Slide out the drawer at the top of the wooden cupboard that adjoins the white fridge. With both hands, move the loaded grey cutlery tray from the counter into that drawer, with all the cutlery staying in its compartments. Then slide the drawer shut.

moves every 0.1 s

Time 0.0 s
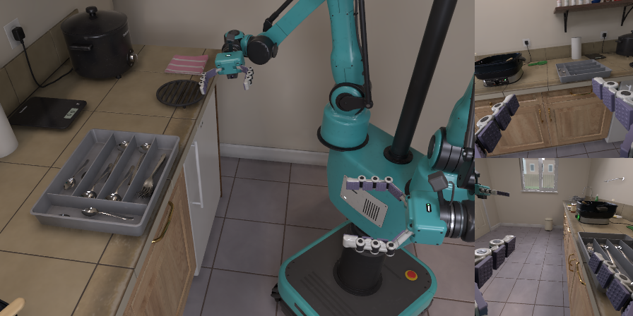C540 R489651509487510401403518514116e568582538 L546638378404511524523489597116e636580448

R501498500500500500460 L501499500500500500460
R499498500499502502460 L498501503499501499460
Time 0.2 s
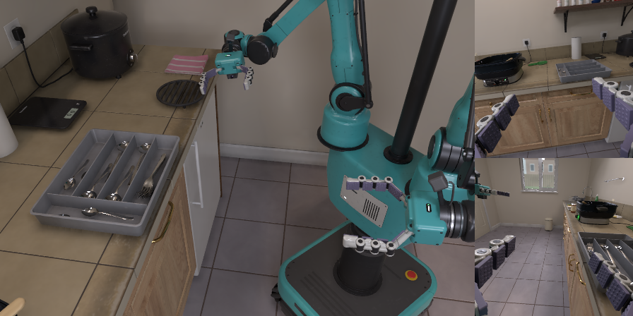C540 R489651509487510401403518514116e568582538 L546638378404511524523489597114e636580448

R495498500498506504460 L492505508497501497460
R491498500497511507460 L483511515493503495460
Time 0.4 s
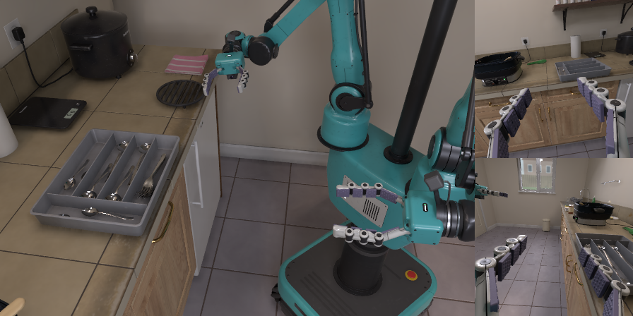C540 R488651509484509402403516518077e568582538 L545639380404513525524490597075e636580448

R488497500496514509460 L475516522490504493460
R486497499495516511467 L470520526487506492460
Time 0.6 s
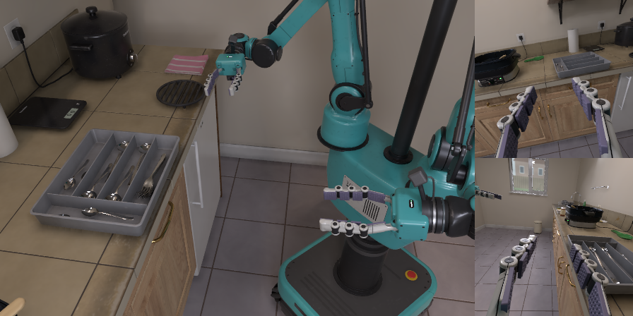C540 R486651509475505403404511525048e569582538 L540642383405519526526495596051e636579449

R483496499494518512500 L467522529486507491472
R481496498494519512500 L466523530484508491500
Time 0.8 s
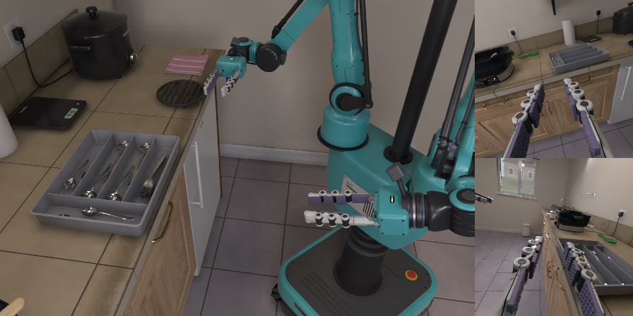C540 R483650508465500406406505535038e569582538 L535646388408526529530501595035e635579449

R479496499494520512500 L466524530484508492500
R478496499494520512500 L466523529483508493500
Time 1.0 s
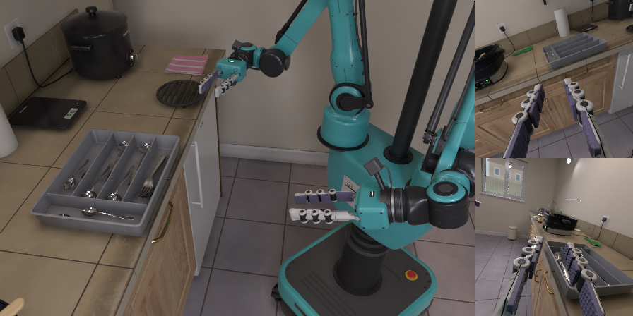C540 R479650508455494411411500545038e568582538 L529650393410533530535509593035e635579450

R478496499494521512500 L467522529483509493500
R476496498493521511500 L467521528483509494500
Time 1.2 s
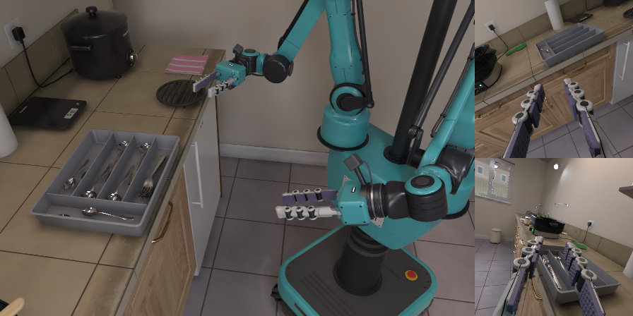C540 R475649508445488417417496555038e565582538 L523654398413539531540516590035e634579449

R475496499493522509500 L468521527483509495500
R473496499492522508500 L469521527483509496500
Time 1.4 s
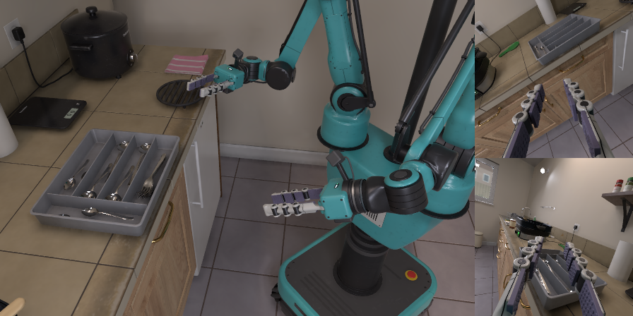C540 R471649507437481425425494565038e562583538 L517658403416544531545524586035e633580449

R471495498492522506500 L470521526482510496500
R469495498492523504500 L470520526482510497500
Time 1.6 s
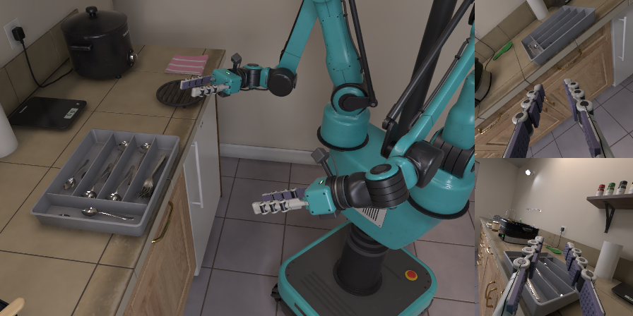C540 R465648507428475435434495575038e558585537 L512662407419549531550531581035e631580448

R468495498493523500500 L470519526482510498500
R467496498493523497500 L470519525483510499500
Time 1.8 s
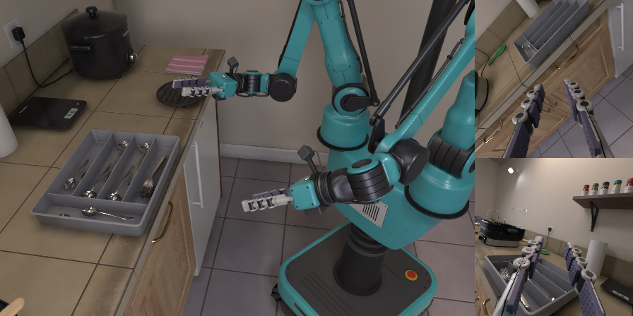C540 R460648507421473446444498583038e555586535 L507665411421553531555539574035e628580447

R468496498494522493500 L471519525483510499500
R468497497495521490500 L471519525483510500500
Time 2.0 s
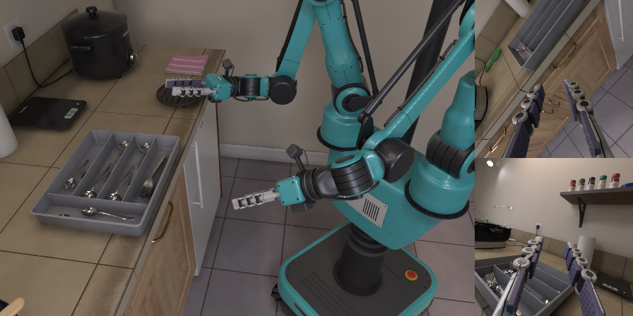C540 R454647507413474457455503589038e555585531 L502669416423557530559545566035e625581446

R469498497497520487500 L471519525482510500500
R470498497498519484500 L472518525482510501500
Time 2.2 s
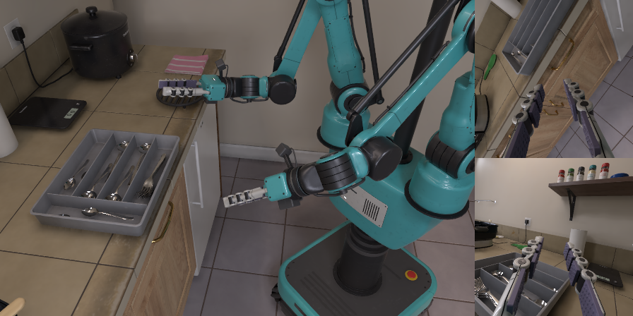C540 R448647506407480468466508594038e560584528 L496672420425560528563552558035e622581446

R471498498499517482500 L472518524482509502500
R473497498500516481500 L472518524483509502500
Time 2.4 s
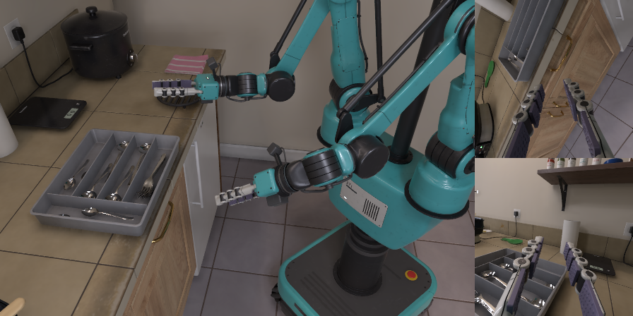C540 R443648506403490477476512596038e566582527 L492676424426562526565558549035e618582445

R474497498501514480500 L472518524483509503500
R476497498502513480500 L471518524483510503500
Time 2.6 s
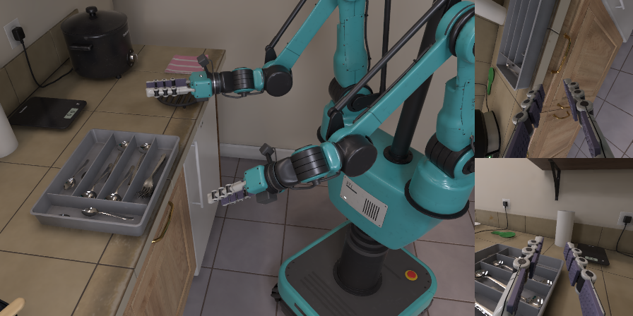C540 R439648506401501485486513598038e573580526 L487679428426563524566563539035e614583445

R477497498503512479500 L471518524483510503500
R478497498503510478500 L471517524483509504500
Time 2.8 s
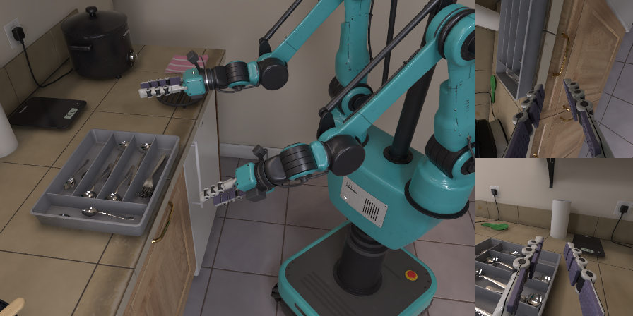C540 R434648505401513492494513599038e577580526 L482682432426564522567568529035e610585445

R479497498503509478500 L472517524483509504500
R480497498503508478500 L472517524483509505500
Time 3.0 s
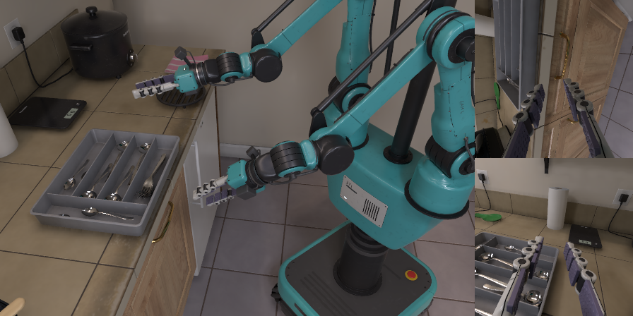C540 R431648505404526498501512599038e579580527 L477686436425564519567572519035e606586446

R480497498504508478500 L472517523483509505500
R481497497504507477500 L473516522484509505500
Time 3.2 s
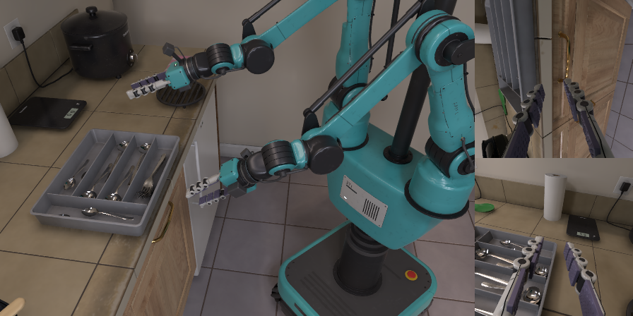C540 R427648505408539503507509599038e579580526 L472689440425563517565575508035e601588447

R481498497504507477500 L476515520485508505500
R483498498503506478500 L480512517487507504500
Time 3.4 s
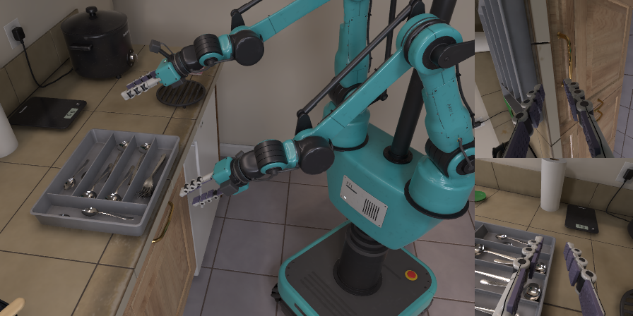C540 R424648504414551507512506599038e576580525 L467692443424563515563578498035e597590447

R485498498502505480500 L484509514490505504500
R488497498502503482500 L490506510493504502500
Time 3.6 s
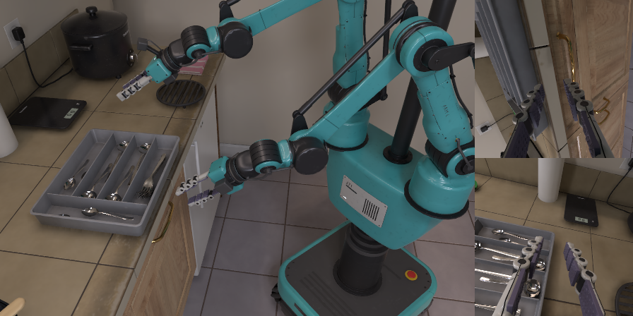C540 R421648504421560510515503599038e572581524 L465693445423562514561578492035e594592448

R490497498502502485500 L495502505
R493497499501502489500
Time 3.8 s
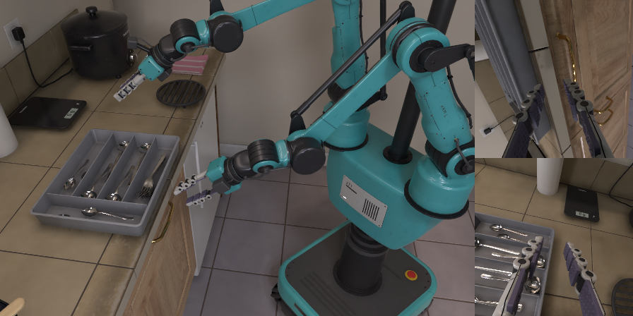C540 R419648504427567511516501599038e568582523 L464694446423562513561578489035e592593449

hold
hold
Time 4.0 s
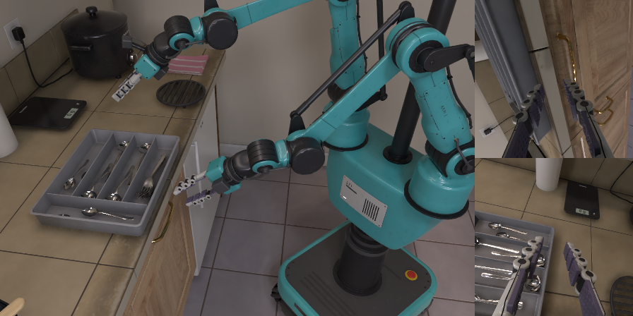C540 R418648504429570512517500599038e565582523 L464694446423562513561578489035e592593449

L502498500
hold
hold
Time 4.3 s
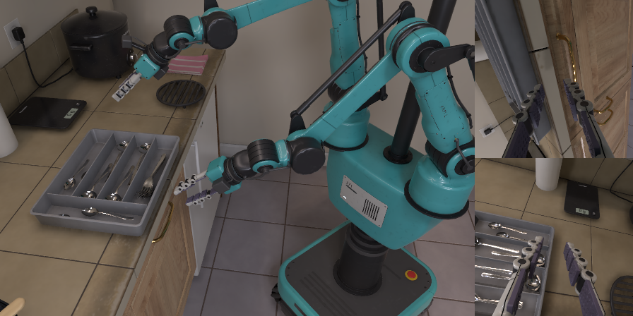C540 R418647504429570512517500599038e565582523 L464694446423562514561578489035e592593449

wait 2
R502497499 L502497500
R502496499 L502497499
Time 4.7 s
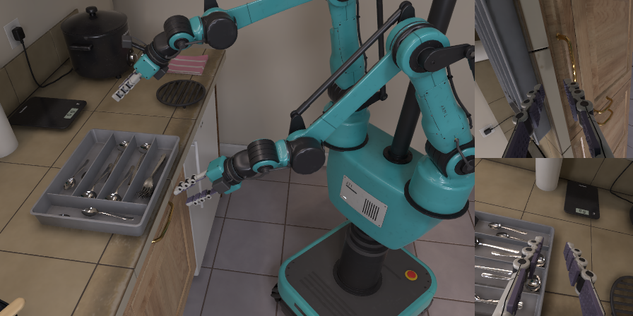C540 R418647504429570512517500599038e565582523 L464694446423562514561578489035e592593449

L502497499
hold
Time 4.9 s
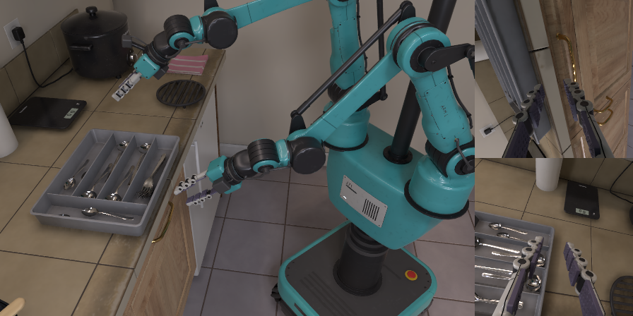C540 R418647504429570512517500599038e565582523 L464694446423562514561578489035e592592449

hold
R502498500
R502502500e498505499 L501502500e498505500
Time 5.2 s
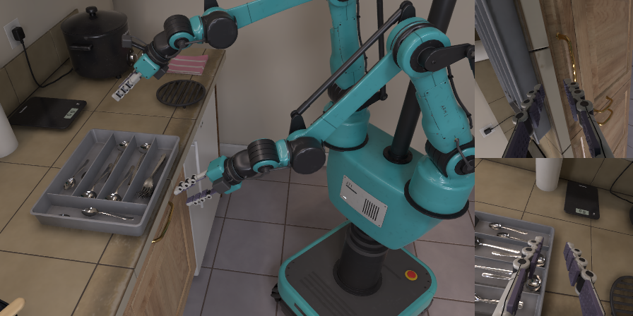C540 R418647504429570512517500599038e565582523 L464694446423562514561578489035e592592449

R502509500e498512499 L501510500e498513500
R502519500e497521499 L501519500e497522500
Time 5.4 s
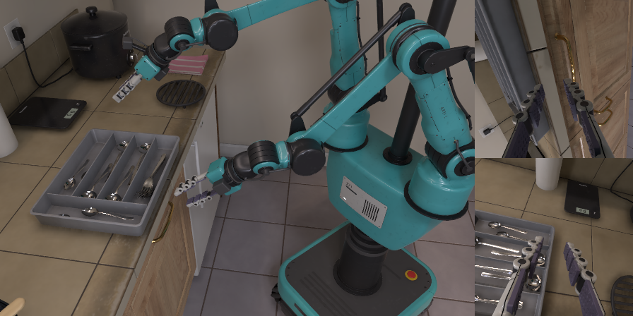C540 R418649504429570512517500599038e565583523 L464696446423562513561578489035e592594449

R501527500e497527499 L501527500e496528499
R501531500e496529499 L502531500e495531499
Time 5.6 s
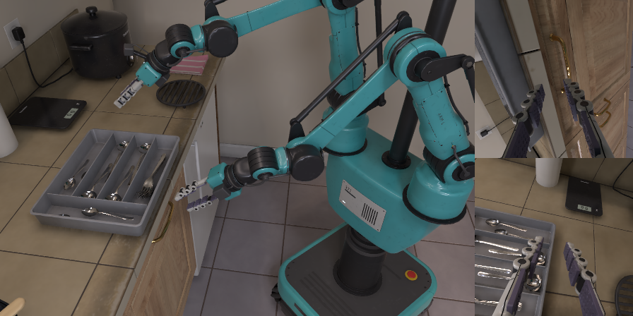C540 R418654504429570512517500599038e565587523 L464701446423562514561578489035e592598449

R501530500e497529499 L502530500e496531499
R502527500e497529499 L502527500e497530499
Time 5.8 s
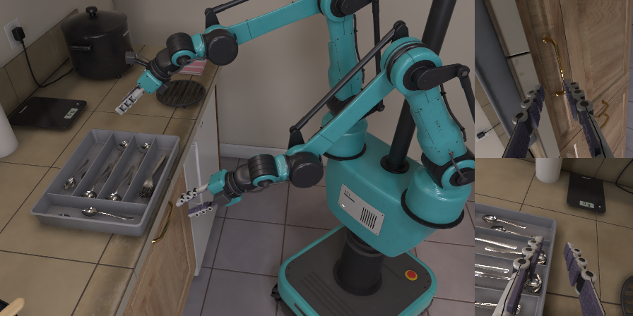C540 R418660504429569512517500599038e565592522 L464706446423562514561578489035e591603449

R502523499e498529499 L501523500e500528500
R502516499e499525500 L501517500e502523500
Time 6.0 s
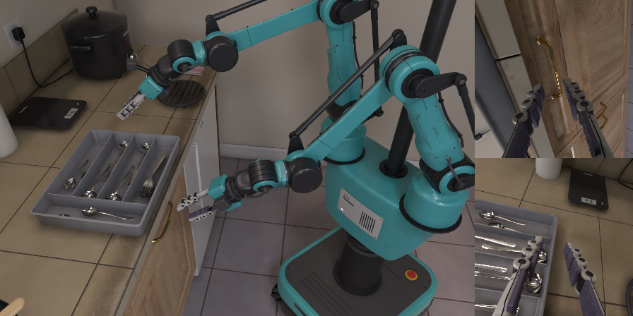C540 R418664504429569512517500599038e565597523 L464711446423562514561578489035e592608449

hold
hold
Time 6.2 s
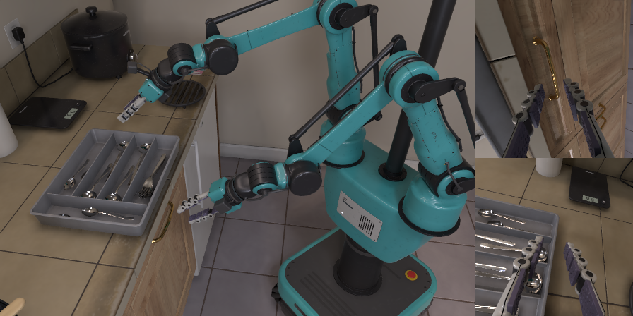C540 R418665504429570512517500599038e565600523 L464712446423562514561578489035e592611449

hold
hold
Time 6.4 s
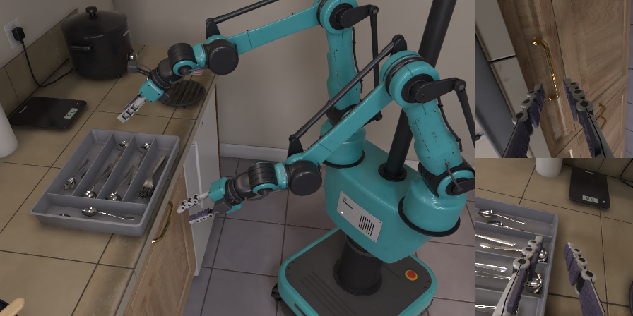C540 R419665504429569512517500599038e565600523 L464712446423562514561578489035e592611449

R501499500
hold
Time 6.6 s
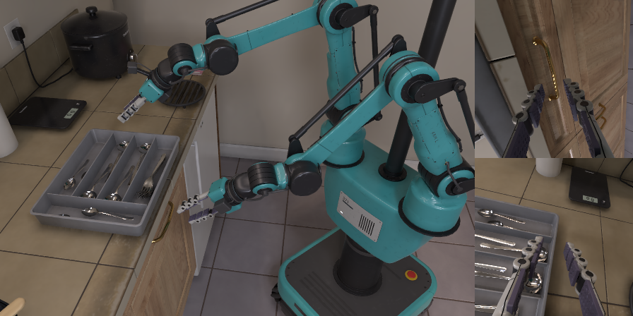C540 R418665504429570512517500599038e565600523 L464712446423562514561578489035e592611449

L501498500500500501497
L496503501
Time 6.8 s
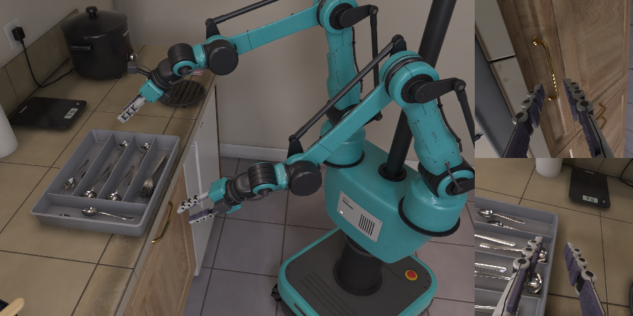C540 R418665504429570512517500599038e565600523 L464712446422562513561579489035e592611449

L489509503
L479517505
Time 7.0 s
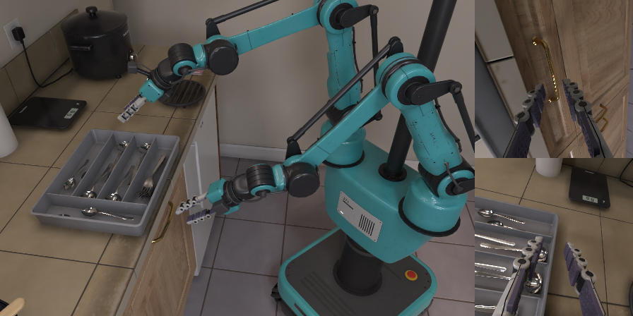C540 R418665504429569512517500599038e565600523 L462714447422561514560579489032e591612449

L472523507
L470525506
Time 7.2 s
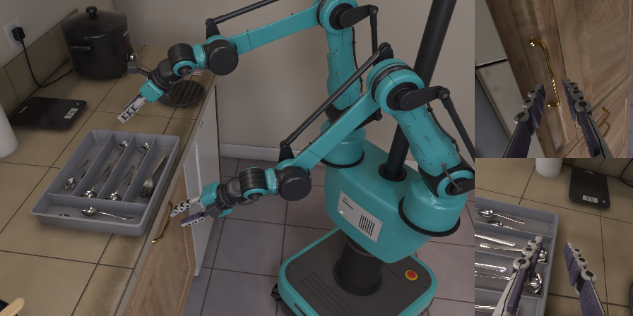C540 R418666504429570512517500599038e565601523 L457718448422561514561579489032e586615449

L473522506
L478518505
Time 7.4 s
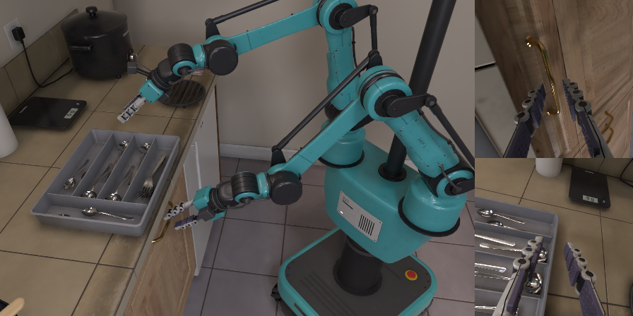C540 R418666504429570512517500599038e565601523 L452722449422561514561579489032e581619449

L482513504
L485511503
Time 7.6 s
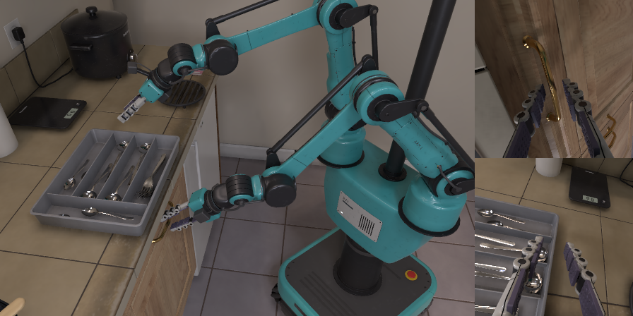C540 R418665504429570512517500599038e565600523 L449725450422561514561579489032e577622449

L487510502
L491507501
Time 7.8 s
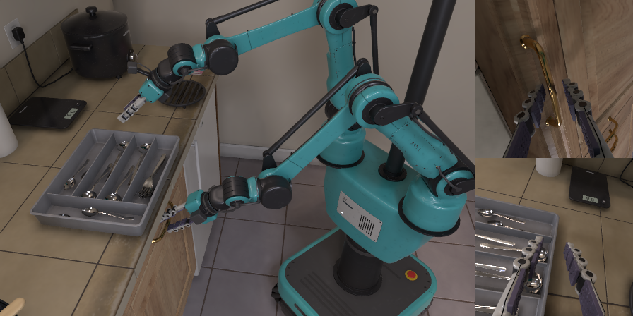C540 R418665504429570512517500599038e565600523 L446727450422561514561579489032e575625449

hold
hold
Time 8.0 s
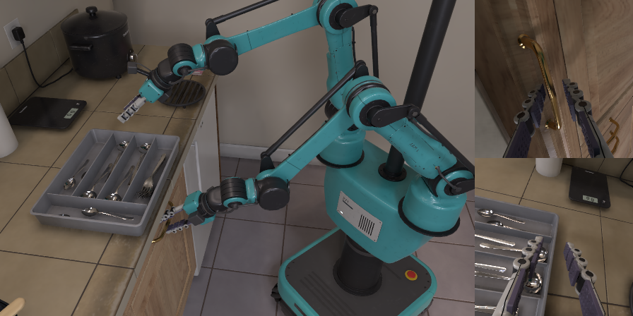C540 R418666504429570512517500599038e565600523 L446728450422561514561579489032e574626449

hold
L501498500500500500468
hold
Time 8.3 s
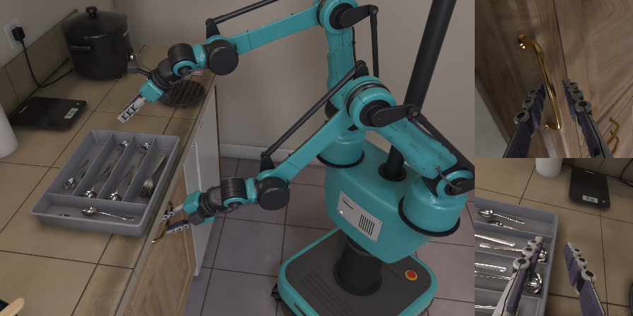C540 R418665504429570512517500599038e565600523 L446728450422561514561579489030e574626449

hold
hold
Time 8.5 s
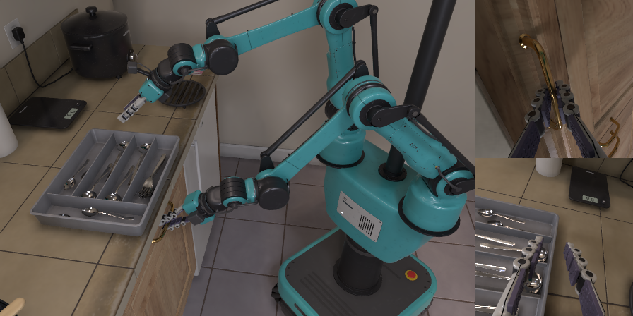C540 R418665504429570512517500599038e565600523 L445727450422561513560579489009e574626449

hold
hold
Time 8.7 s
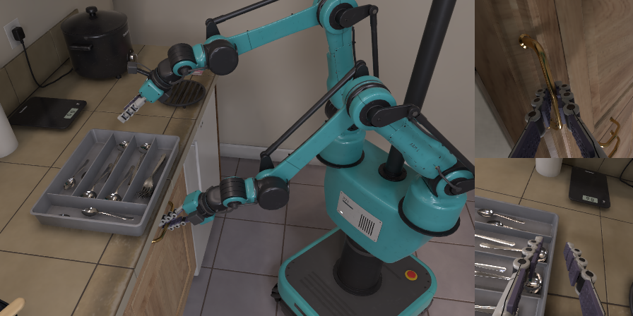C540 R418666504429570512517500599038e565600523 L445727450422562514560579489009e574626449

hold
L508499499
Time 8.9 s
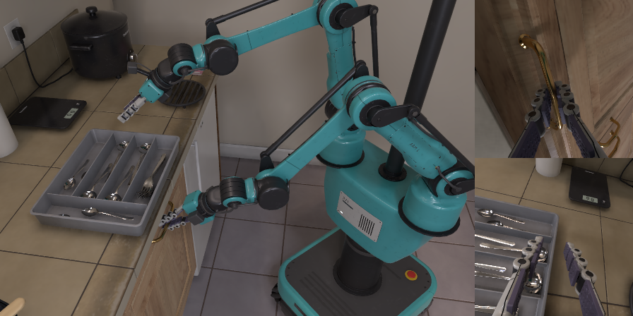C540 R418666504429570512517500599038e565600523 L445727450422562514560579489009e574626449

L516499498500500499500
L527499496500500498500
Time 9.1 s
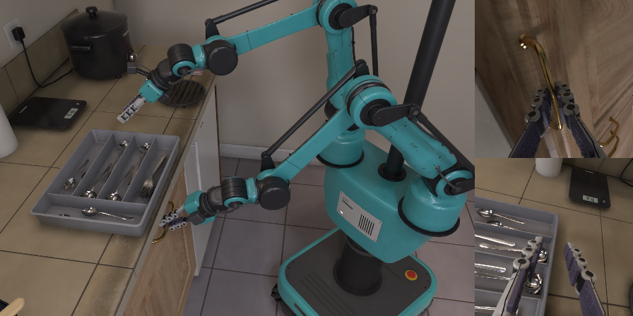C540 R418666504429570512517500599038e565600523 L447727450422562514561579489009e574625449

L538499494500499496500
L549499492500499495500
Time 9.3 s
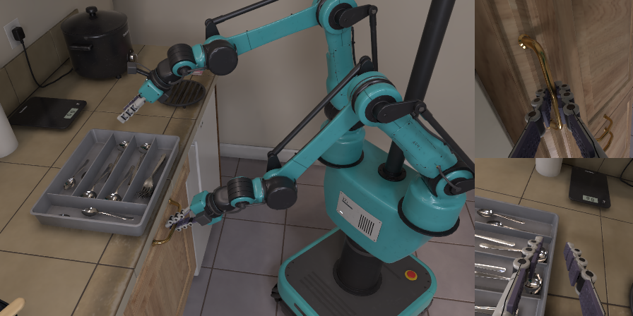C540 R418666504429570512517500599038e565600523 L453727449424563513562578488009e577623449

L555499491500499495500
L559500490500499495500
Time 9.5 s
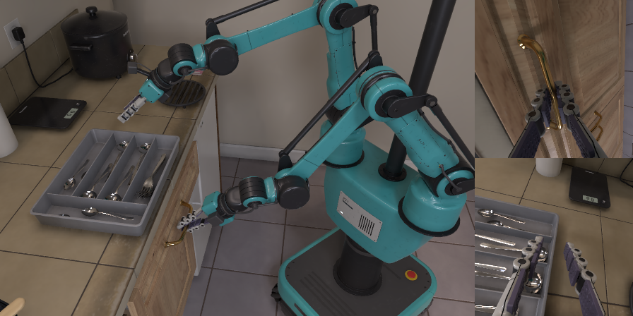C540 R418666504429569512517500599038e566600523 L462727447425565513564576488009e581619448

L561500490500499494500
L563500490500499494500
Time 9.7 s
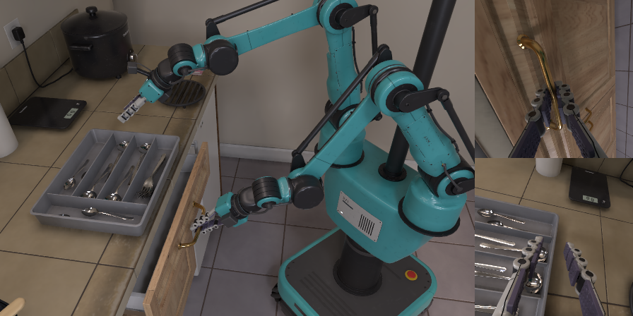C540 R418666504429570512517500599038e565600523 L472727446427567513566574487009e585616448

L563500490500499493500
L563500490500499493500
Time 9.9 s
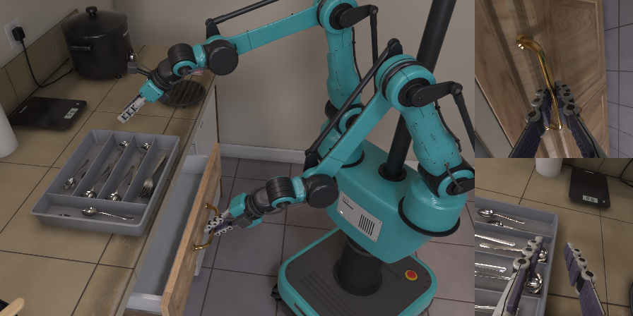C540 R418666504429570512517500599038e565600523 L482727444429569512568572487009e590612447

L563500490500499493500
L563500490500499494500
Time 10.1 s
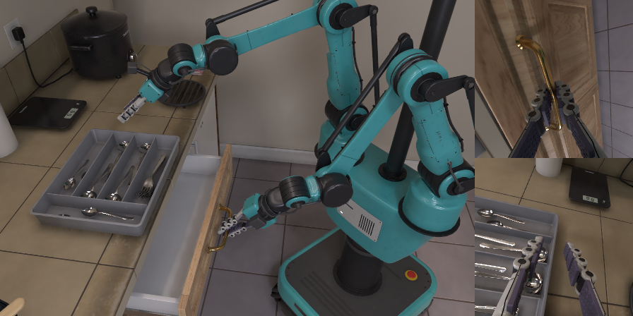C540 R418666504429570512517500599038e565600523 L492727442431572512570570487009e596609447

L563500490500499494500
L563500490500499494500
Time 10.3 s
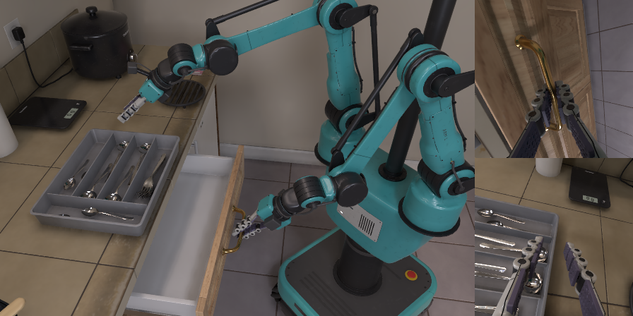C540 R418666504429570512517500599038e565601523 L502727440433573511572568486009e601606447

L563500490500499494500
L563500490500499494500
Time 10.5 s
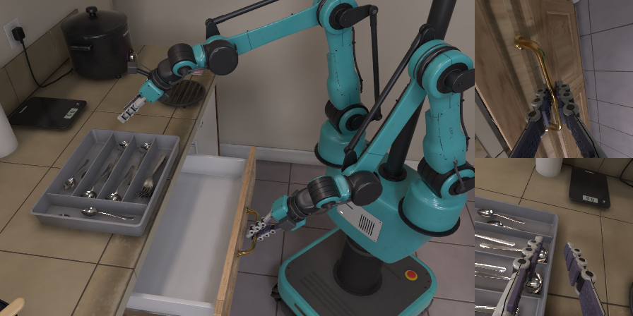C540 R418666504429570512517500599038e565601523 L512727439435575511574566486009e606604447

L563500490500499493500
L561500490500499493500
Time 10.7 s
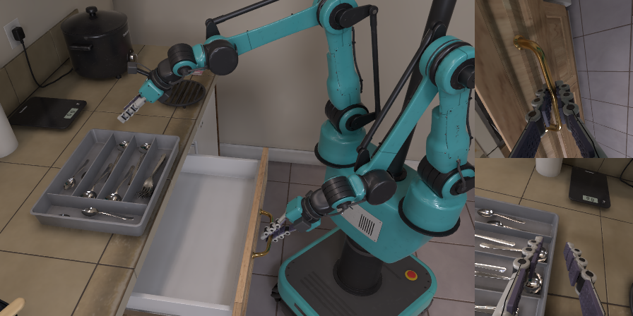C540 R418666504429570512517500599038e565601523 L522728437438577511576563486009e612602447

L558500490500499494500
L552500491500499495500
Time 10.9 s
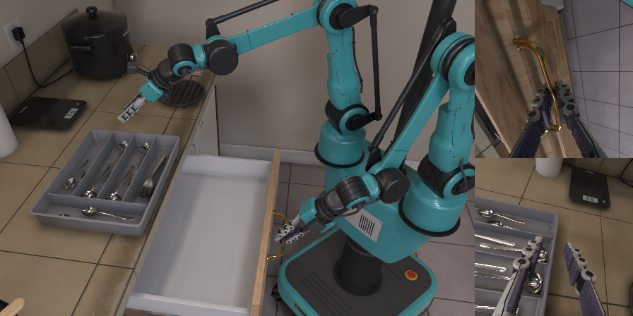C540 R418666504429570512517500599038e565601523 L531728435440579510578561485009e618600448

L545500493500499496500
L535500494500499496500
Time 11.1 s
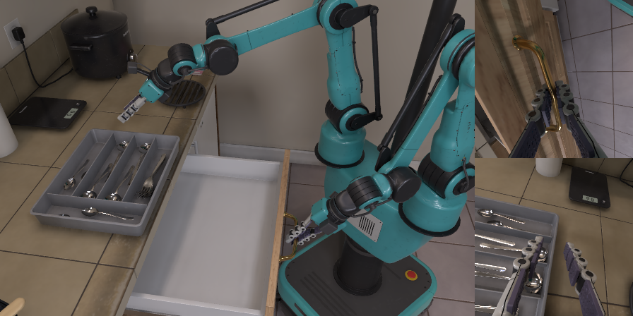C540 R418665504429569512517500599038e565601523 L538728434441580510579560485009e623599449

L527500496
L517500497
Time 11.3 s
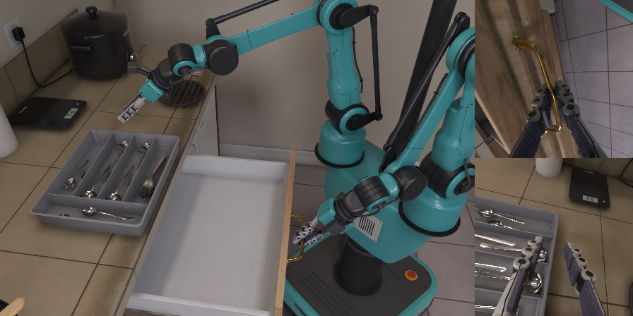C540 R418665504429569512517500599038e565601523 L542728433442581510580559485009e626599450

hold
hold
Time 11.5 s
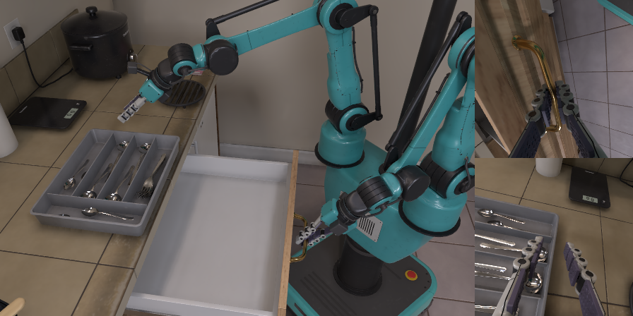C540 R418665504429569512517500599038e565601522 L543728433443581510580558485009e627598450

L502500500
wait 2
L502500500501499499520
hold
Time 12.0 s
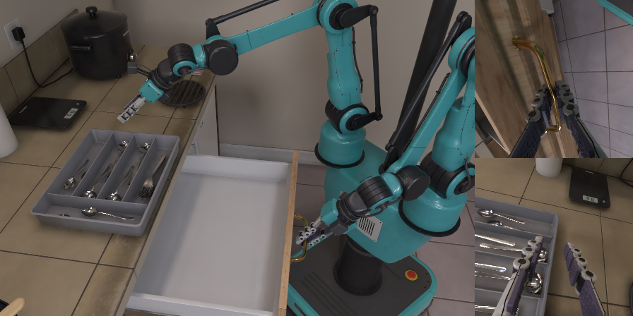C540 R418666504429570512517500599038e565601522 L544728433443581510580558485009e628598450

hold
hold
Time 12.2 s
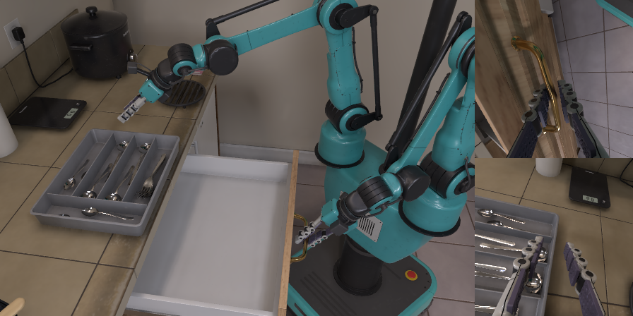C540 R418665504429569512517500599038e565601523 L544728433443582510580558486027e627598450

hold
hold
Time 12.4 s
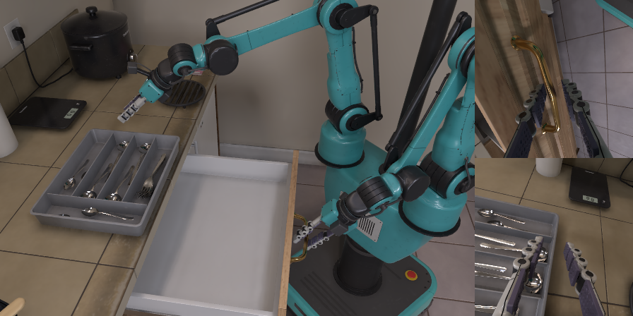C540 R418665504429570512517500599038e565601522 L544728433443582510581558486029e627598450

L502495499
L508487498
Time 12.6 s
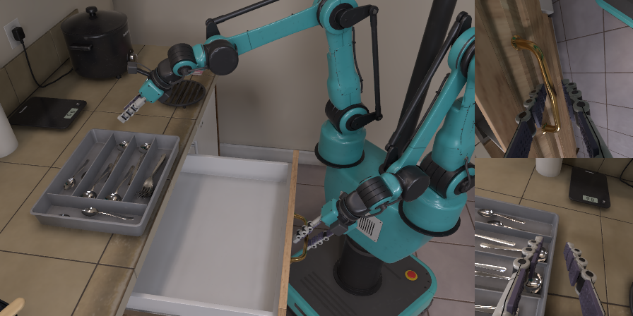C540 R418666504429570512517500599038e565601522 L544728433443582510581557486029e628598450

L512476497500499500500
L513463496502497500500
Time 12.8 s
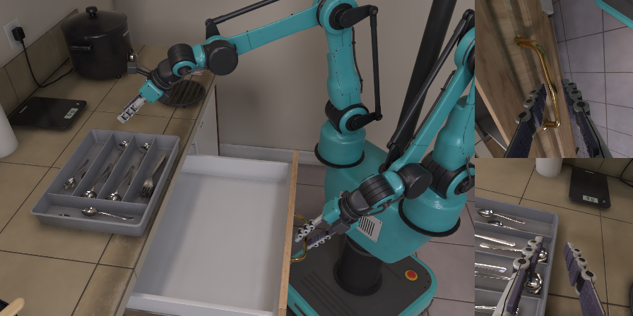C540 R418666504429570512517500599038e565601522 L545725433444582510581557486029e634598453

L508453495504493501500
L498445493508488501500
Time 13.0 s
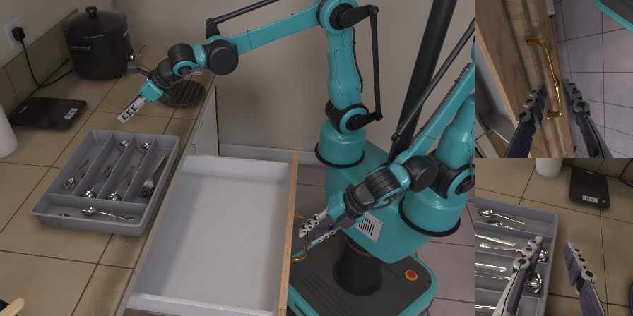C540 R418665504429569512517500599038e565601523 L547718432444582510581557490029e646598460

L487440492510485502500
L476439490511483502500
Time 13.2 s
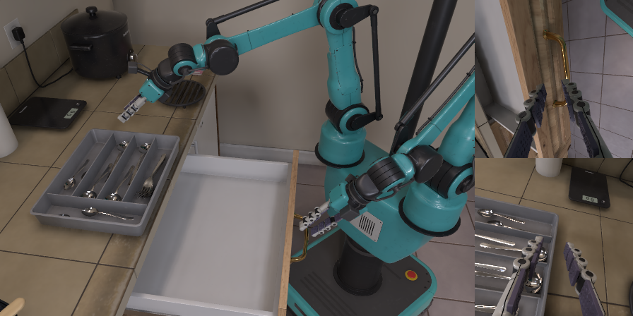C540 R419665504429569512517500599038e565601522 L546709430443581510582558499029e656600465

L469441489511484503500
L463447489512484503500
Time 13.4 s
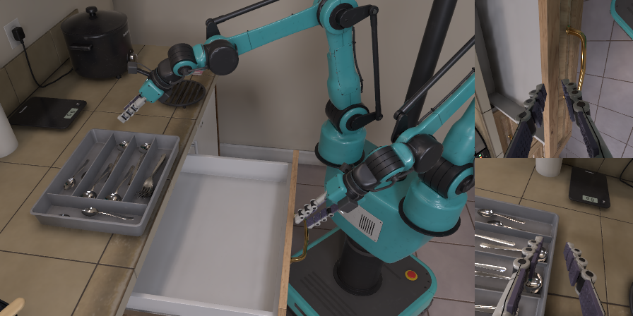C540 R418665504429569512517500599038e565601522 L541699429441580509581558510029e660601467

L458455490513485503500
L453463490514484503500
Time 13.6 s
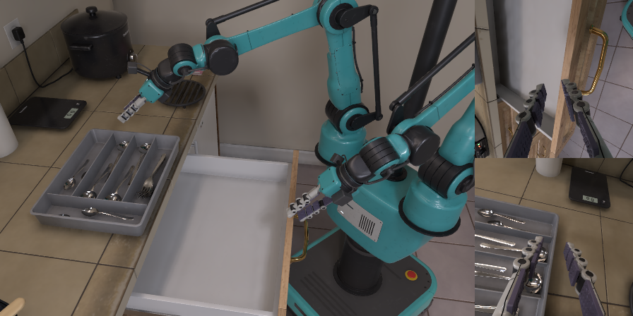C540 R418665504429569512517500599038e565601522 L535691427440579510579558521029e659600466

L448469490514484502500
L443473489514484502500
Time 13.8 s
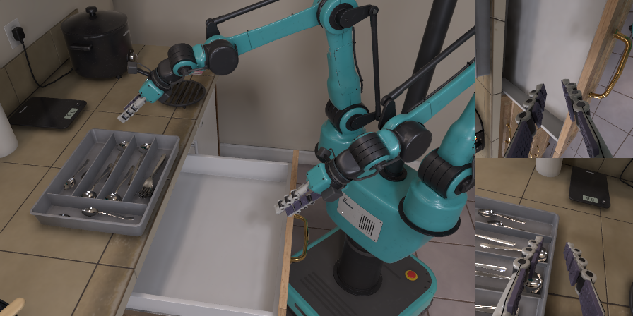C540 R418665504429569512517500599038e565601522 L526686425438578510576556533029e653599463

L440475490514485502500
L438477489514485502500
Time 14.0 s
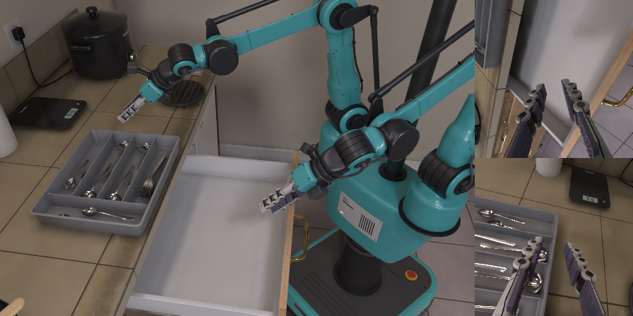C540 R418665504429569512517500599038e565601522 L516682424437577511572553544029e646598459

L437477489514485502500
L437478489514485502500
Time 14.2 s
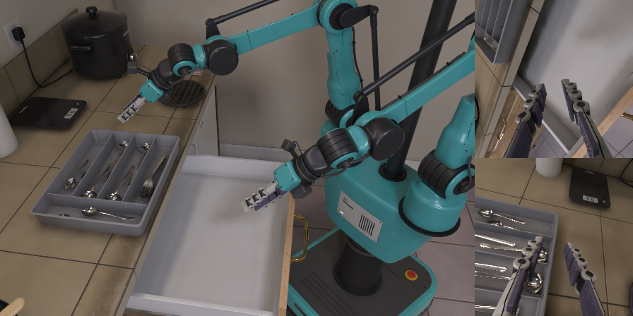C540 R418665504429570512517500599038e565601522 L505678422435575512568550554029e639597455

L437478489515485502500
L437479489515485502500
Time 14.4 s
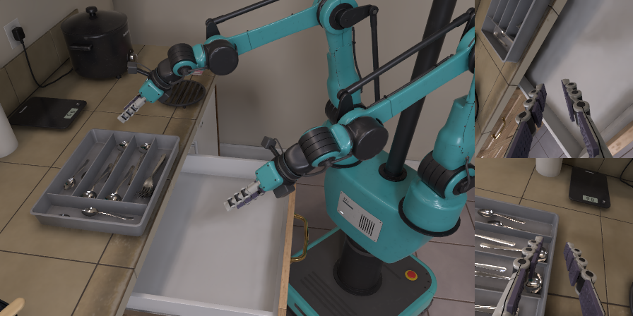C540 R418665504429570512517500599038e565601523 L495675420434574512562545564029e631598452

L437480490515485502500
L439482491516484502500
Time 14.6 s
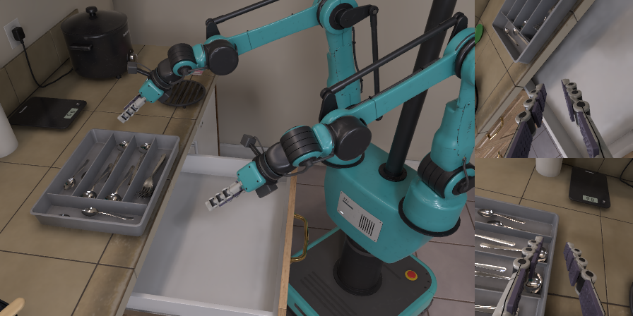C540 R418665504429570512517500599038e565601523 L484672419433573513556539573029e623599449

L440485492516484502500
L439488493515486502500
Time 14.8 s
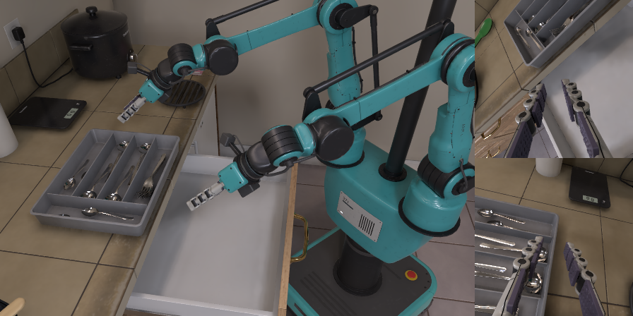C540 R418666504429570512517500599038e565601523 L474669417431571513549532581029e615601446

L437491494514487502500
L435494495514488501500
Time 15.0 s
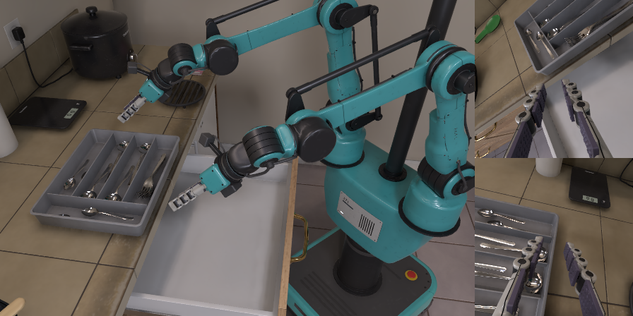C540 R418665504429570512517500599038e565601523 L463668416430570514543525587029e607604444

L434497495514488501500
L434501497515488501500
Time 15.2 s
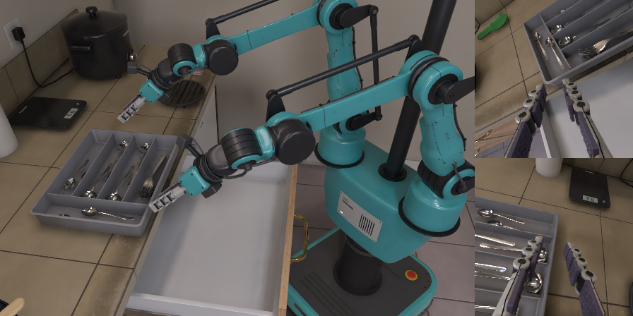C540 R418666504429570512517500599038e565600523 L452668416429569515537518591029e598609441

R502500500 L434503498515487502500
R503504501 L436504499515487502500
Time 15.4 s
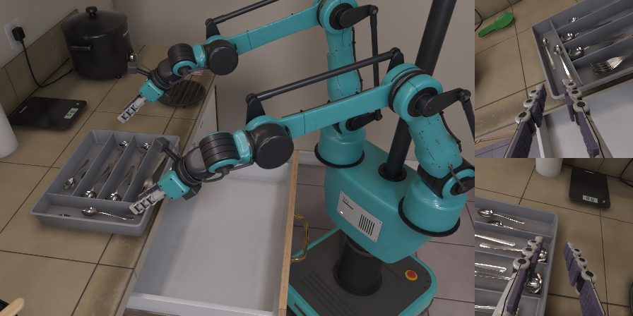C540 R418666504429570512517500599038e565600523 L441668415428567516530510595029e588615439

R503509502 L443504499514488501500
R503512502 L454504499512491501500
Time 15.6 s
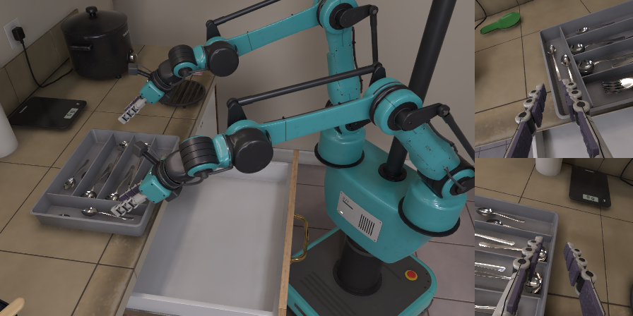C540 R419667504429569512517500599038e565600523 L430669415427566516523502597029e580622437

R503511502 L468502499508493501500
L483501499
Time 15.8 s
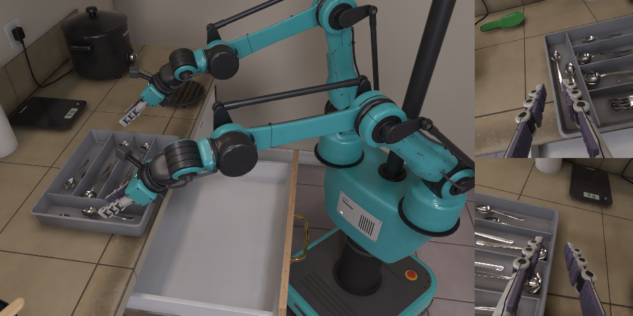C540 R419670504429569512517500599038e565601523 L424670415426565517519496598029e574629436

R503501501
hold
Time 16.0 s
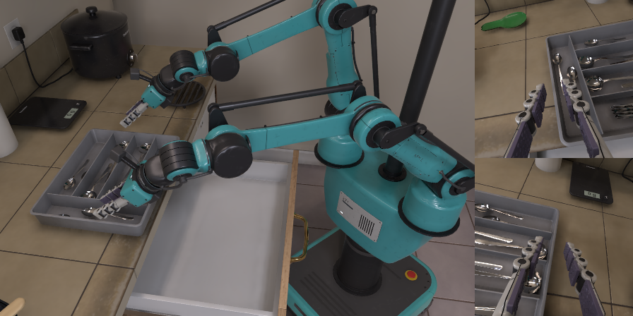C540 R419670504429569512517500599038e565601523 L422671415426565516517495598029e573630436

hold
hold
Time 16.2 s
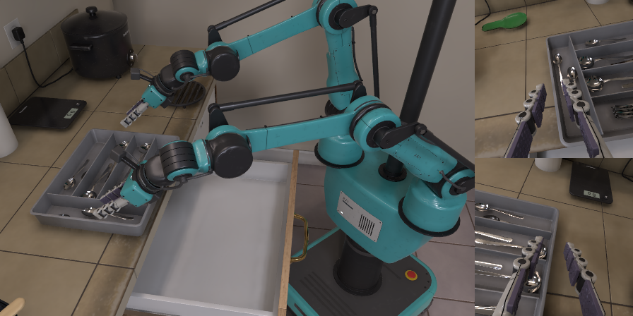C540 R419670505429569512517500599038e565601523 L422671415425564516517495598029e573630436

R497507500 L497506500500500500508
R493516501 L493515501
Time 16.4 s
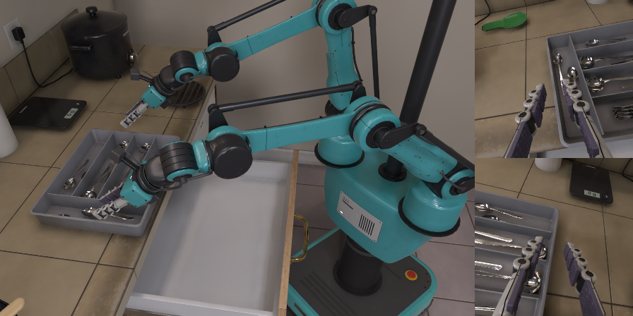C540 R419672505429569512517500599038e565601523 L421672415425564516517495598029e572631436

R488527502 L488526502
R486532502 L486532502
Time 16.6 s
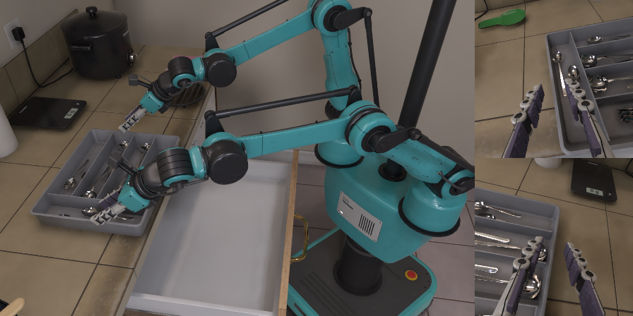C540 R416677505429569512517500599038e562602522 L419676416425565516517495598037e570633436

R488529502 L488530502
R491524502 L491524502
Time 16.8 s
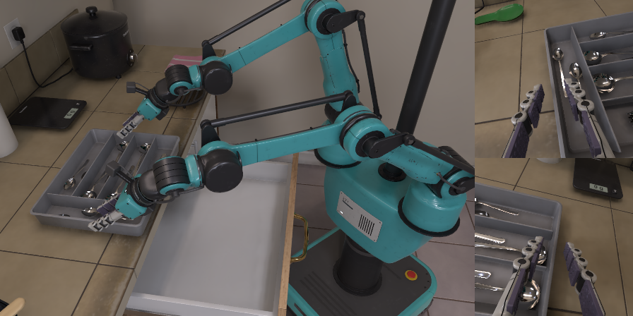C540 R414682505429569512517500599038e558603521 L416682416425565516517495598037e568636435

R493518502 L493519502
R494515501 L494515502
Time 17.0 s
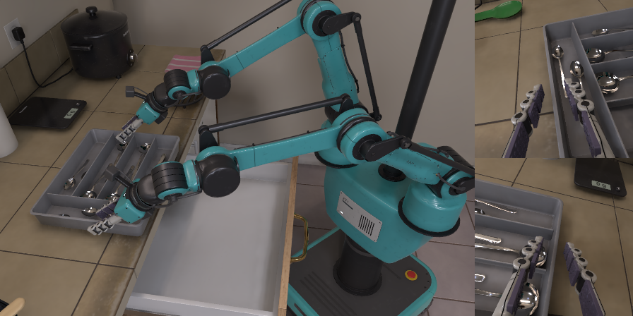C540 R413685506429569512517500599038e555604521 L415685416425564516517495598037e567638435

R496510501 L496510501
R499504500
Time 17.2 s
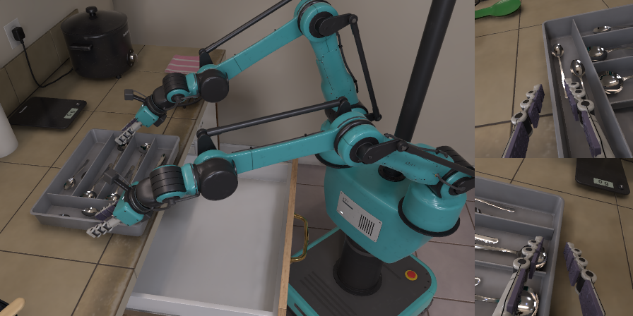C540 R411688506429569512517500599038e553605520 L414687417425565516517495598037e566640435

L501500500
hold
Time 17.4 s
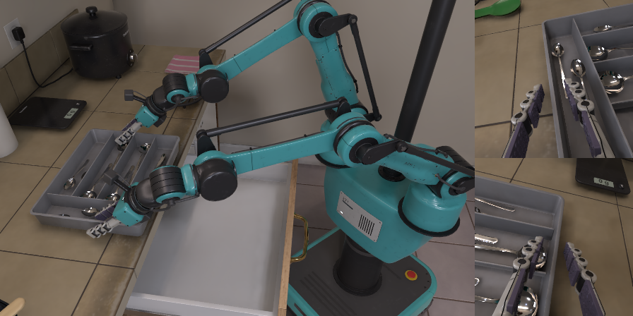C540 R412688506429569512517500599038e553605520 L414688417425565516517495598037e565641435

hold
hold
R501498500500500500462 L501498500500500501463
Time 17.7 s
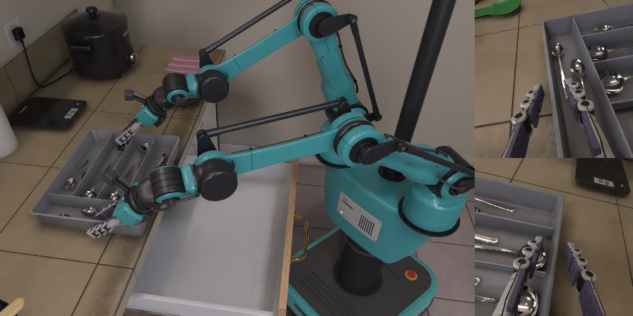C540 R412688506429570512517500599038e553605520 L414688417425565516517495598037e565641435

hold
hold
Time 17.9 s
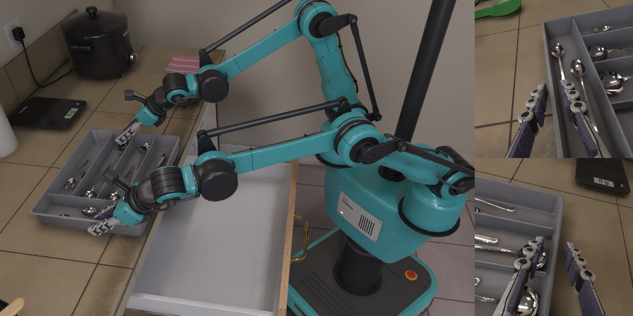C540 R412688506429570512517500599028e553605520 L414688417425564516517495598012e566640435

hold
hold
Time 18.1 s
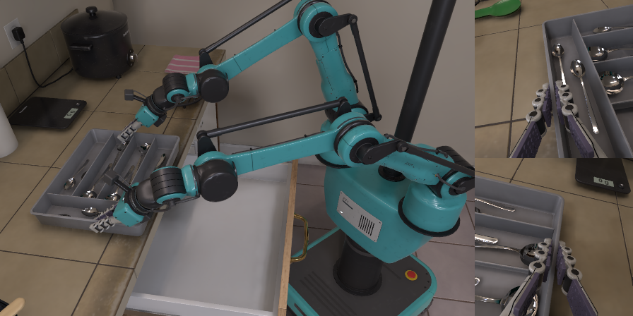C540 R412688506429570512517501598008e553605520 L414688417425564517517494598007e565641435

R501498499501500500500
L502498500499500500500
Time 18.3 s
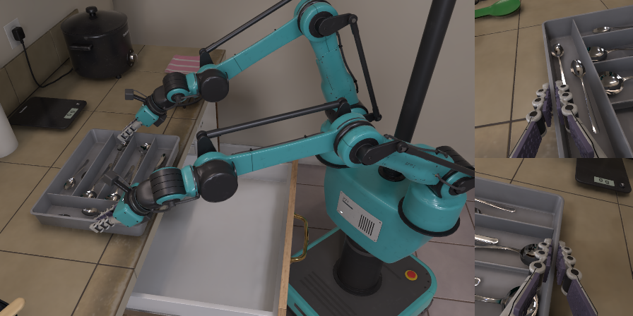C540 R412688506429570511517502598008e553605521 L414688417425564517517493598007e565641435

hold
hold
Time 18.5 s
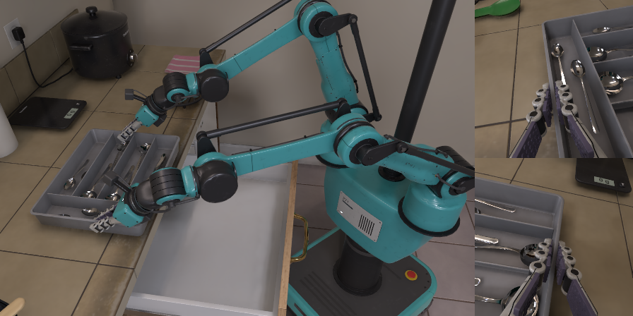C540 R412688506429570511517502598008e553605521 L414688417425564518517493598007e565641435

hold
R501495499 L501495500
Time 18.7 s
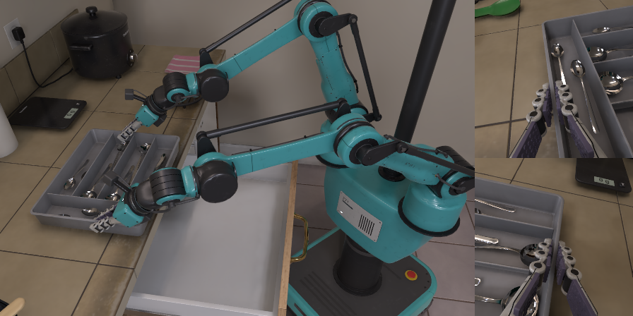C540 R412688506429570511517502598008e553605521 L414688417425564518517493598007e565641435

R502489499 L502490500
R502483499 L502483500
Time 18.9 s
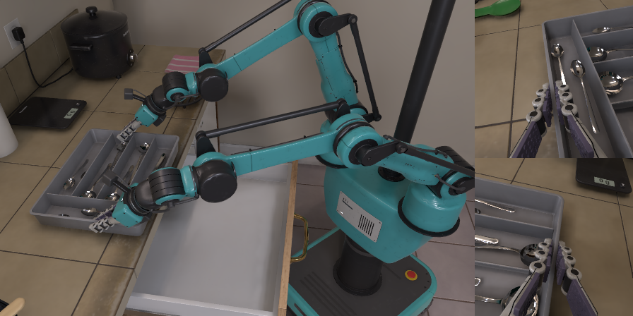C540 R411687506429570511517502598007e553605521 L414687416425564518517493598007e565641435

R503478500 L502478501
R503477500 L503476501
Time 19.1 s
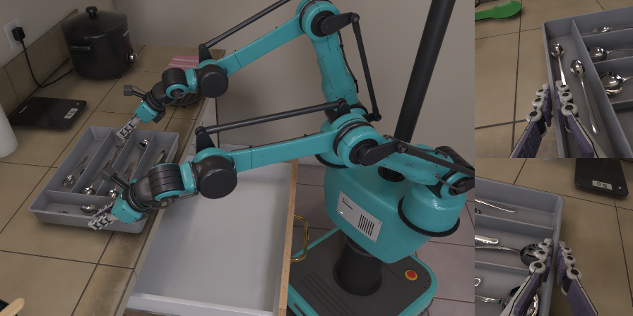C540 R412684506429570511518503598007e555604521 L414684416426564518517493598007e565641435

R502479500 L502478501
R501483500 L502483500
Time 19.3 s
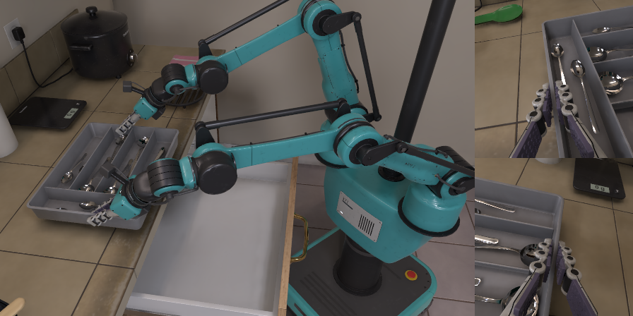C540 R412681506429570511517503598007e556604521 L414681416426564518517493598007e565641435

L502488501
R502492500
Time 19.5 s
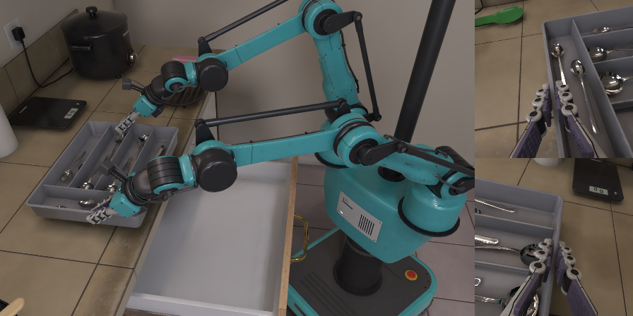C540 R411679506429570511517503598007e556603521 L414679416425564518517493598007e565641435

hold
hold
L502496500
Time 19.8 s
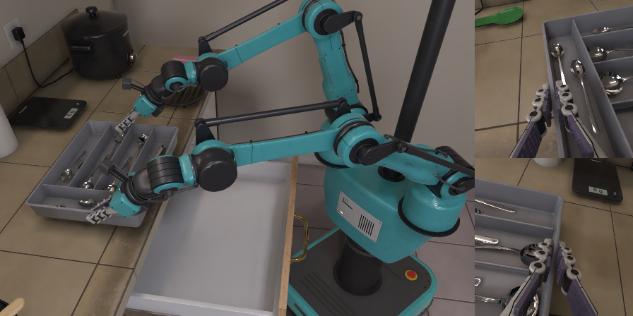C540 R412679506429570511517503598007e556603521 L414679417425564518517493598007e565641435

R503496499 L503496500
R510497497 L510496498
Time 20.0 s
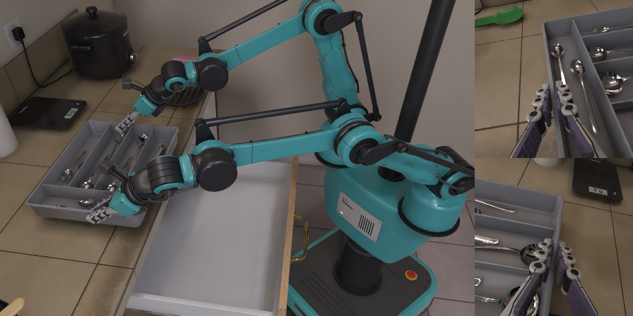C540 R412679506429570511517503598007e557603521 L414679416425564518517493598007e566641435

R519497495 L519496496
R532496492 L531496493
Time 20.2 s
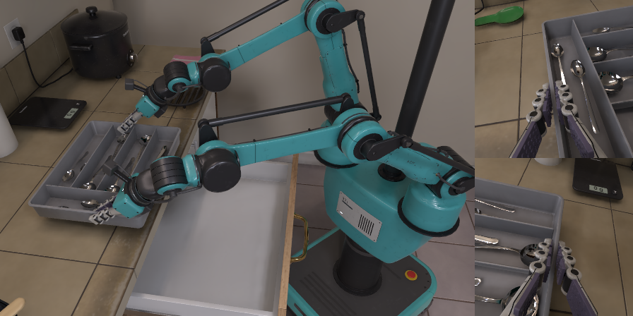C540 R414679505429570511517503598007e558603522 L417679416425564518517493598007e567638435

R542495490 L542495491
R551496488 L552496489
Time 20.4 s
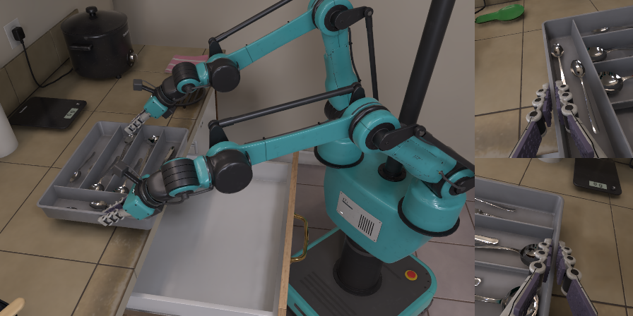C540 R421679503429569511518503598007e563601522 L424679414425564518517493598007e572631435

R558496486 L558496487
R562497486 L562497486
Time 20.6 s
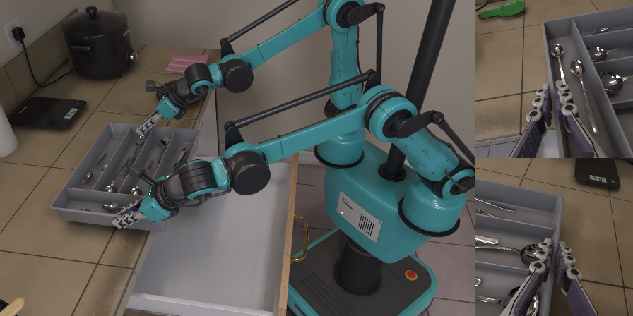C540 R430679501429569511518503598007e570599523 L433679412425564518517493598007e579623435

R564497485 L564496486
R565497485 L565497486
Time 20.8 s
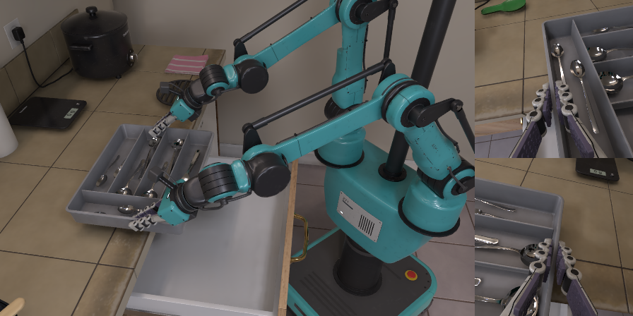C540 R441679499429569511518503598007e578598525 L443679409425564518517493598007e587617436

R565497485 L565497486
R565497485 L565497486
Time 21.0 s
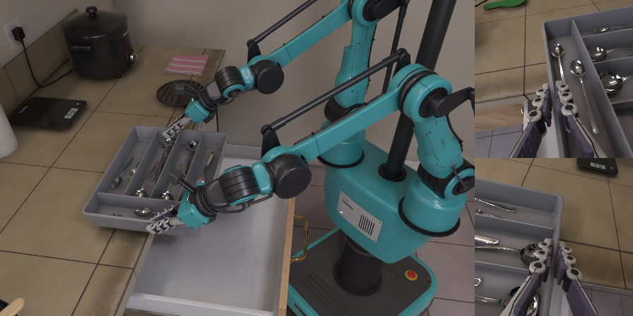C540 R451679496429569511518503598007e586598528 L453679407425564518517493598007e594612436

R565497485 L565497486
R564497485 L565497486
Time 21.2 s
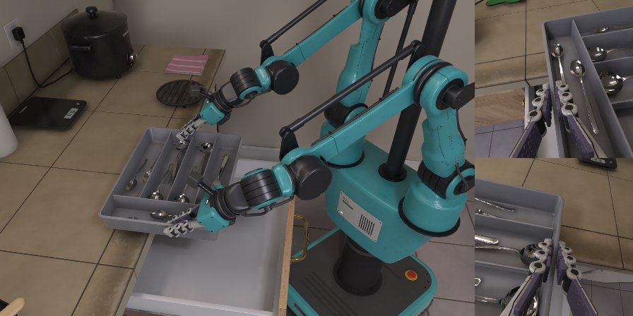C540 R461679494429569511518503598008e593598531 L464679404425564518518493598007e601608438

R564497485 L565498486
R564500485 L564501486
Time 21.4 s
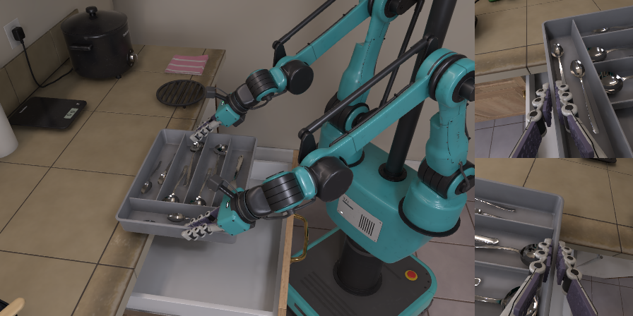C540 R472679491429569511518503598008e600599536 L474679402425564518517493598007e608605439

R561507486 L561507487
R550522488 L550522489
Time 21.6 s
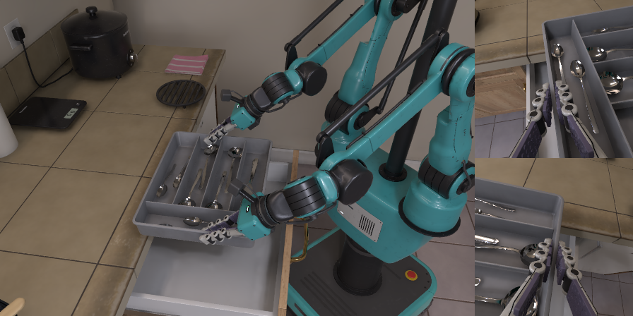C540 R482680489429569511518503598008e605600541 L484680399425564518518493598007e614602440

R537538491 L537538492
R521551495 L522551496
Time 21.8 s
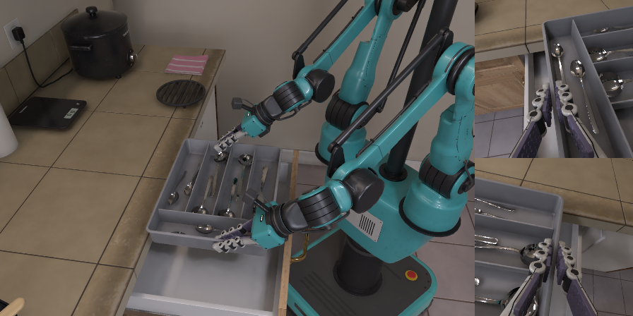C540 R487687488428569511518503598008e605601544 L490687398425563518518493598007e616602440

R510557497 L510558498
R503560499 L503560500
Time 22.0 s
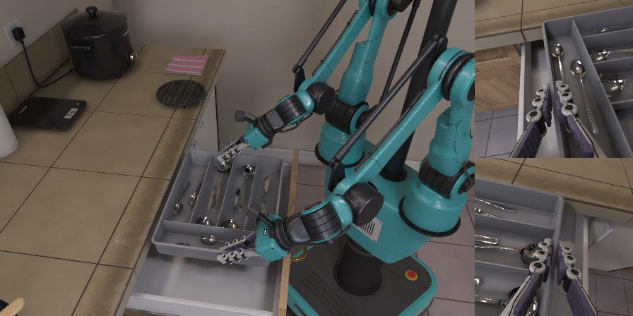C540 R488697487428569511517503598008e600599540 L491697398425563518517493598006e613603437

R498559501 L498560502
R488554503 L488554504
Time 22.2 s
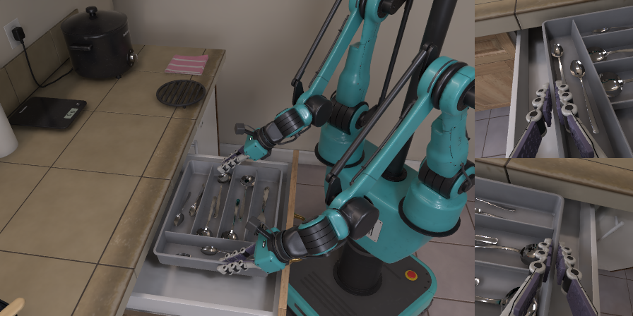C540 R488707487428569511517503598008e591598532 L490707398425563518517493598006e607606434

R478546505 L478546506
R472535505 L471535506
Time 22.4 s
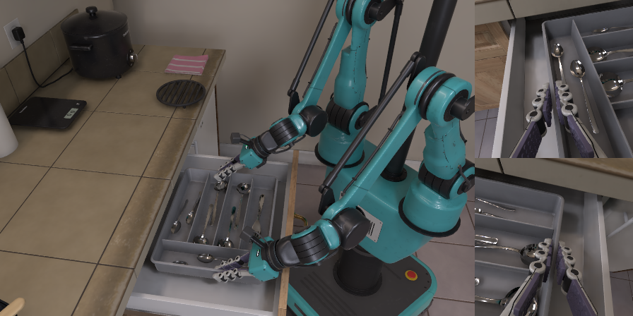C540 R483715488428569511517503599008e581598523 L486715398425564518517493598006e601610430

R472526505 L471526506
R478518504 L478518505
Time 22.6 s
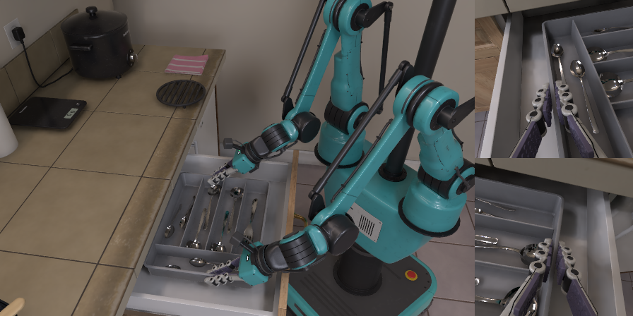C540 R479720489429569511517503598007e572600517 L481720399425564518517492598006e595614428

R485513503 L486513504
R492511502 L492511503
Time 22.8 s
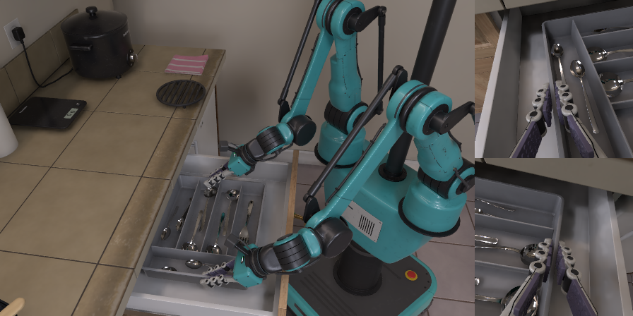C540 R476722489429570511517503598007e567601514 L478722400425564518517492598006e592616427

R496510501 L496510502
R499507500 L499507501
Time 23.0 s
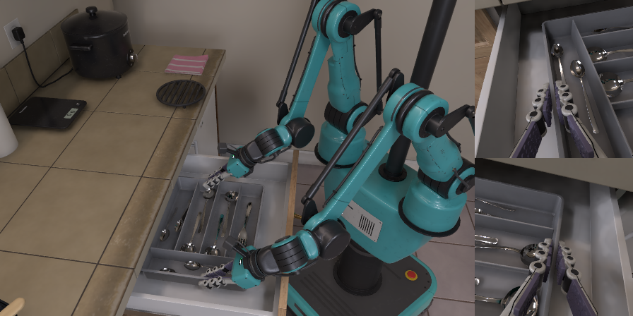C540 R475725489429570511517503598007e564602513 L478724400425564518517492598006e590618427

hold
R501499500
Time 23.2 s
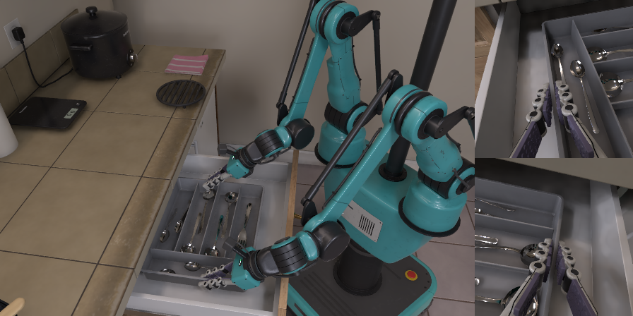C540 R475725489429569511517503598007e563603512 L478725400425564518517493598007e590618426

L501499501
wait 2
R501499500503500500525 L501499501498500500523
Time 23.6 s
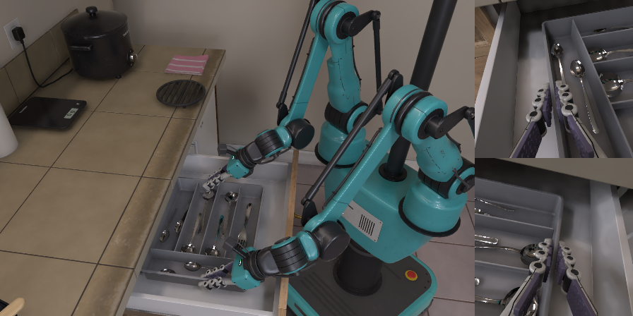C540 R475725490429569511517503598007e563603512 L478725400425564518517493598006e590618426

hold
hold
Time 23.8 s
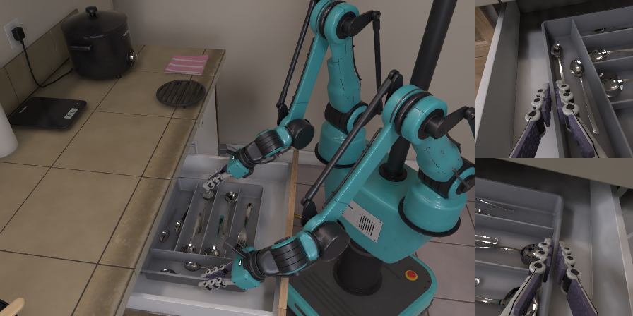C540 R475725489429569511517503598008e563603512 L478725400425564518518493598016e589618426

hold
hold
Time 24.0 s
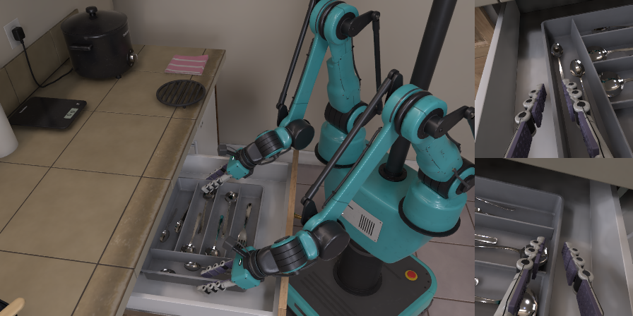C540 R475725489429569512517501598033e563603511 L478725400425564517518494598030e590618427

hold
hold
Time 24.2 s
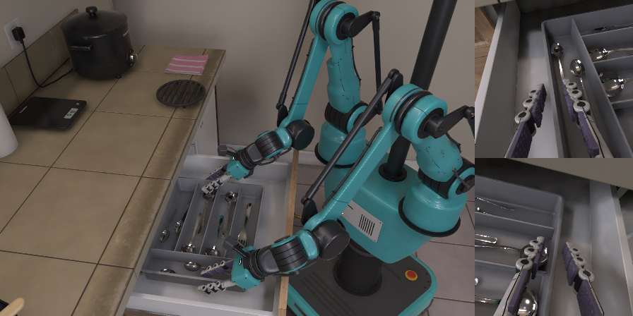C540 R475725489429569512517500598033e563603511 L478725400425564517517494598030e590618427

hold
R503492500 L504493500
R507482499 L509485499
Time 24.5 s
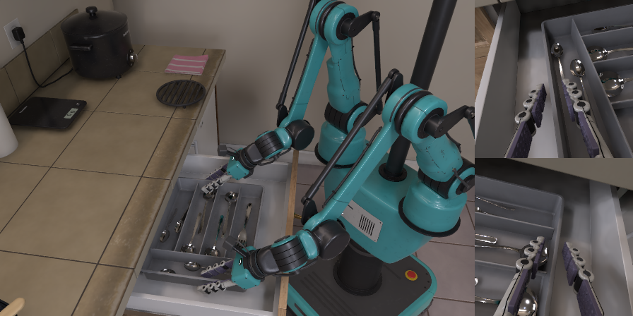C540 R475725489429569513517500598033e563603511 L478725400425564517517494598030e590618427

R512470500 L517472499
R517459502500500500500 L527460499
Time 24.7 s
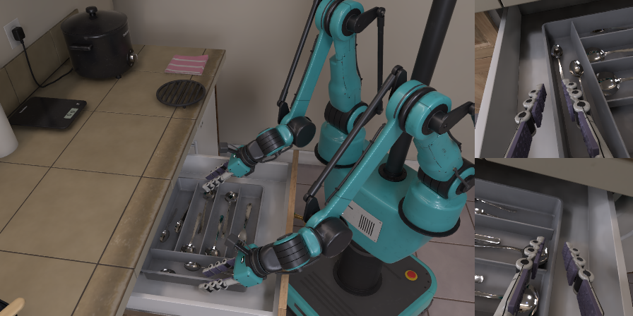C540 R477721489429569513517500598033e568601515 L480722400425564517518494598030e593615428

R519453507 L533456502496502501500
R519451513 L534460506491507501500
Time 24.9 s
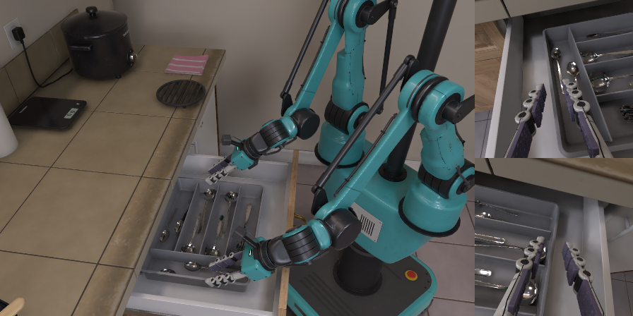C540 R480714490429570513518500598033e578598522 L485714400425565517518495598030e599611431

R517452520 L534466511486511500500
R514455526 L536469514483514500500
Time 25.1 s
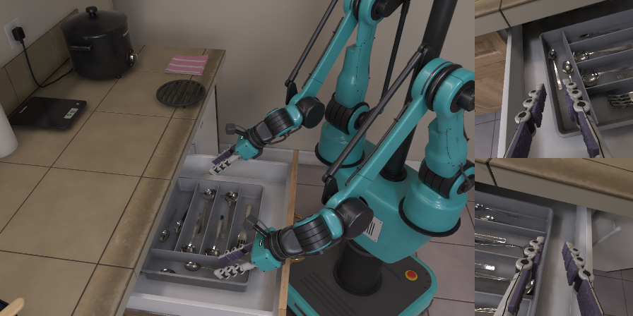C540 R483706492430570513518500598033e590598530 L490708401426565516523502597030e606606435

R513456530 L539468516482515500500
R513456532 L541467517482515500500
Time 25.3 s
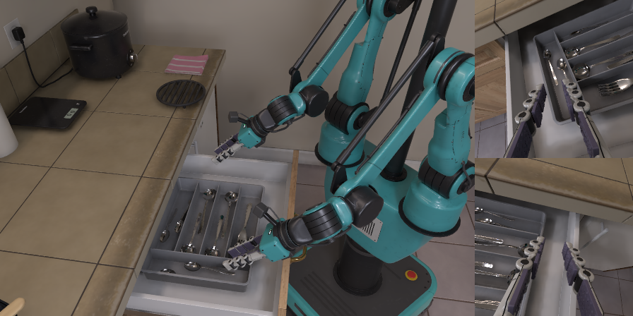C540 R485699497430570513517500598033e601599538 L497704404428567516532512594030e613603439

R513456533 L542469518482515500500
R513457533 L543472519482515500500
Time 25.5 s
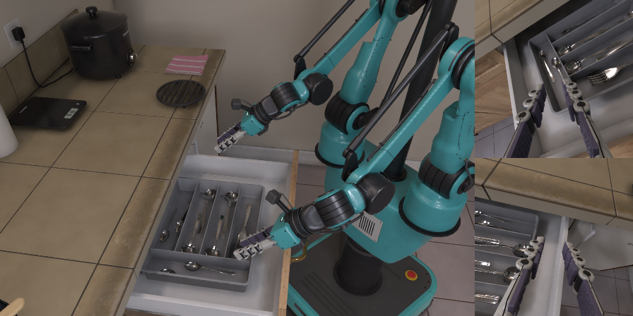C540 R487692502430570512517500598033e612602544 L504698406429569515539522589030e621600444

R512460530 L545477519482516500500
R510466526 L546482520482516499500
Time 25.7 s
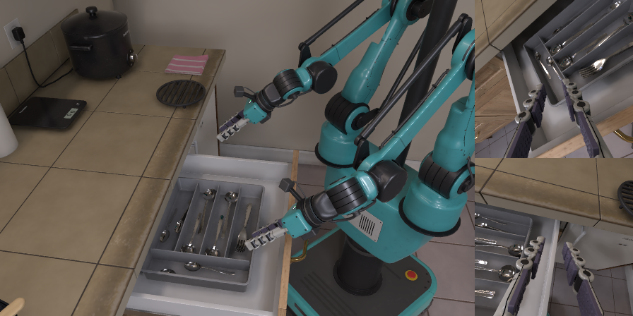C540 R489685507430570512517500598033e622607547 L511694410430570514547531583030e630598450

R508475519 L547488520483516499500
R504485511 L547494520483516499500
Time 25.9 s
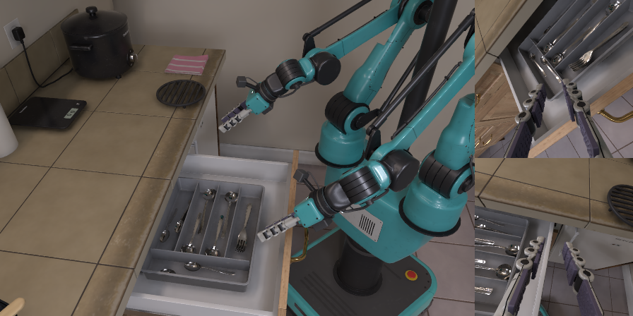C540 R491680511430570512517500599033e628610548 L519692413432572513555539574030e638597455

R502493505 L548499520483516499500
L550503521483516499500
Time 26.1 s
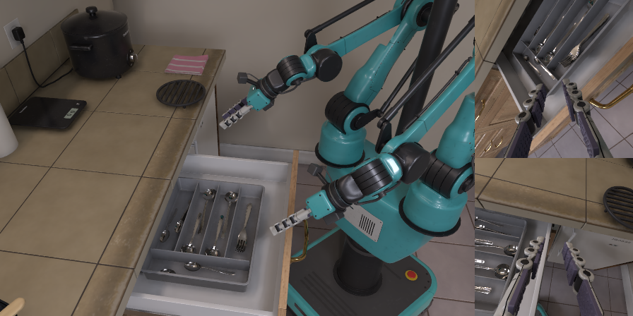C540 R491679512429570512517500598033e629611548 L526692416433573512561545565030e646598460

L551505522483516498500
L553507522483516498500
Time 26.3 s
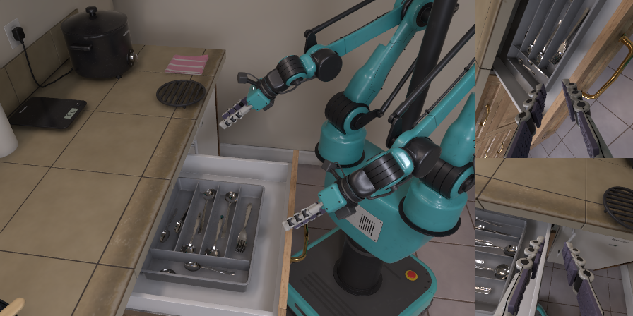C540 R491679512429570513517500598033e630611548 L535692419435575510567551554030e653599466

L550508521484516498500
L544510519484517498500
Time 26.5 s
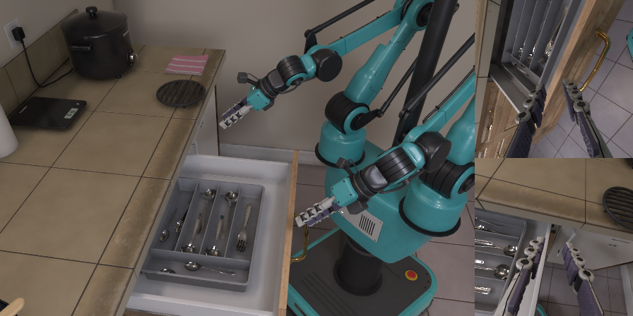C540 R491679512429569513517500598033e629611548 L543694423436577509572555543030e662602472

L535514517485517498500
L528520516485518498500
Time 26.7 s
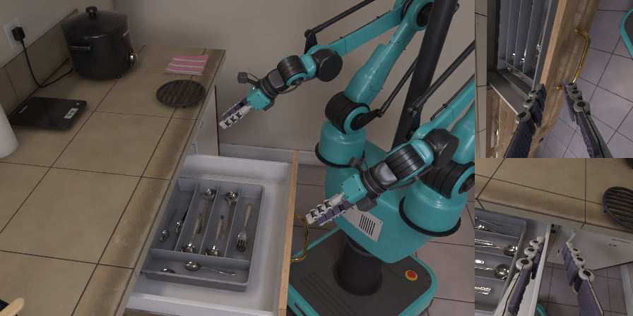C540 R491679512429569513517500598033e629611548 L550696426438578508576558530030e668605476

L519527515486519498500
L509534513487519498500
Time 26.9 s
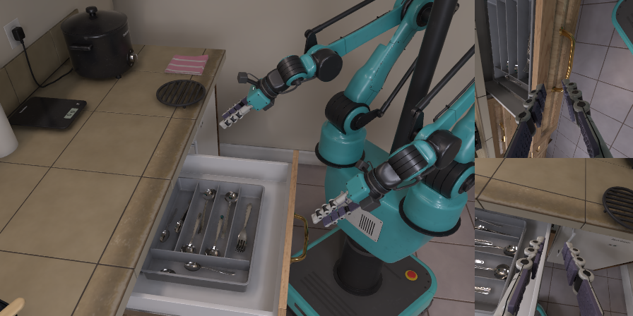C540 R491679512429569513517500598033e629611548 L554700428439579508579559517030e670606477

L499537510487520498500
L493538507488520498500
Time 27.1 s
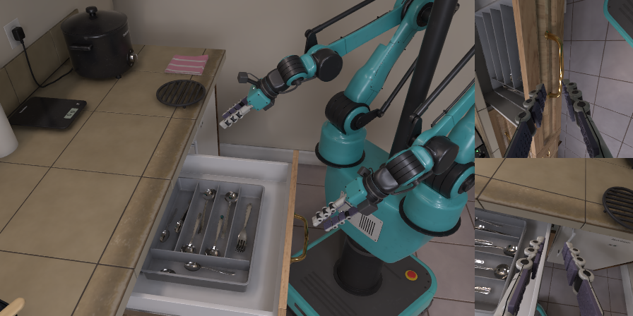C540 R491679512429569513517500598033e630611548 L554707430441580509581559504030e666604473

L488538506490517498500
L483539506
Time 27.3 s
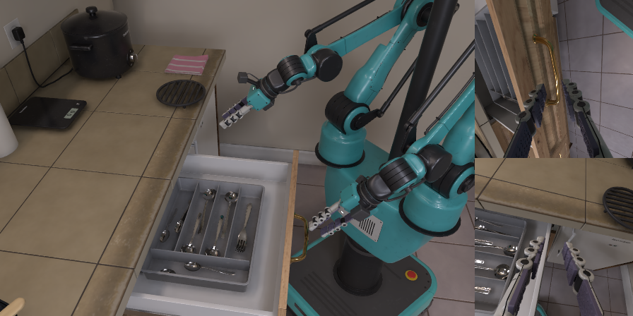C540 R491679512429569513517500598033e630611548 L552713431442581510581558491030e657600467

L481536506497505499500
L483530504
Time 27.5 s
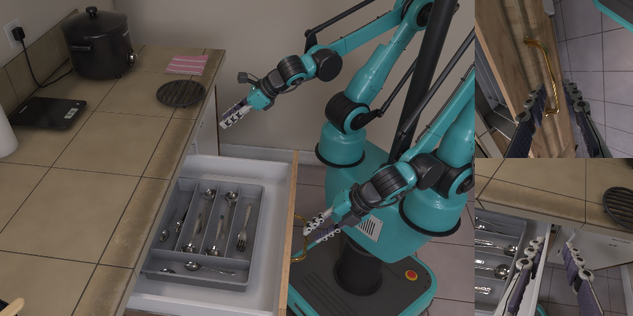C540 R491679512429569513517500598033e630611548 L549720432443582510580558487030e644598459

L486523503
L489518503
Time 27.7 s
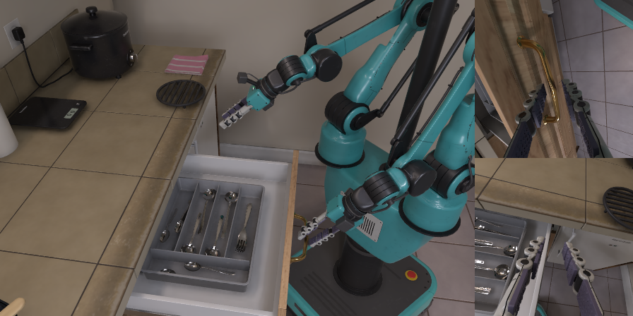C540 R491679512429569513517500598033e630611548 L546724433443582510580558486030e635598454

L491512502
L495507501
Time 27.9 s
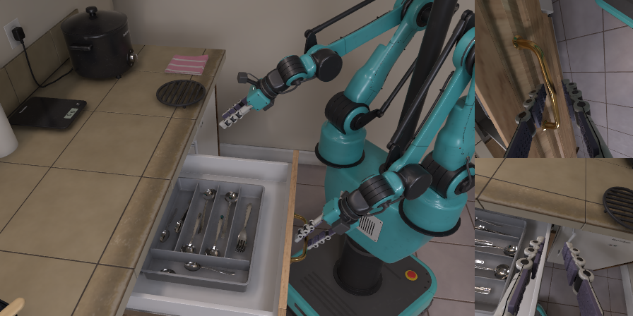C540 R491679512429569513517500598033e630611548 L544727433443582510581558486030e629598451

hold
hold
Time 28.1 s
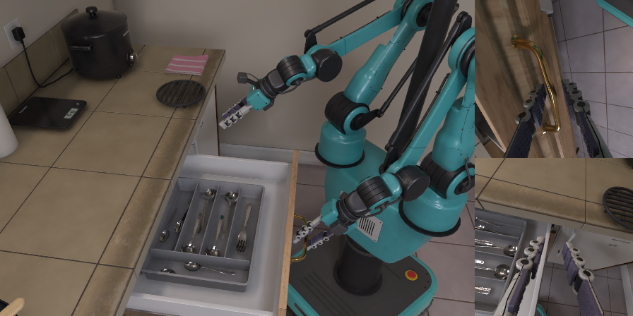C540 R491679512429569513517500598033e630611548 L544728433444582510581557486030e627598450

hold
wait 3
R500499501 L500498501
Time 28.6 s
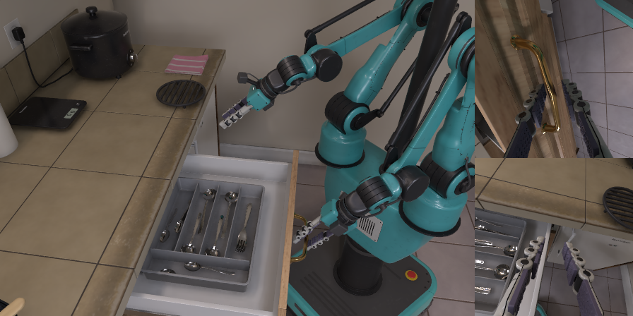C540 R491679512429569513517500598033e630611548 L544728433444582510581557486030e627598450

hold
hold
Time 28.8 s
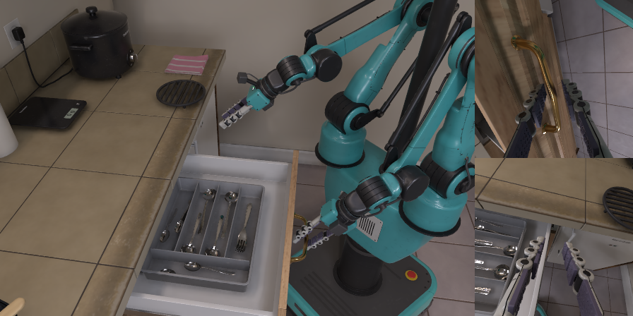C540 R491679512429569513517500598033e629611548 L544728433444582510581557486030e627598450

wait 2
L501499500500500500471
hold
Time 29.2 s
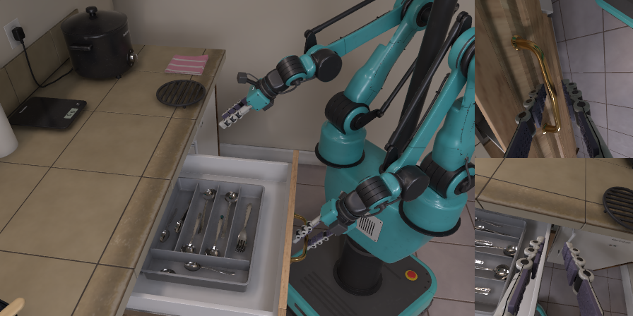C540 R491679512429569513517500598033e629611548 L544728433444582510581557486030e627598450

hold
hold
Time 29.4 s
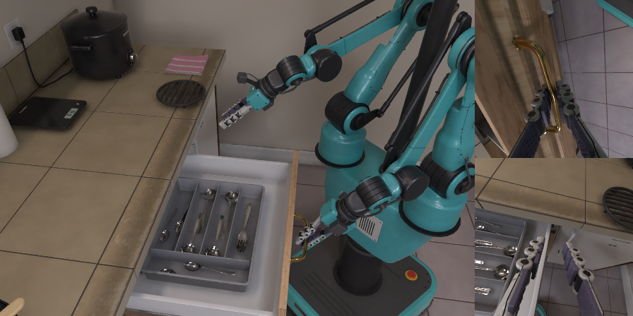C540 R491679512429569513517500598033e629611548 L543728433444582510581557486010e627598450

hold
hold
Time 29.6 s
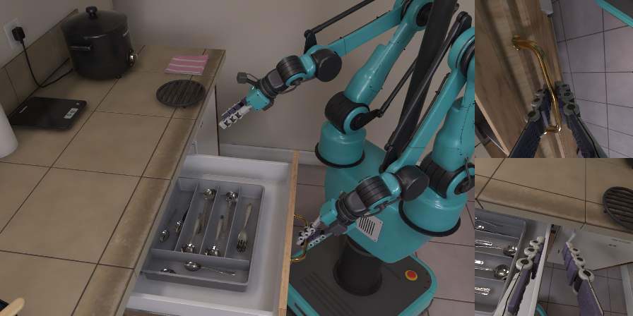C540 R491679512429569513517500598033e629611548 L543728433444582510581557485009e627598450

hold
hold
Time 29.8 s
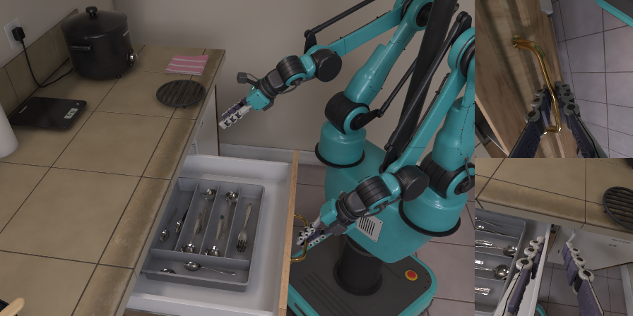C540 R491679512429569513517500598033e629611548 L543728433444582510581557485009e627598450

L497499501
L490499502501499501500
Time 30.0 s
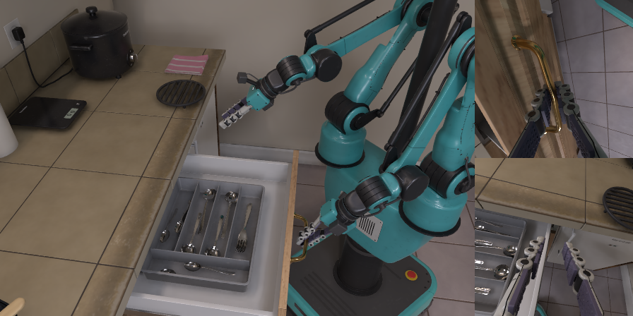C540 R491679512429569513517500598033e629611548 L543728433444582510581557485009e627598450

L480499504501499502500
L468499506501499503500
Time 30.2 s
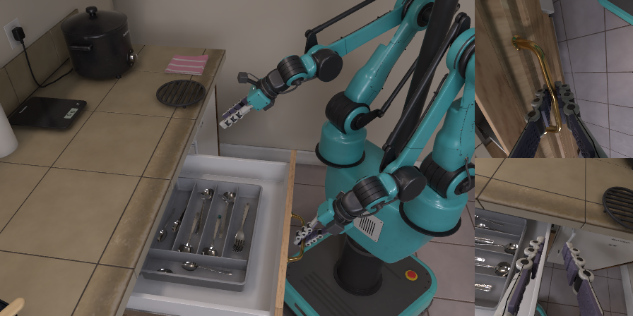C540 R491679512429569513517500598033e629611548 L540728434443582510580558485009e625599449

L458499507501499504500
L450499509501499505500
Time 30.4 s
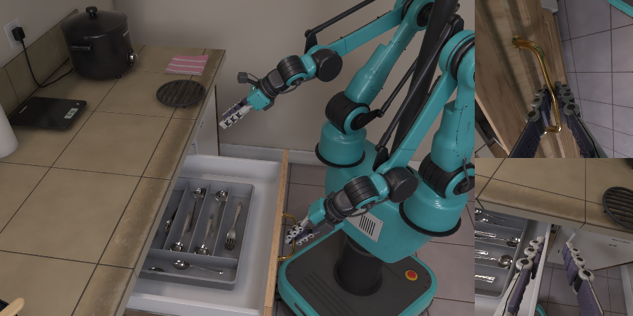C540 R491679512429569513517500598033e629611548 L533728435441580510579559486009e622599448

L444499510501499505500
L441499510501499505500
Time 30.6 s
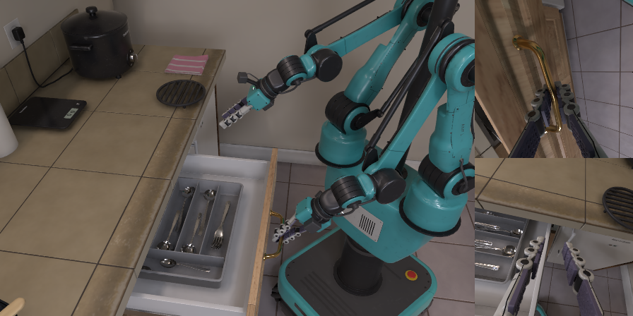C540 R491679512429569513517500598033e629611548 L524728437439579510578562486009e616601448

L439498510502500506500
L439498510502500506500
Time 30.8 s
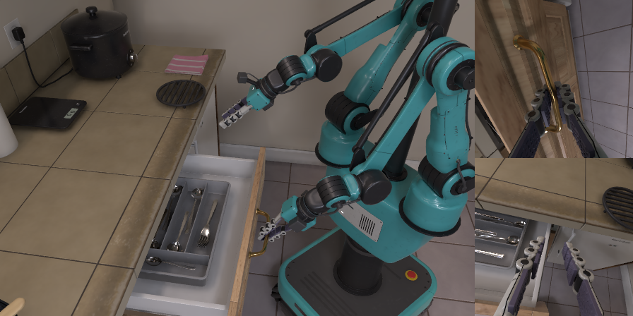C540 R491679512429569513517500598033e629611548 L514728438437577511576564486009e610603447

L439498510502500506500
L439498510501499506500
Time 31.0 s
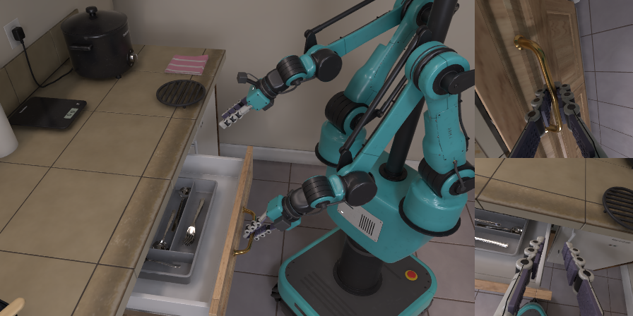C540 R491679512429569513517500598033e629611548 L504728440435575512574566486009e604605447

L439498510501499506500
L439498510501499506500
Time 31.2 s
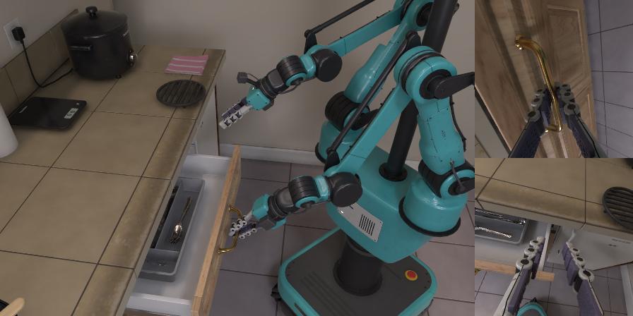C540 R491679512429569513517500598033e629611548 L494728442432573512571569487009e599607447

L439498510501499505500
L440498510502500505500
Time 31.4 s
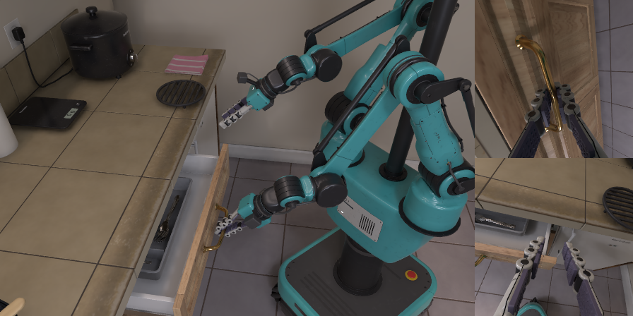C540 R491679512429569513517500598033e629611548 L483728444430571512570571487009e593610447

L440498510502500506500
L440498510502500506500
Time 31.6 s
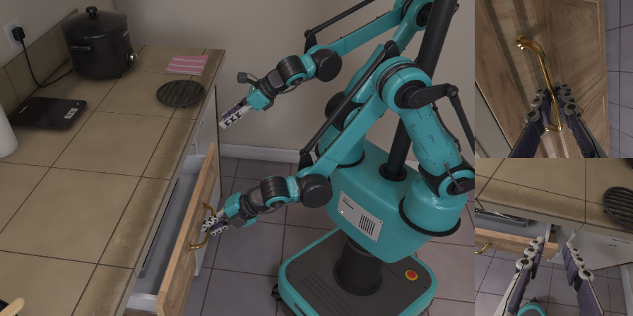C540 R491679512429569513517500598033e630611548 L473728445428568513567573488009e588614448

L442498510501499506500
L446498509501499505500
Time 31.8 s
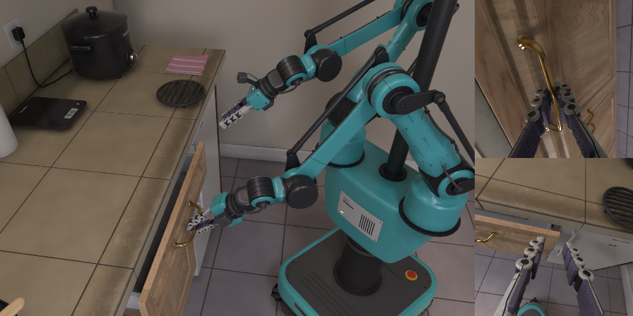C540 R491679512429569513517500598033e630611548 L463728447426566513565575488009e583617448

L452498508501499505500
L460498507
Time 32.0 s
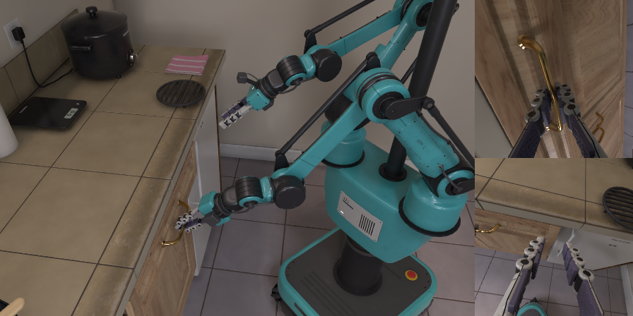C540 R491679512429569513517500598033e630611548 L455728449425564513563576488009e579621449

L469498505501500503500
L477498504501500503500
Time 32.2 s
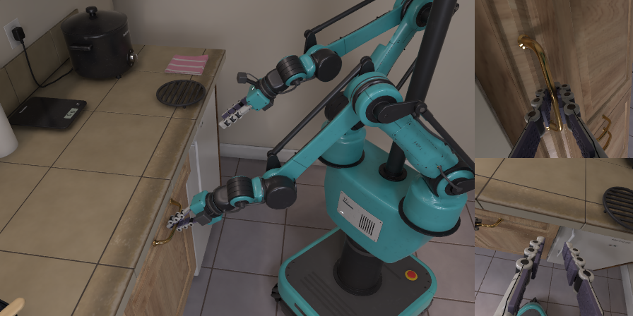C540 R491679512429569513517500598033e630611548 L450728450424564513562577488008e576623449

L482498503
L485498502
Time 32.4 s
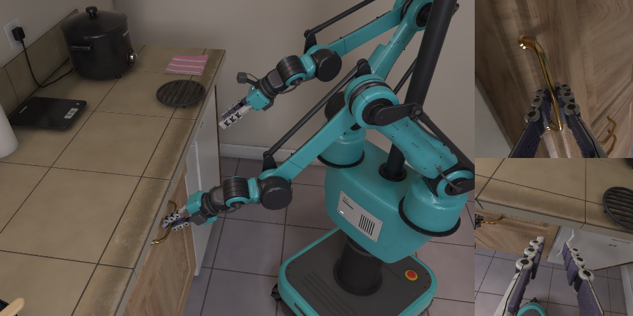C540 R491679512429569513517500598033e630611548 L447728450423562514561578489008e575625449

L489498502501499501500
hold
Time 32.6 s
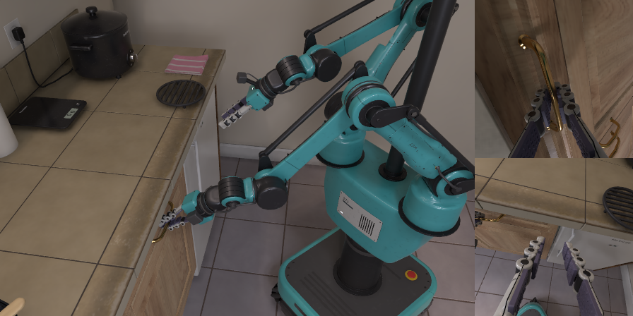C540 R490679512429570513517500598033e630611548 L445728451423562514561578489008e573626449

hold
hold
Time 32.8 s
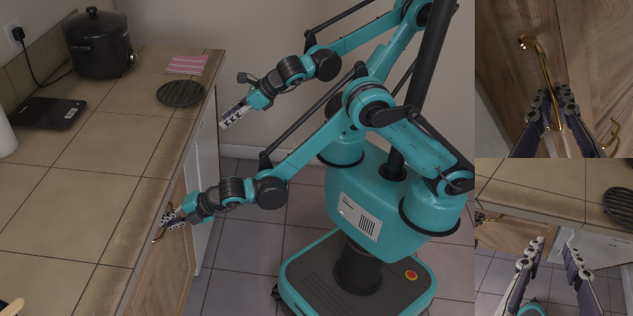C540 R491679512429569513517500598033e630611548 L445728451423562514561579489008e573626449

hold
hold
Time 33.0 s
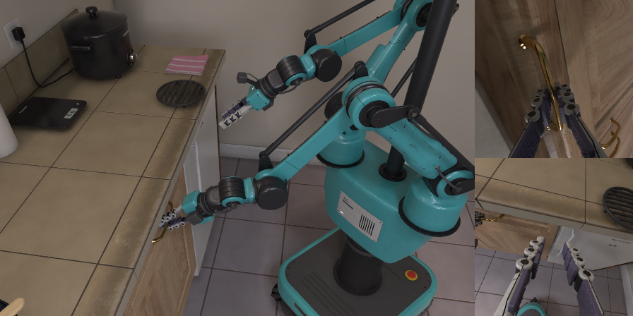C540 R491679512429569513517500598033e630611548 L445728451423562514561579489008e573626449

L501498500501499500525
hold
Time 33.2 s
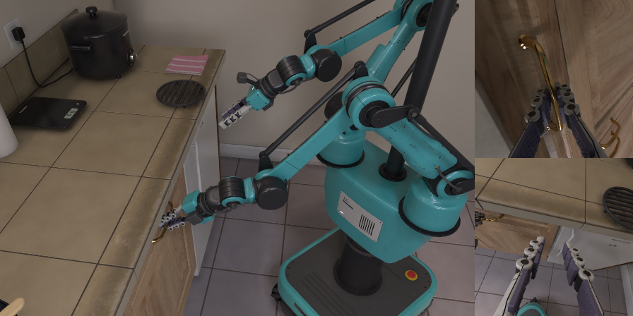C540 R491679512429569513517500598033e630611548 L445728451423562514561579489009e573626449

hold
hold
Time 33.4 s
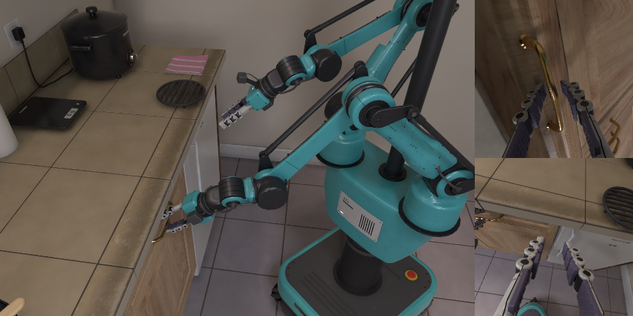C540 R491679512429569513517500598033e630611548 L445728451423562514561579490035e573626449

L501498499500500500500
hold
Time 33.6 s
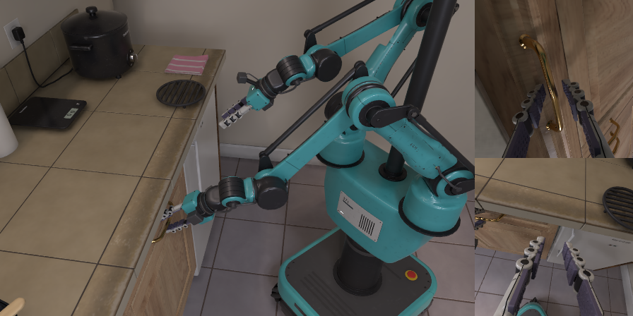C540 R491679512429569513517500598033e630611548 L445728451423562514561578490035e573626449

L503496499
L508492498
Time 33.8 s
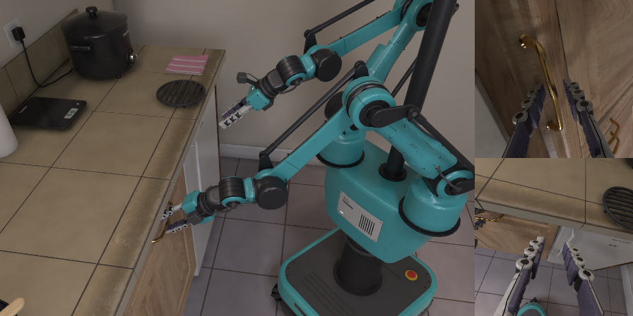C540 R490679512429569513517500598033e630611548 L445727450423562514561578489035e574626449

L517486497
L526479496
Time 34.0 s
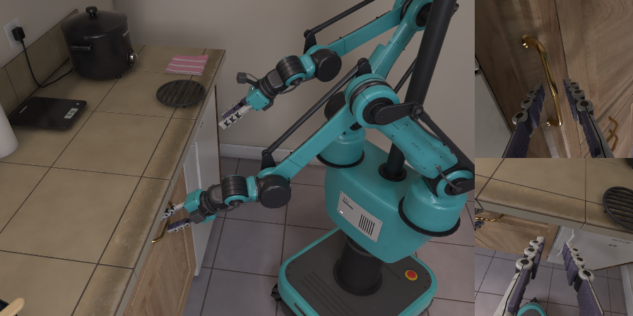C540 R490679512429570513517500598033e630611548 L448725450423562514561578489035e575625449

L535472494
L542466493
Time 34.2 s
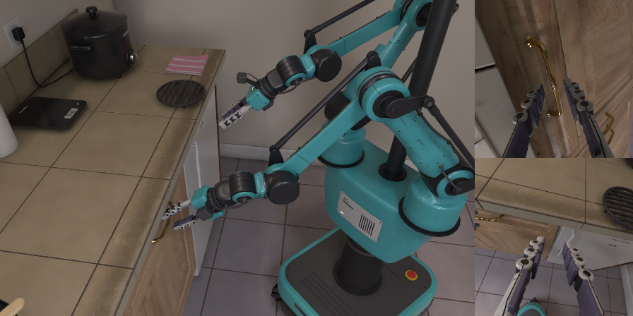C540 R490679512429569513517500598033e630611548 L453721449423562514561578489035e580620449

L546463492
L547462493
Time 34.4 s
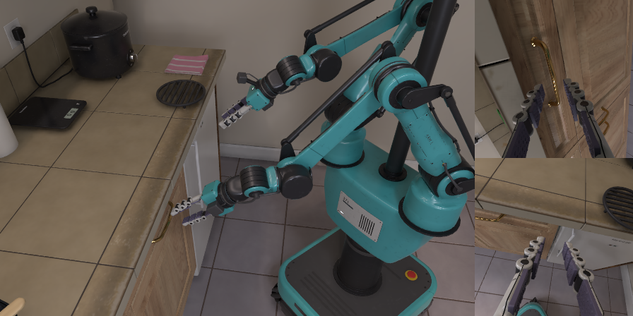C540 R491679512429569513517500598033e630611548 L461715448423562514561578490035e587614449

L542466494
L533473495
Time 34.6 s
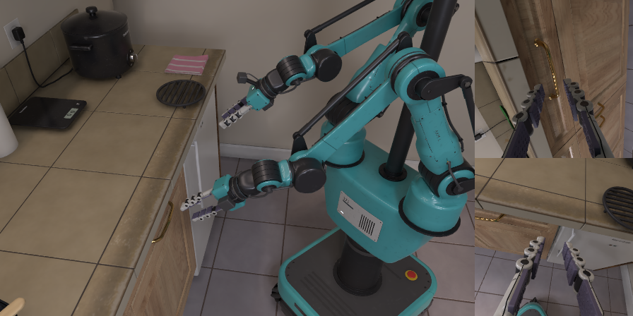C540 R491679512429569513517500598033e630611548 L468709446423562514561578489035e595609449

L522482496
L512490498
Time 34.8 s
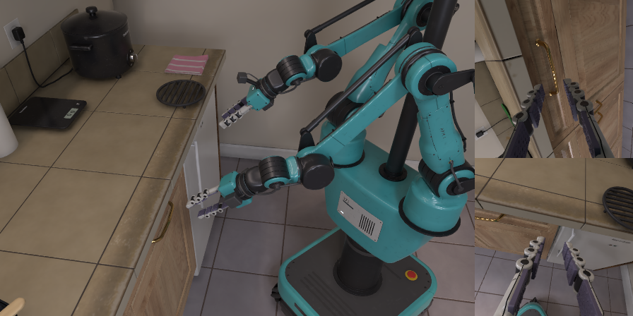C540 R491679512429569513517500598033e630611548 L471706446423562514561578489035e600607450

hold
hold
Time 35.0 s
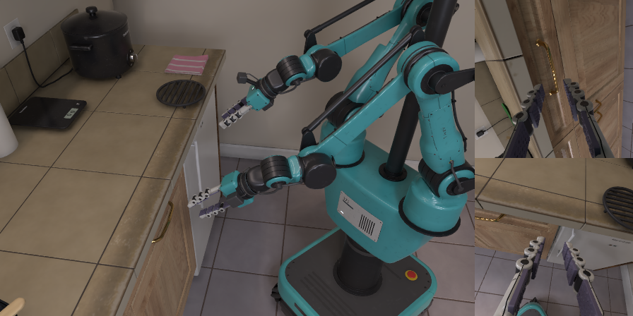C540 R491679512429569513517500598033e630611548 L472706446423562514561578489035e601606450

hold
hold
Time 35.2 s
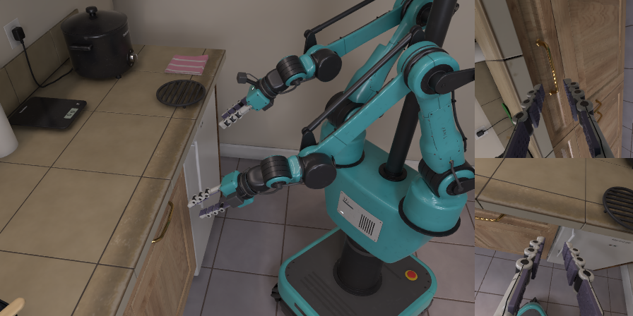C540 R491679512429569513517500598033e630611548 L472706446423562514561578489035e601606450

hold
hold
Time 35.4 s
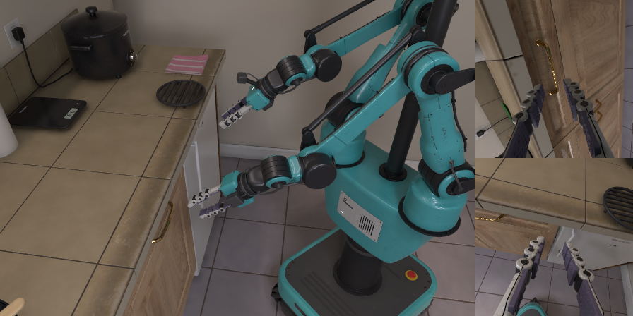C540 R491679512429569513517500598033e630611548 L472706446423562514561578489035e601606450

hold
hold
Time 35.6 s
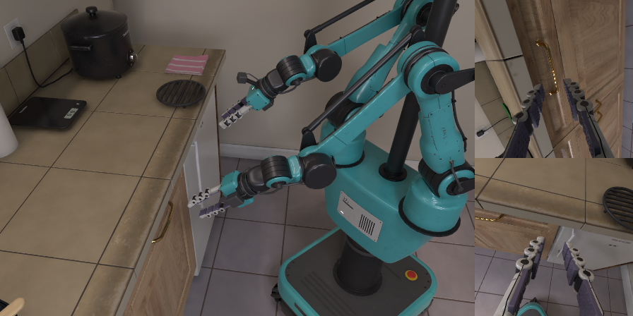C540 R491679512429569513517500598033e630611548 L472706446423562514561578489035e601606450

done
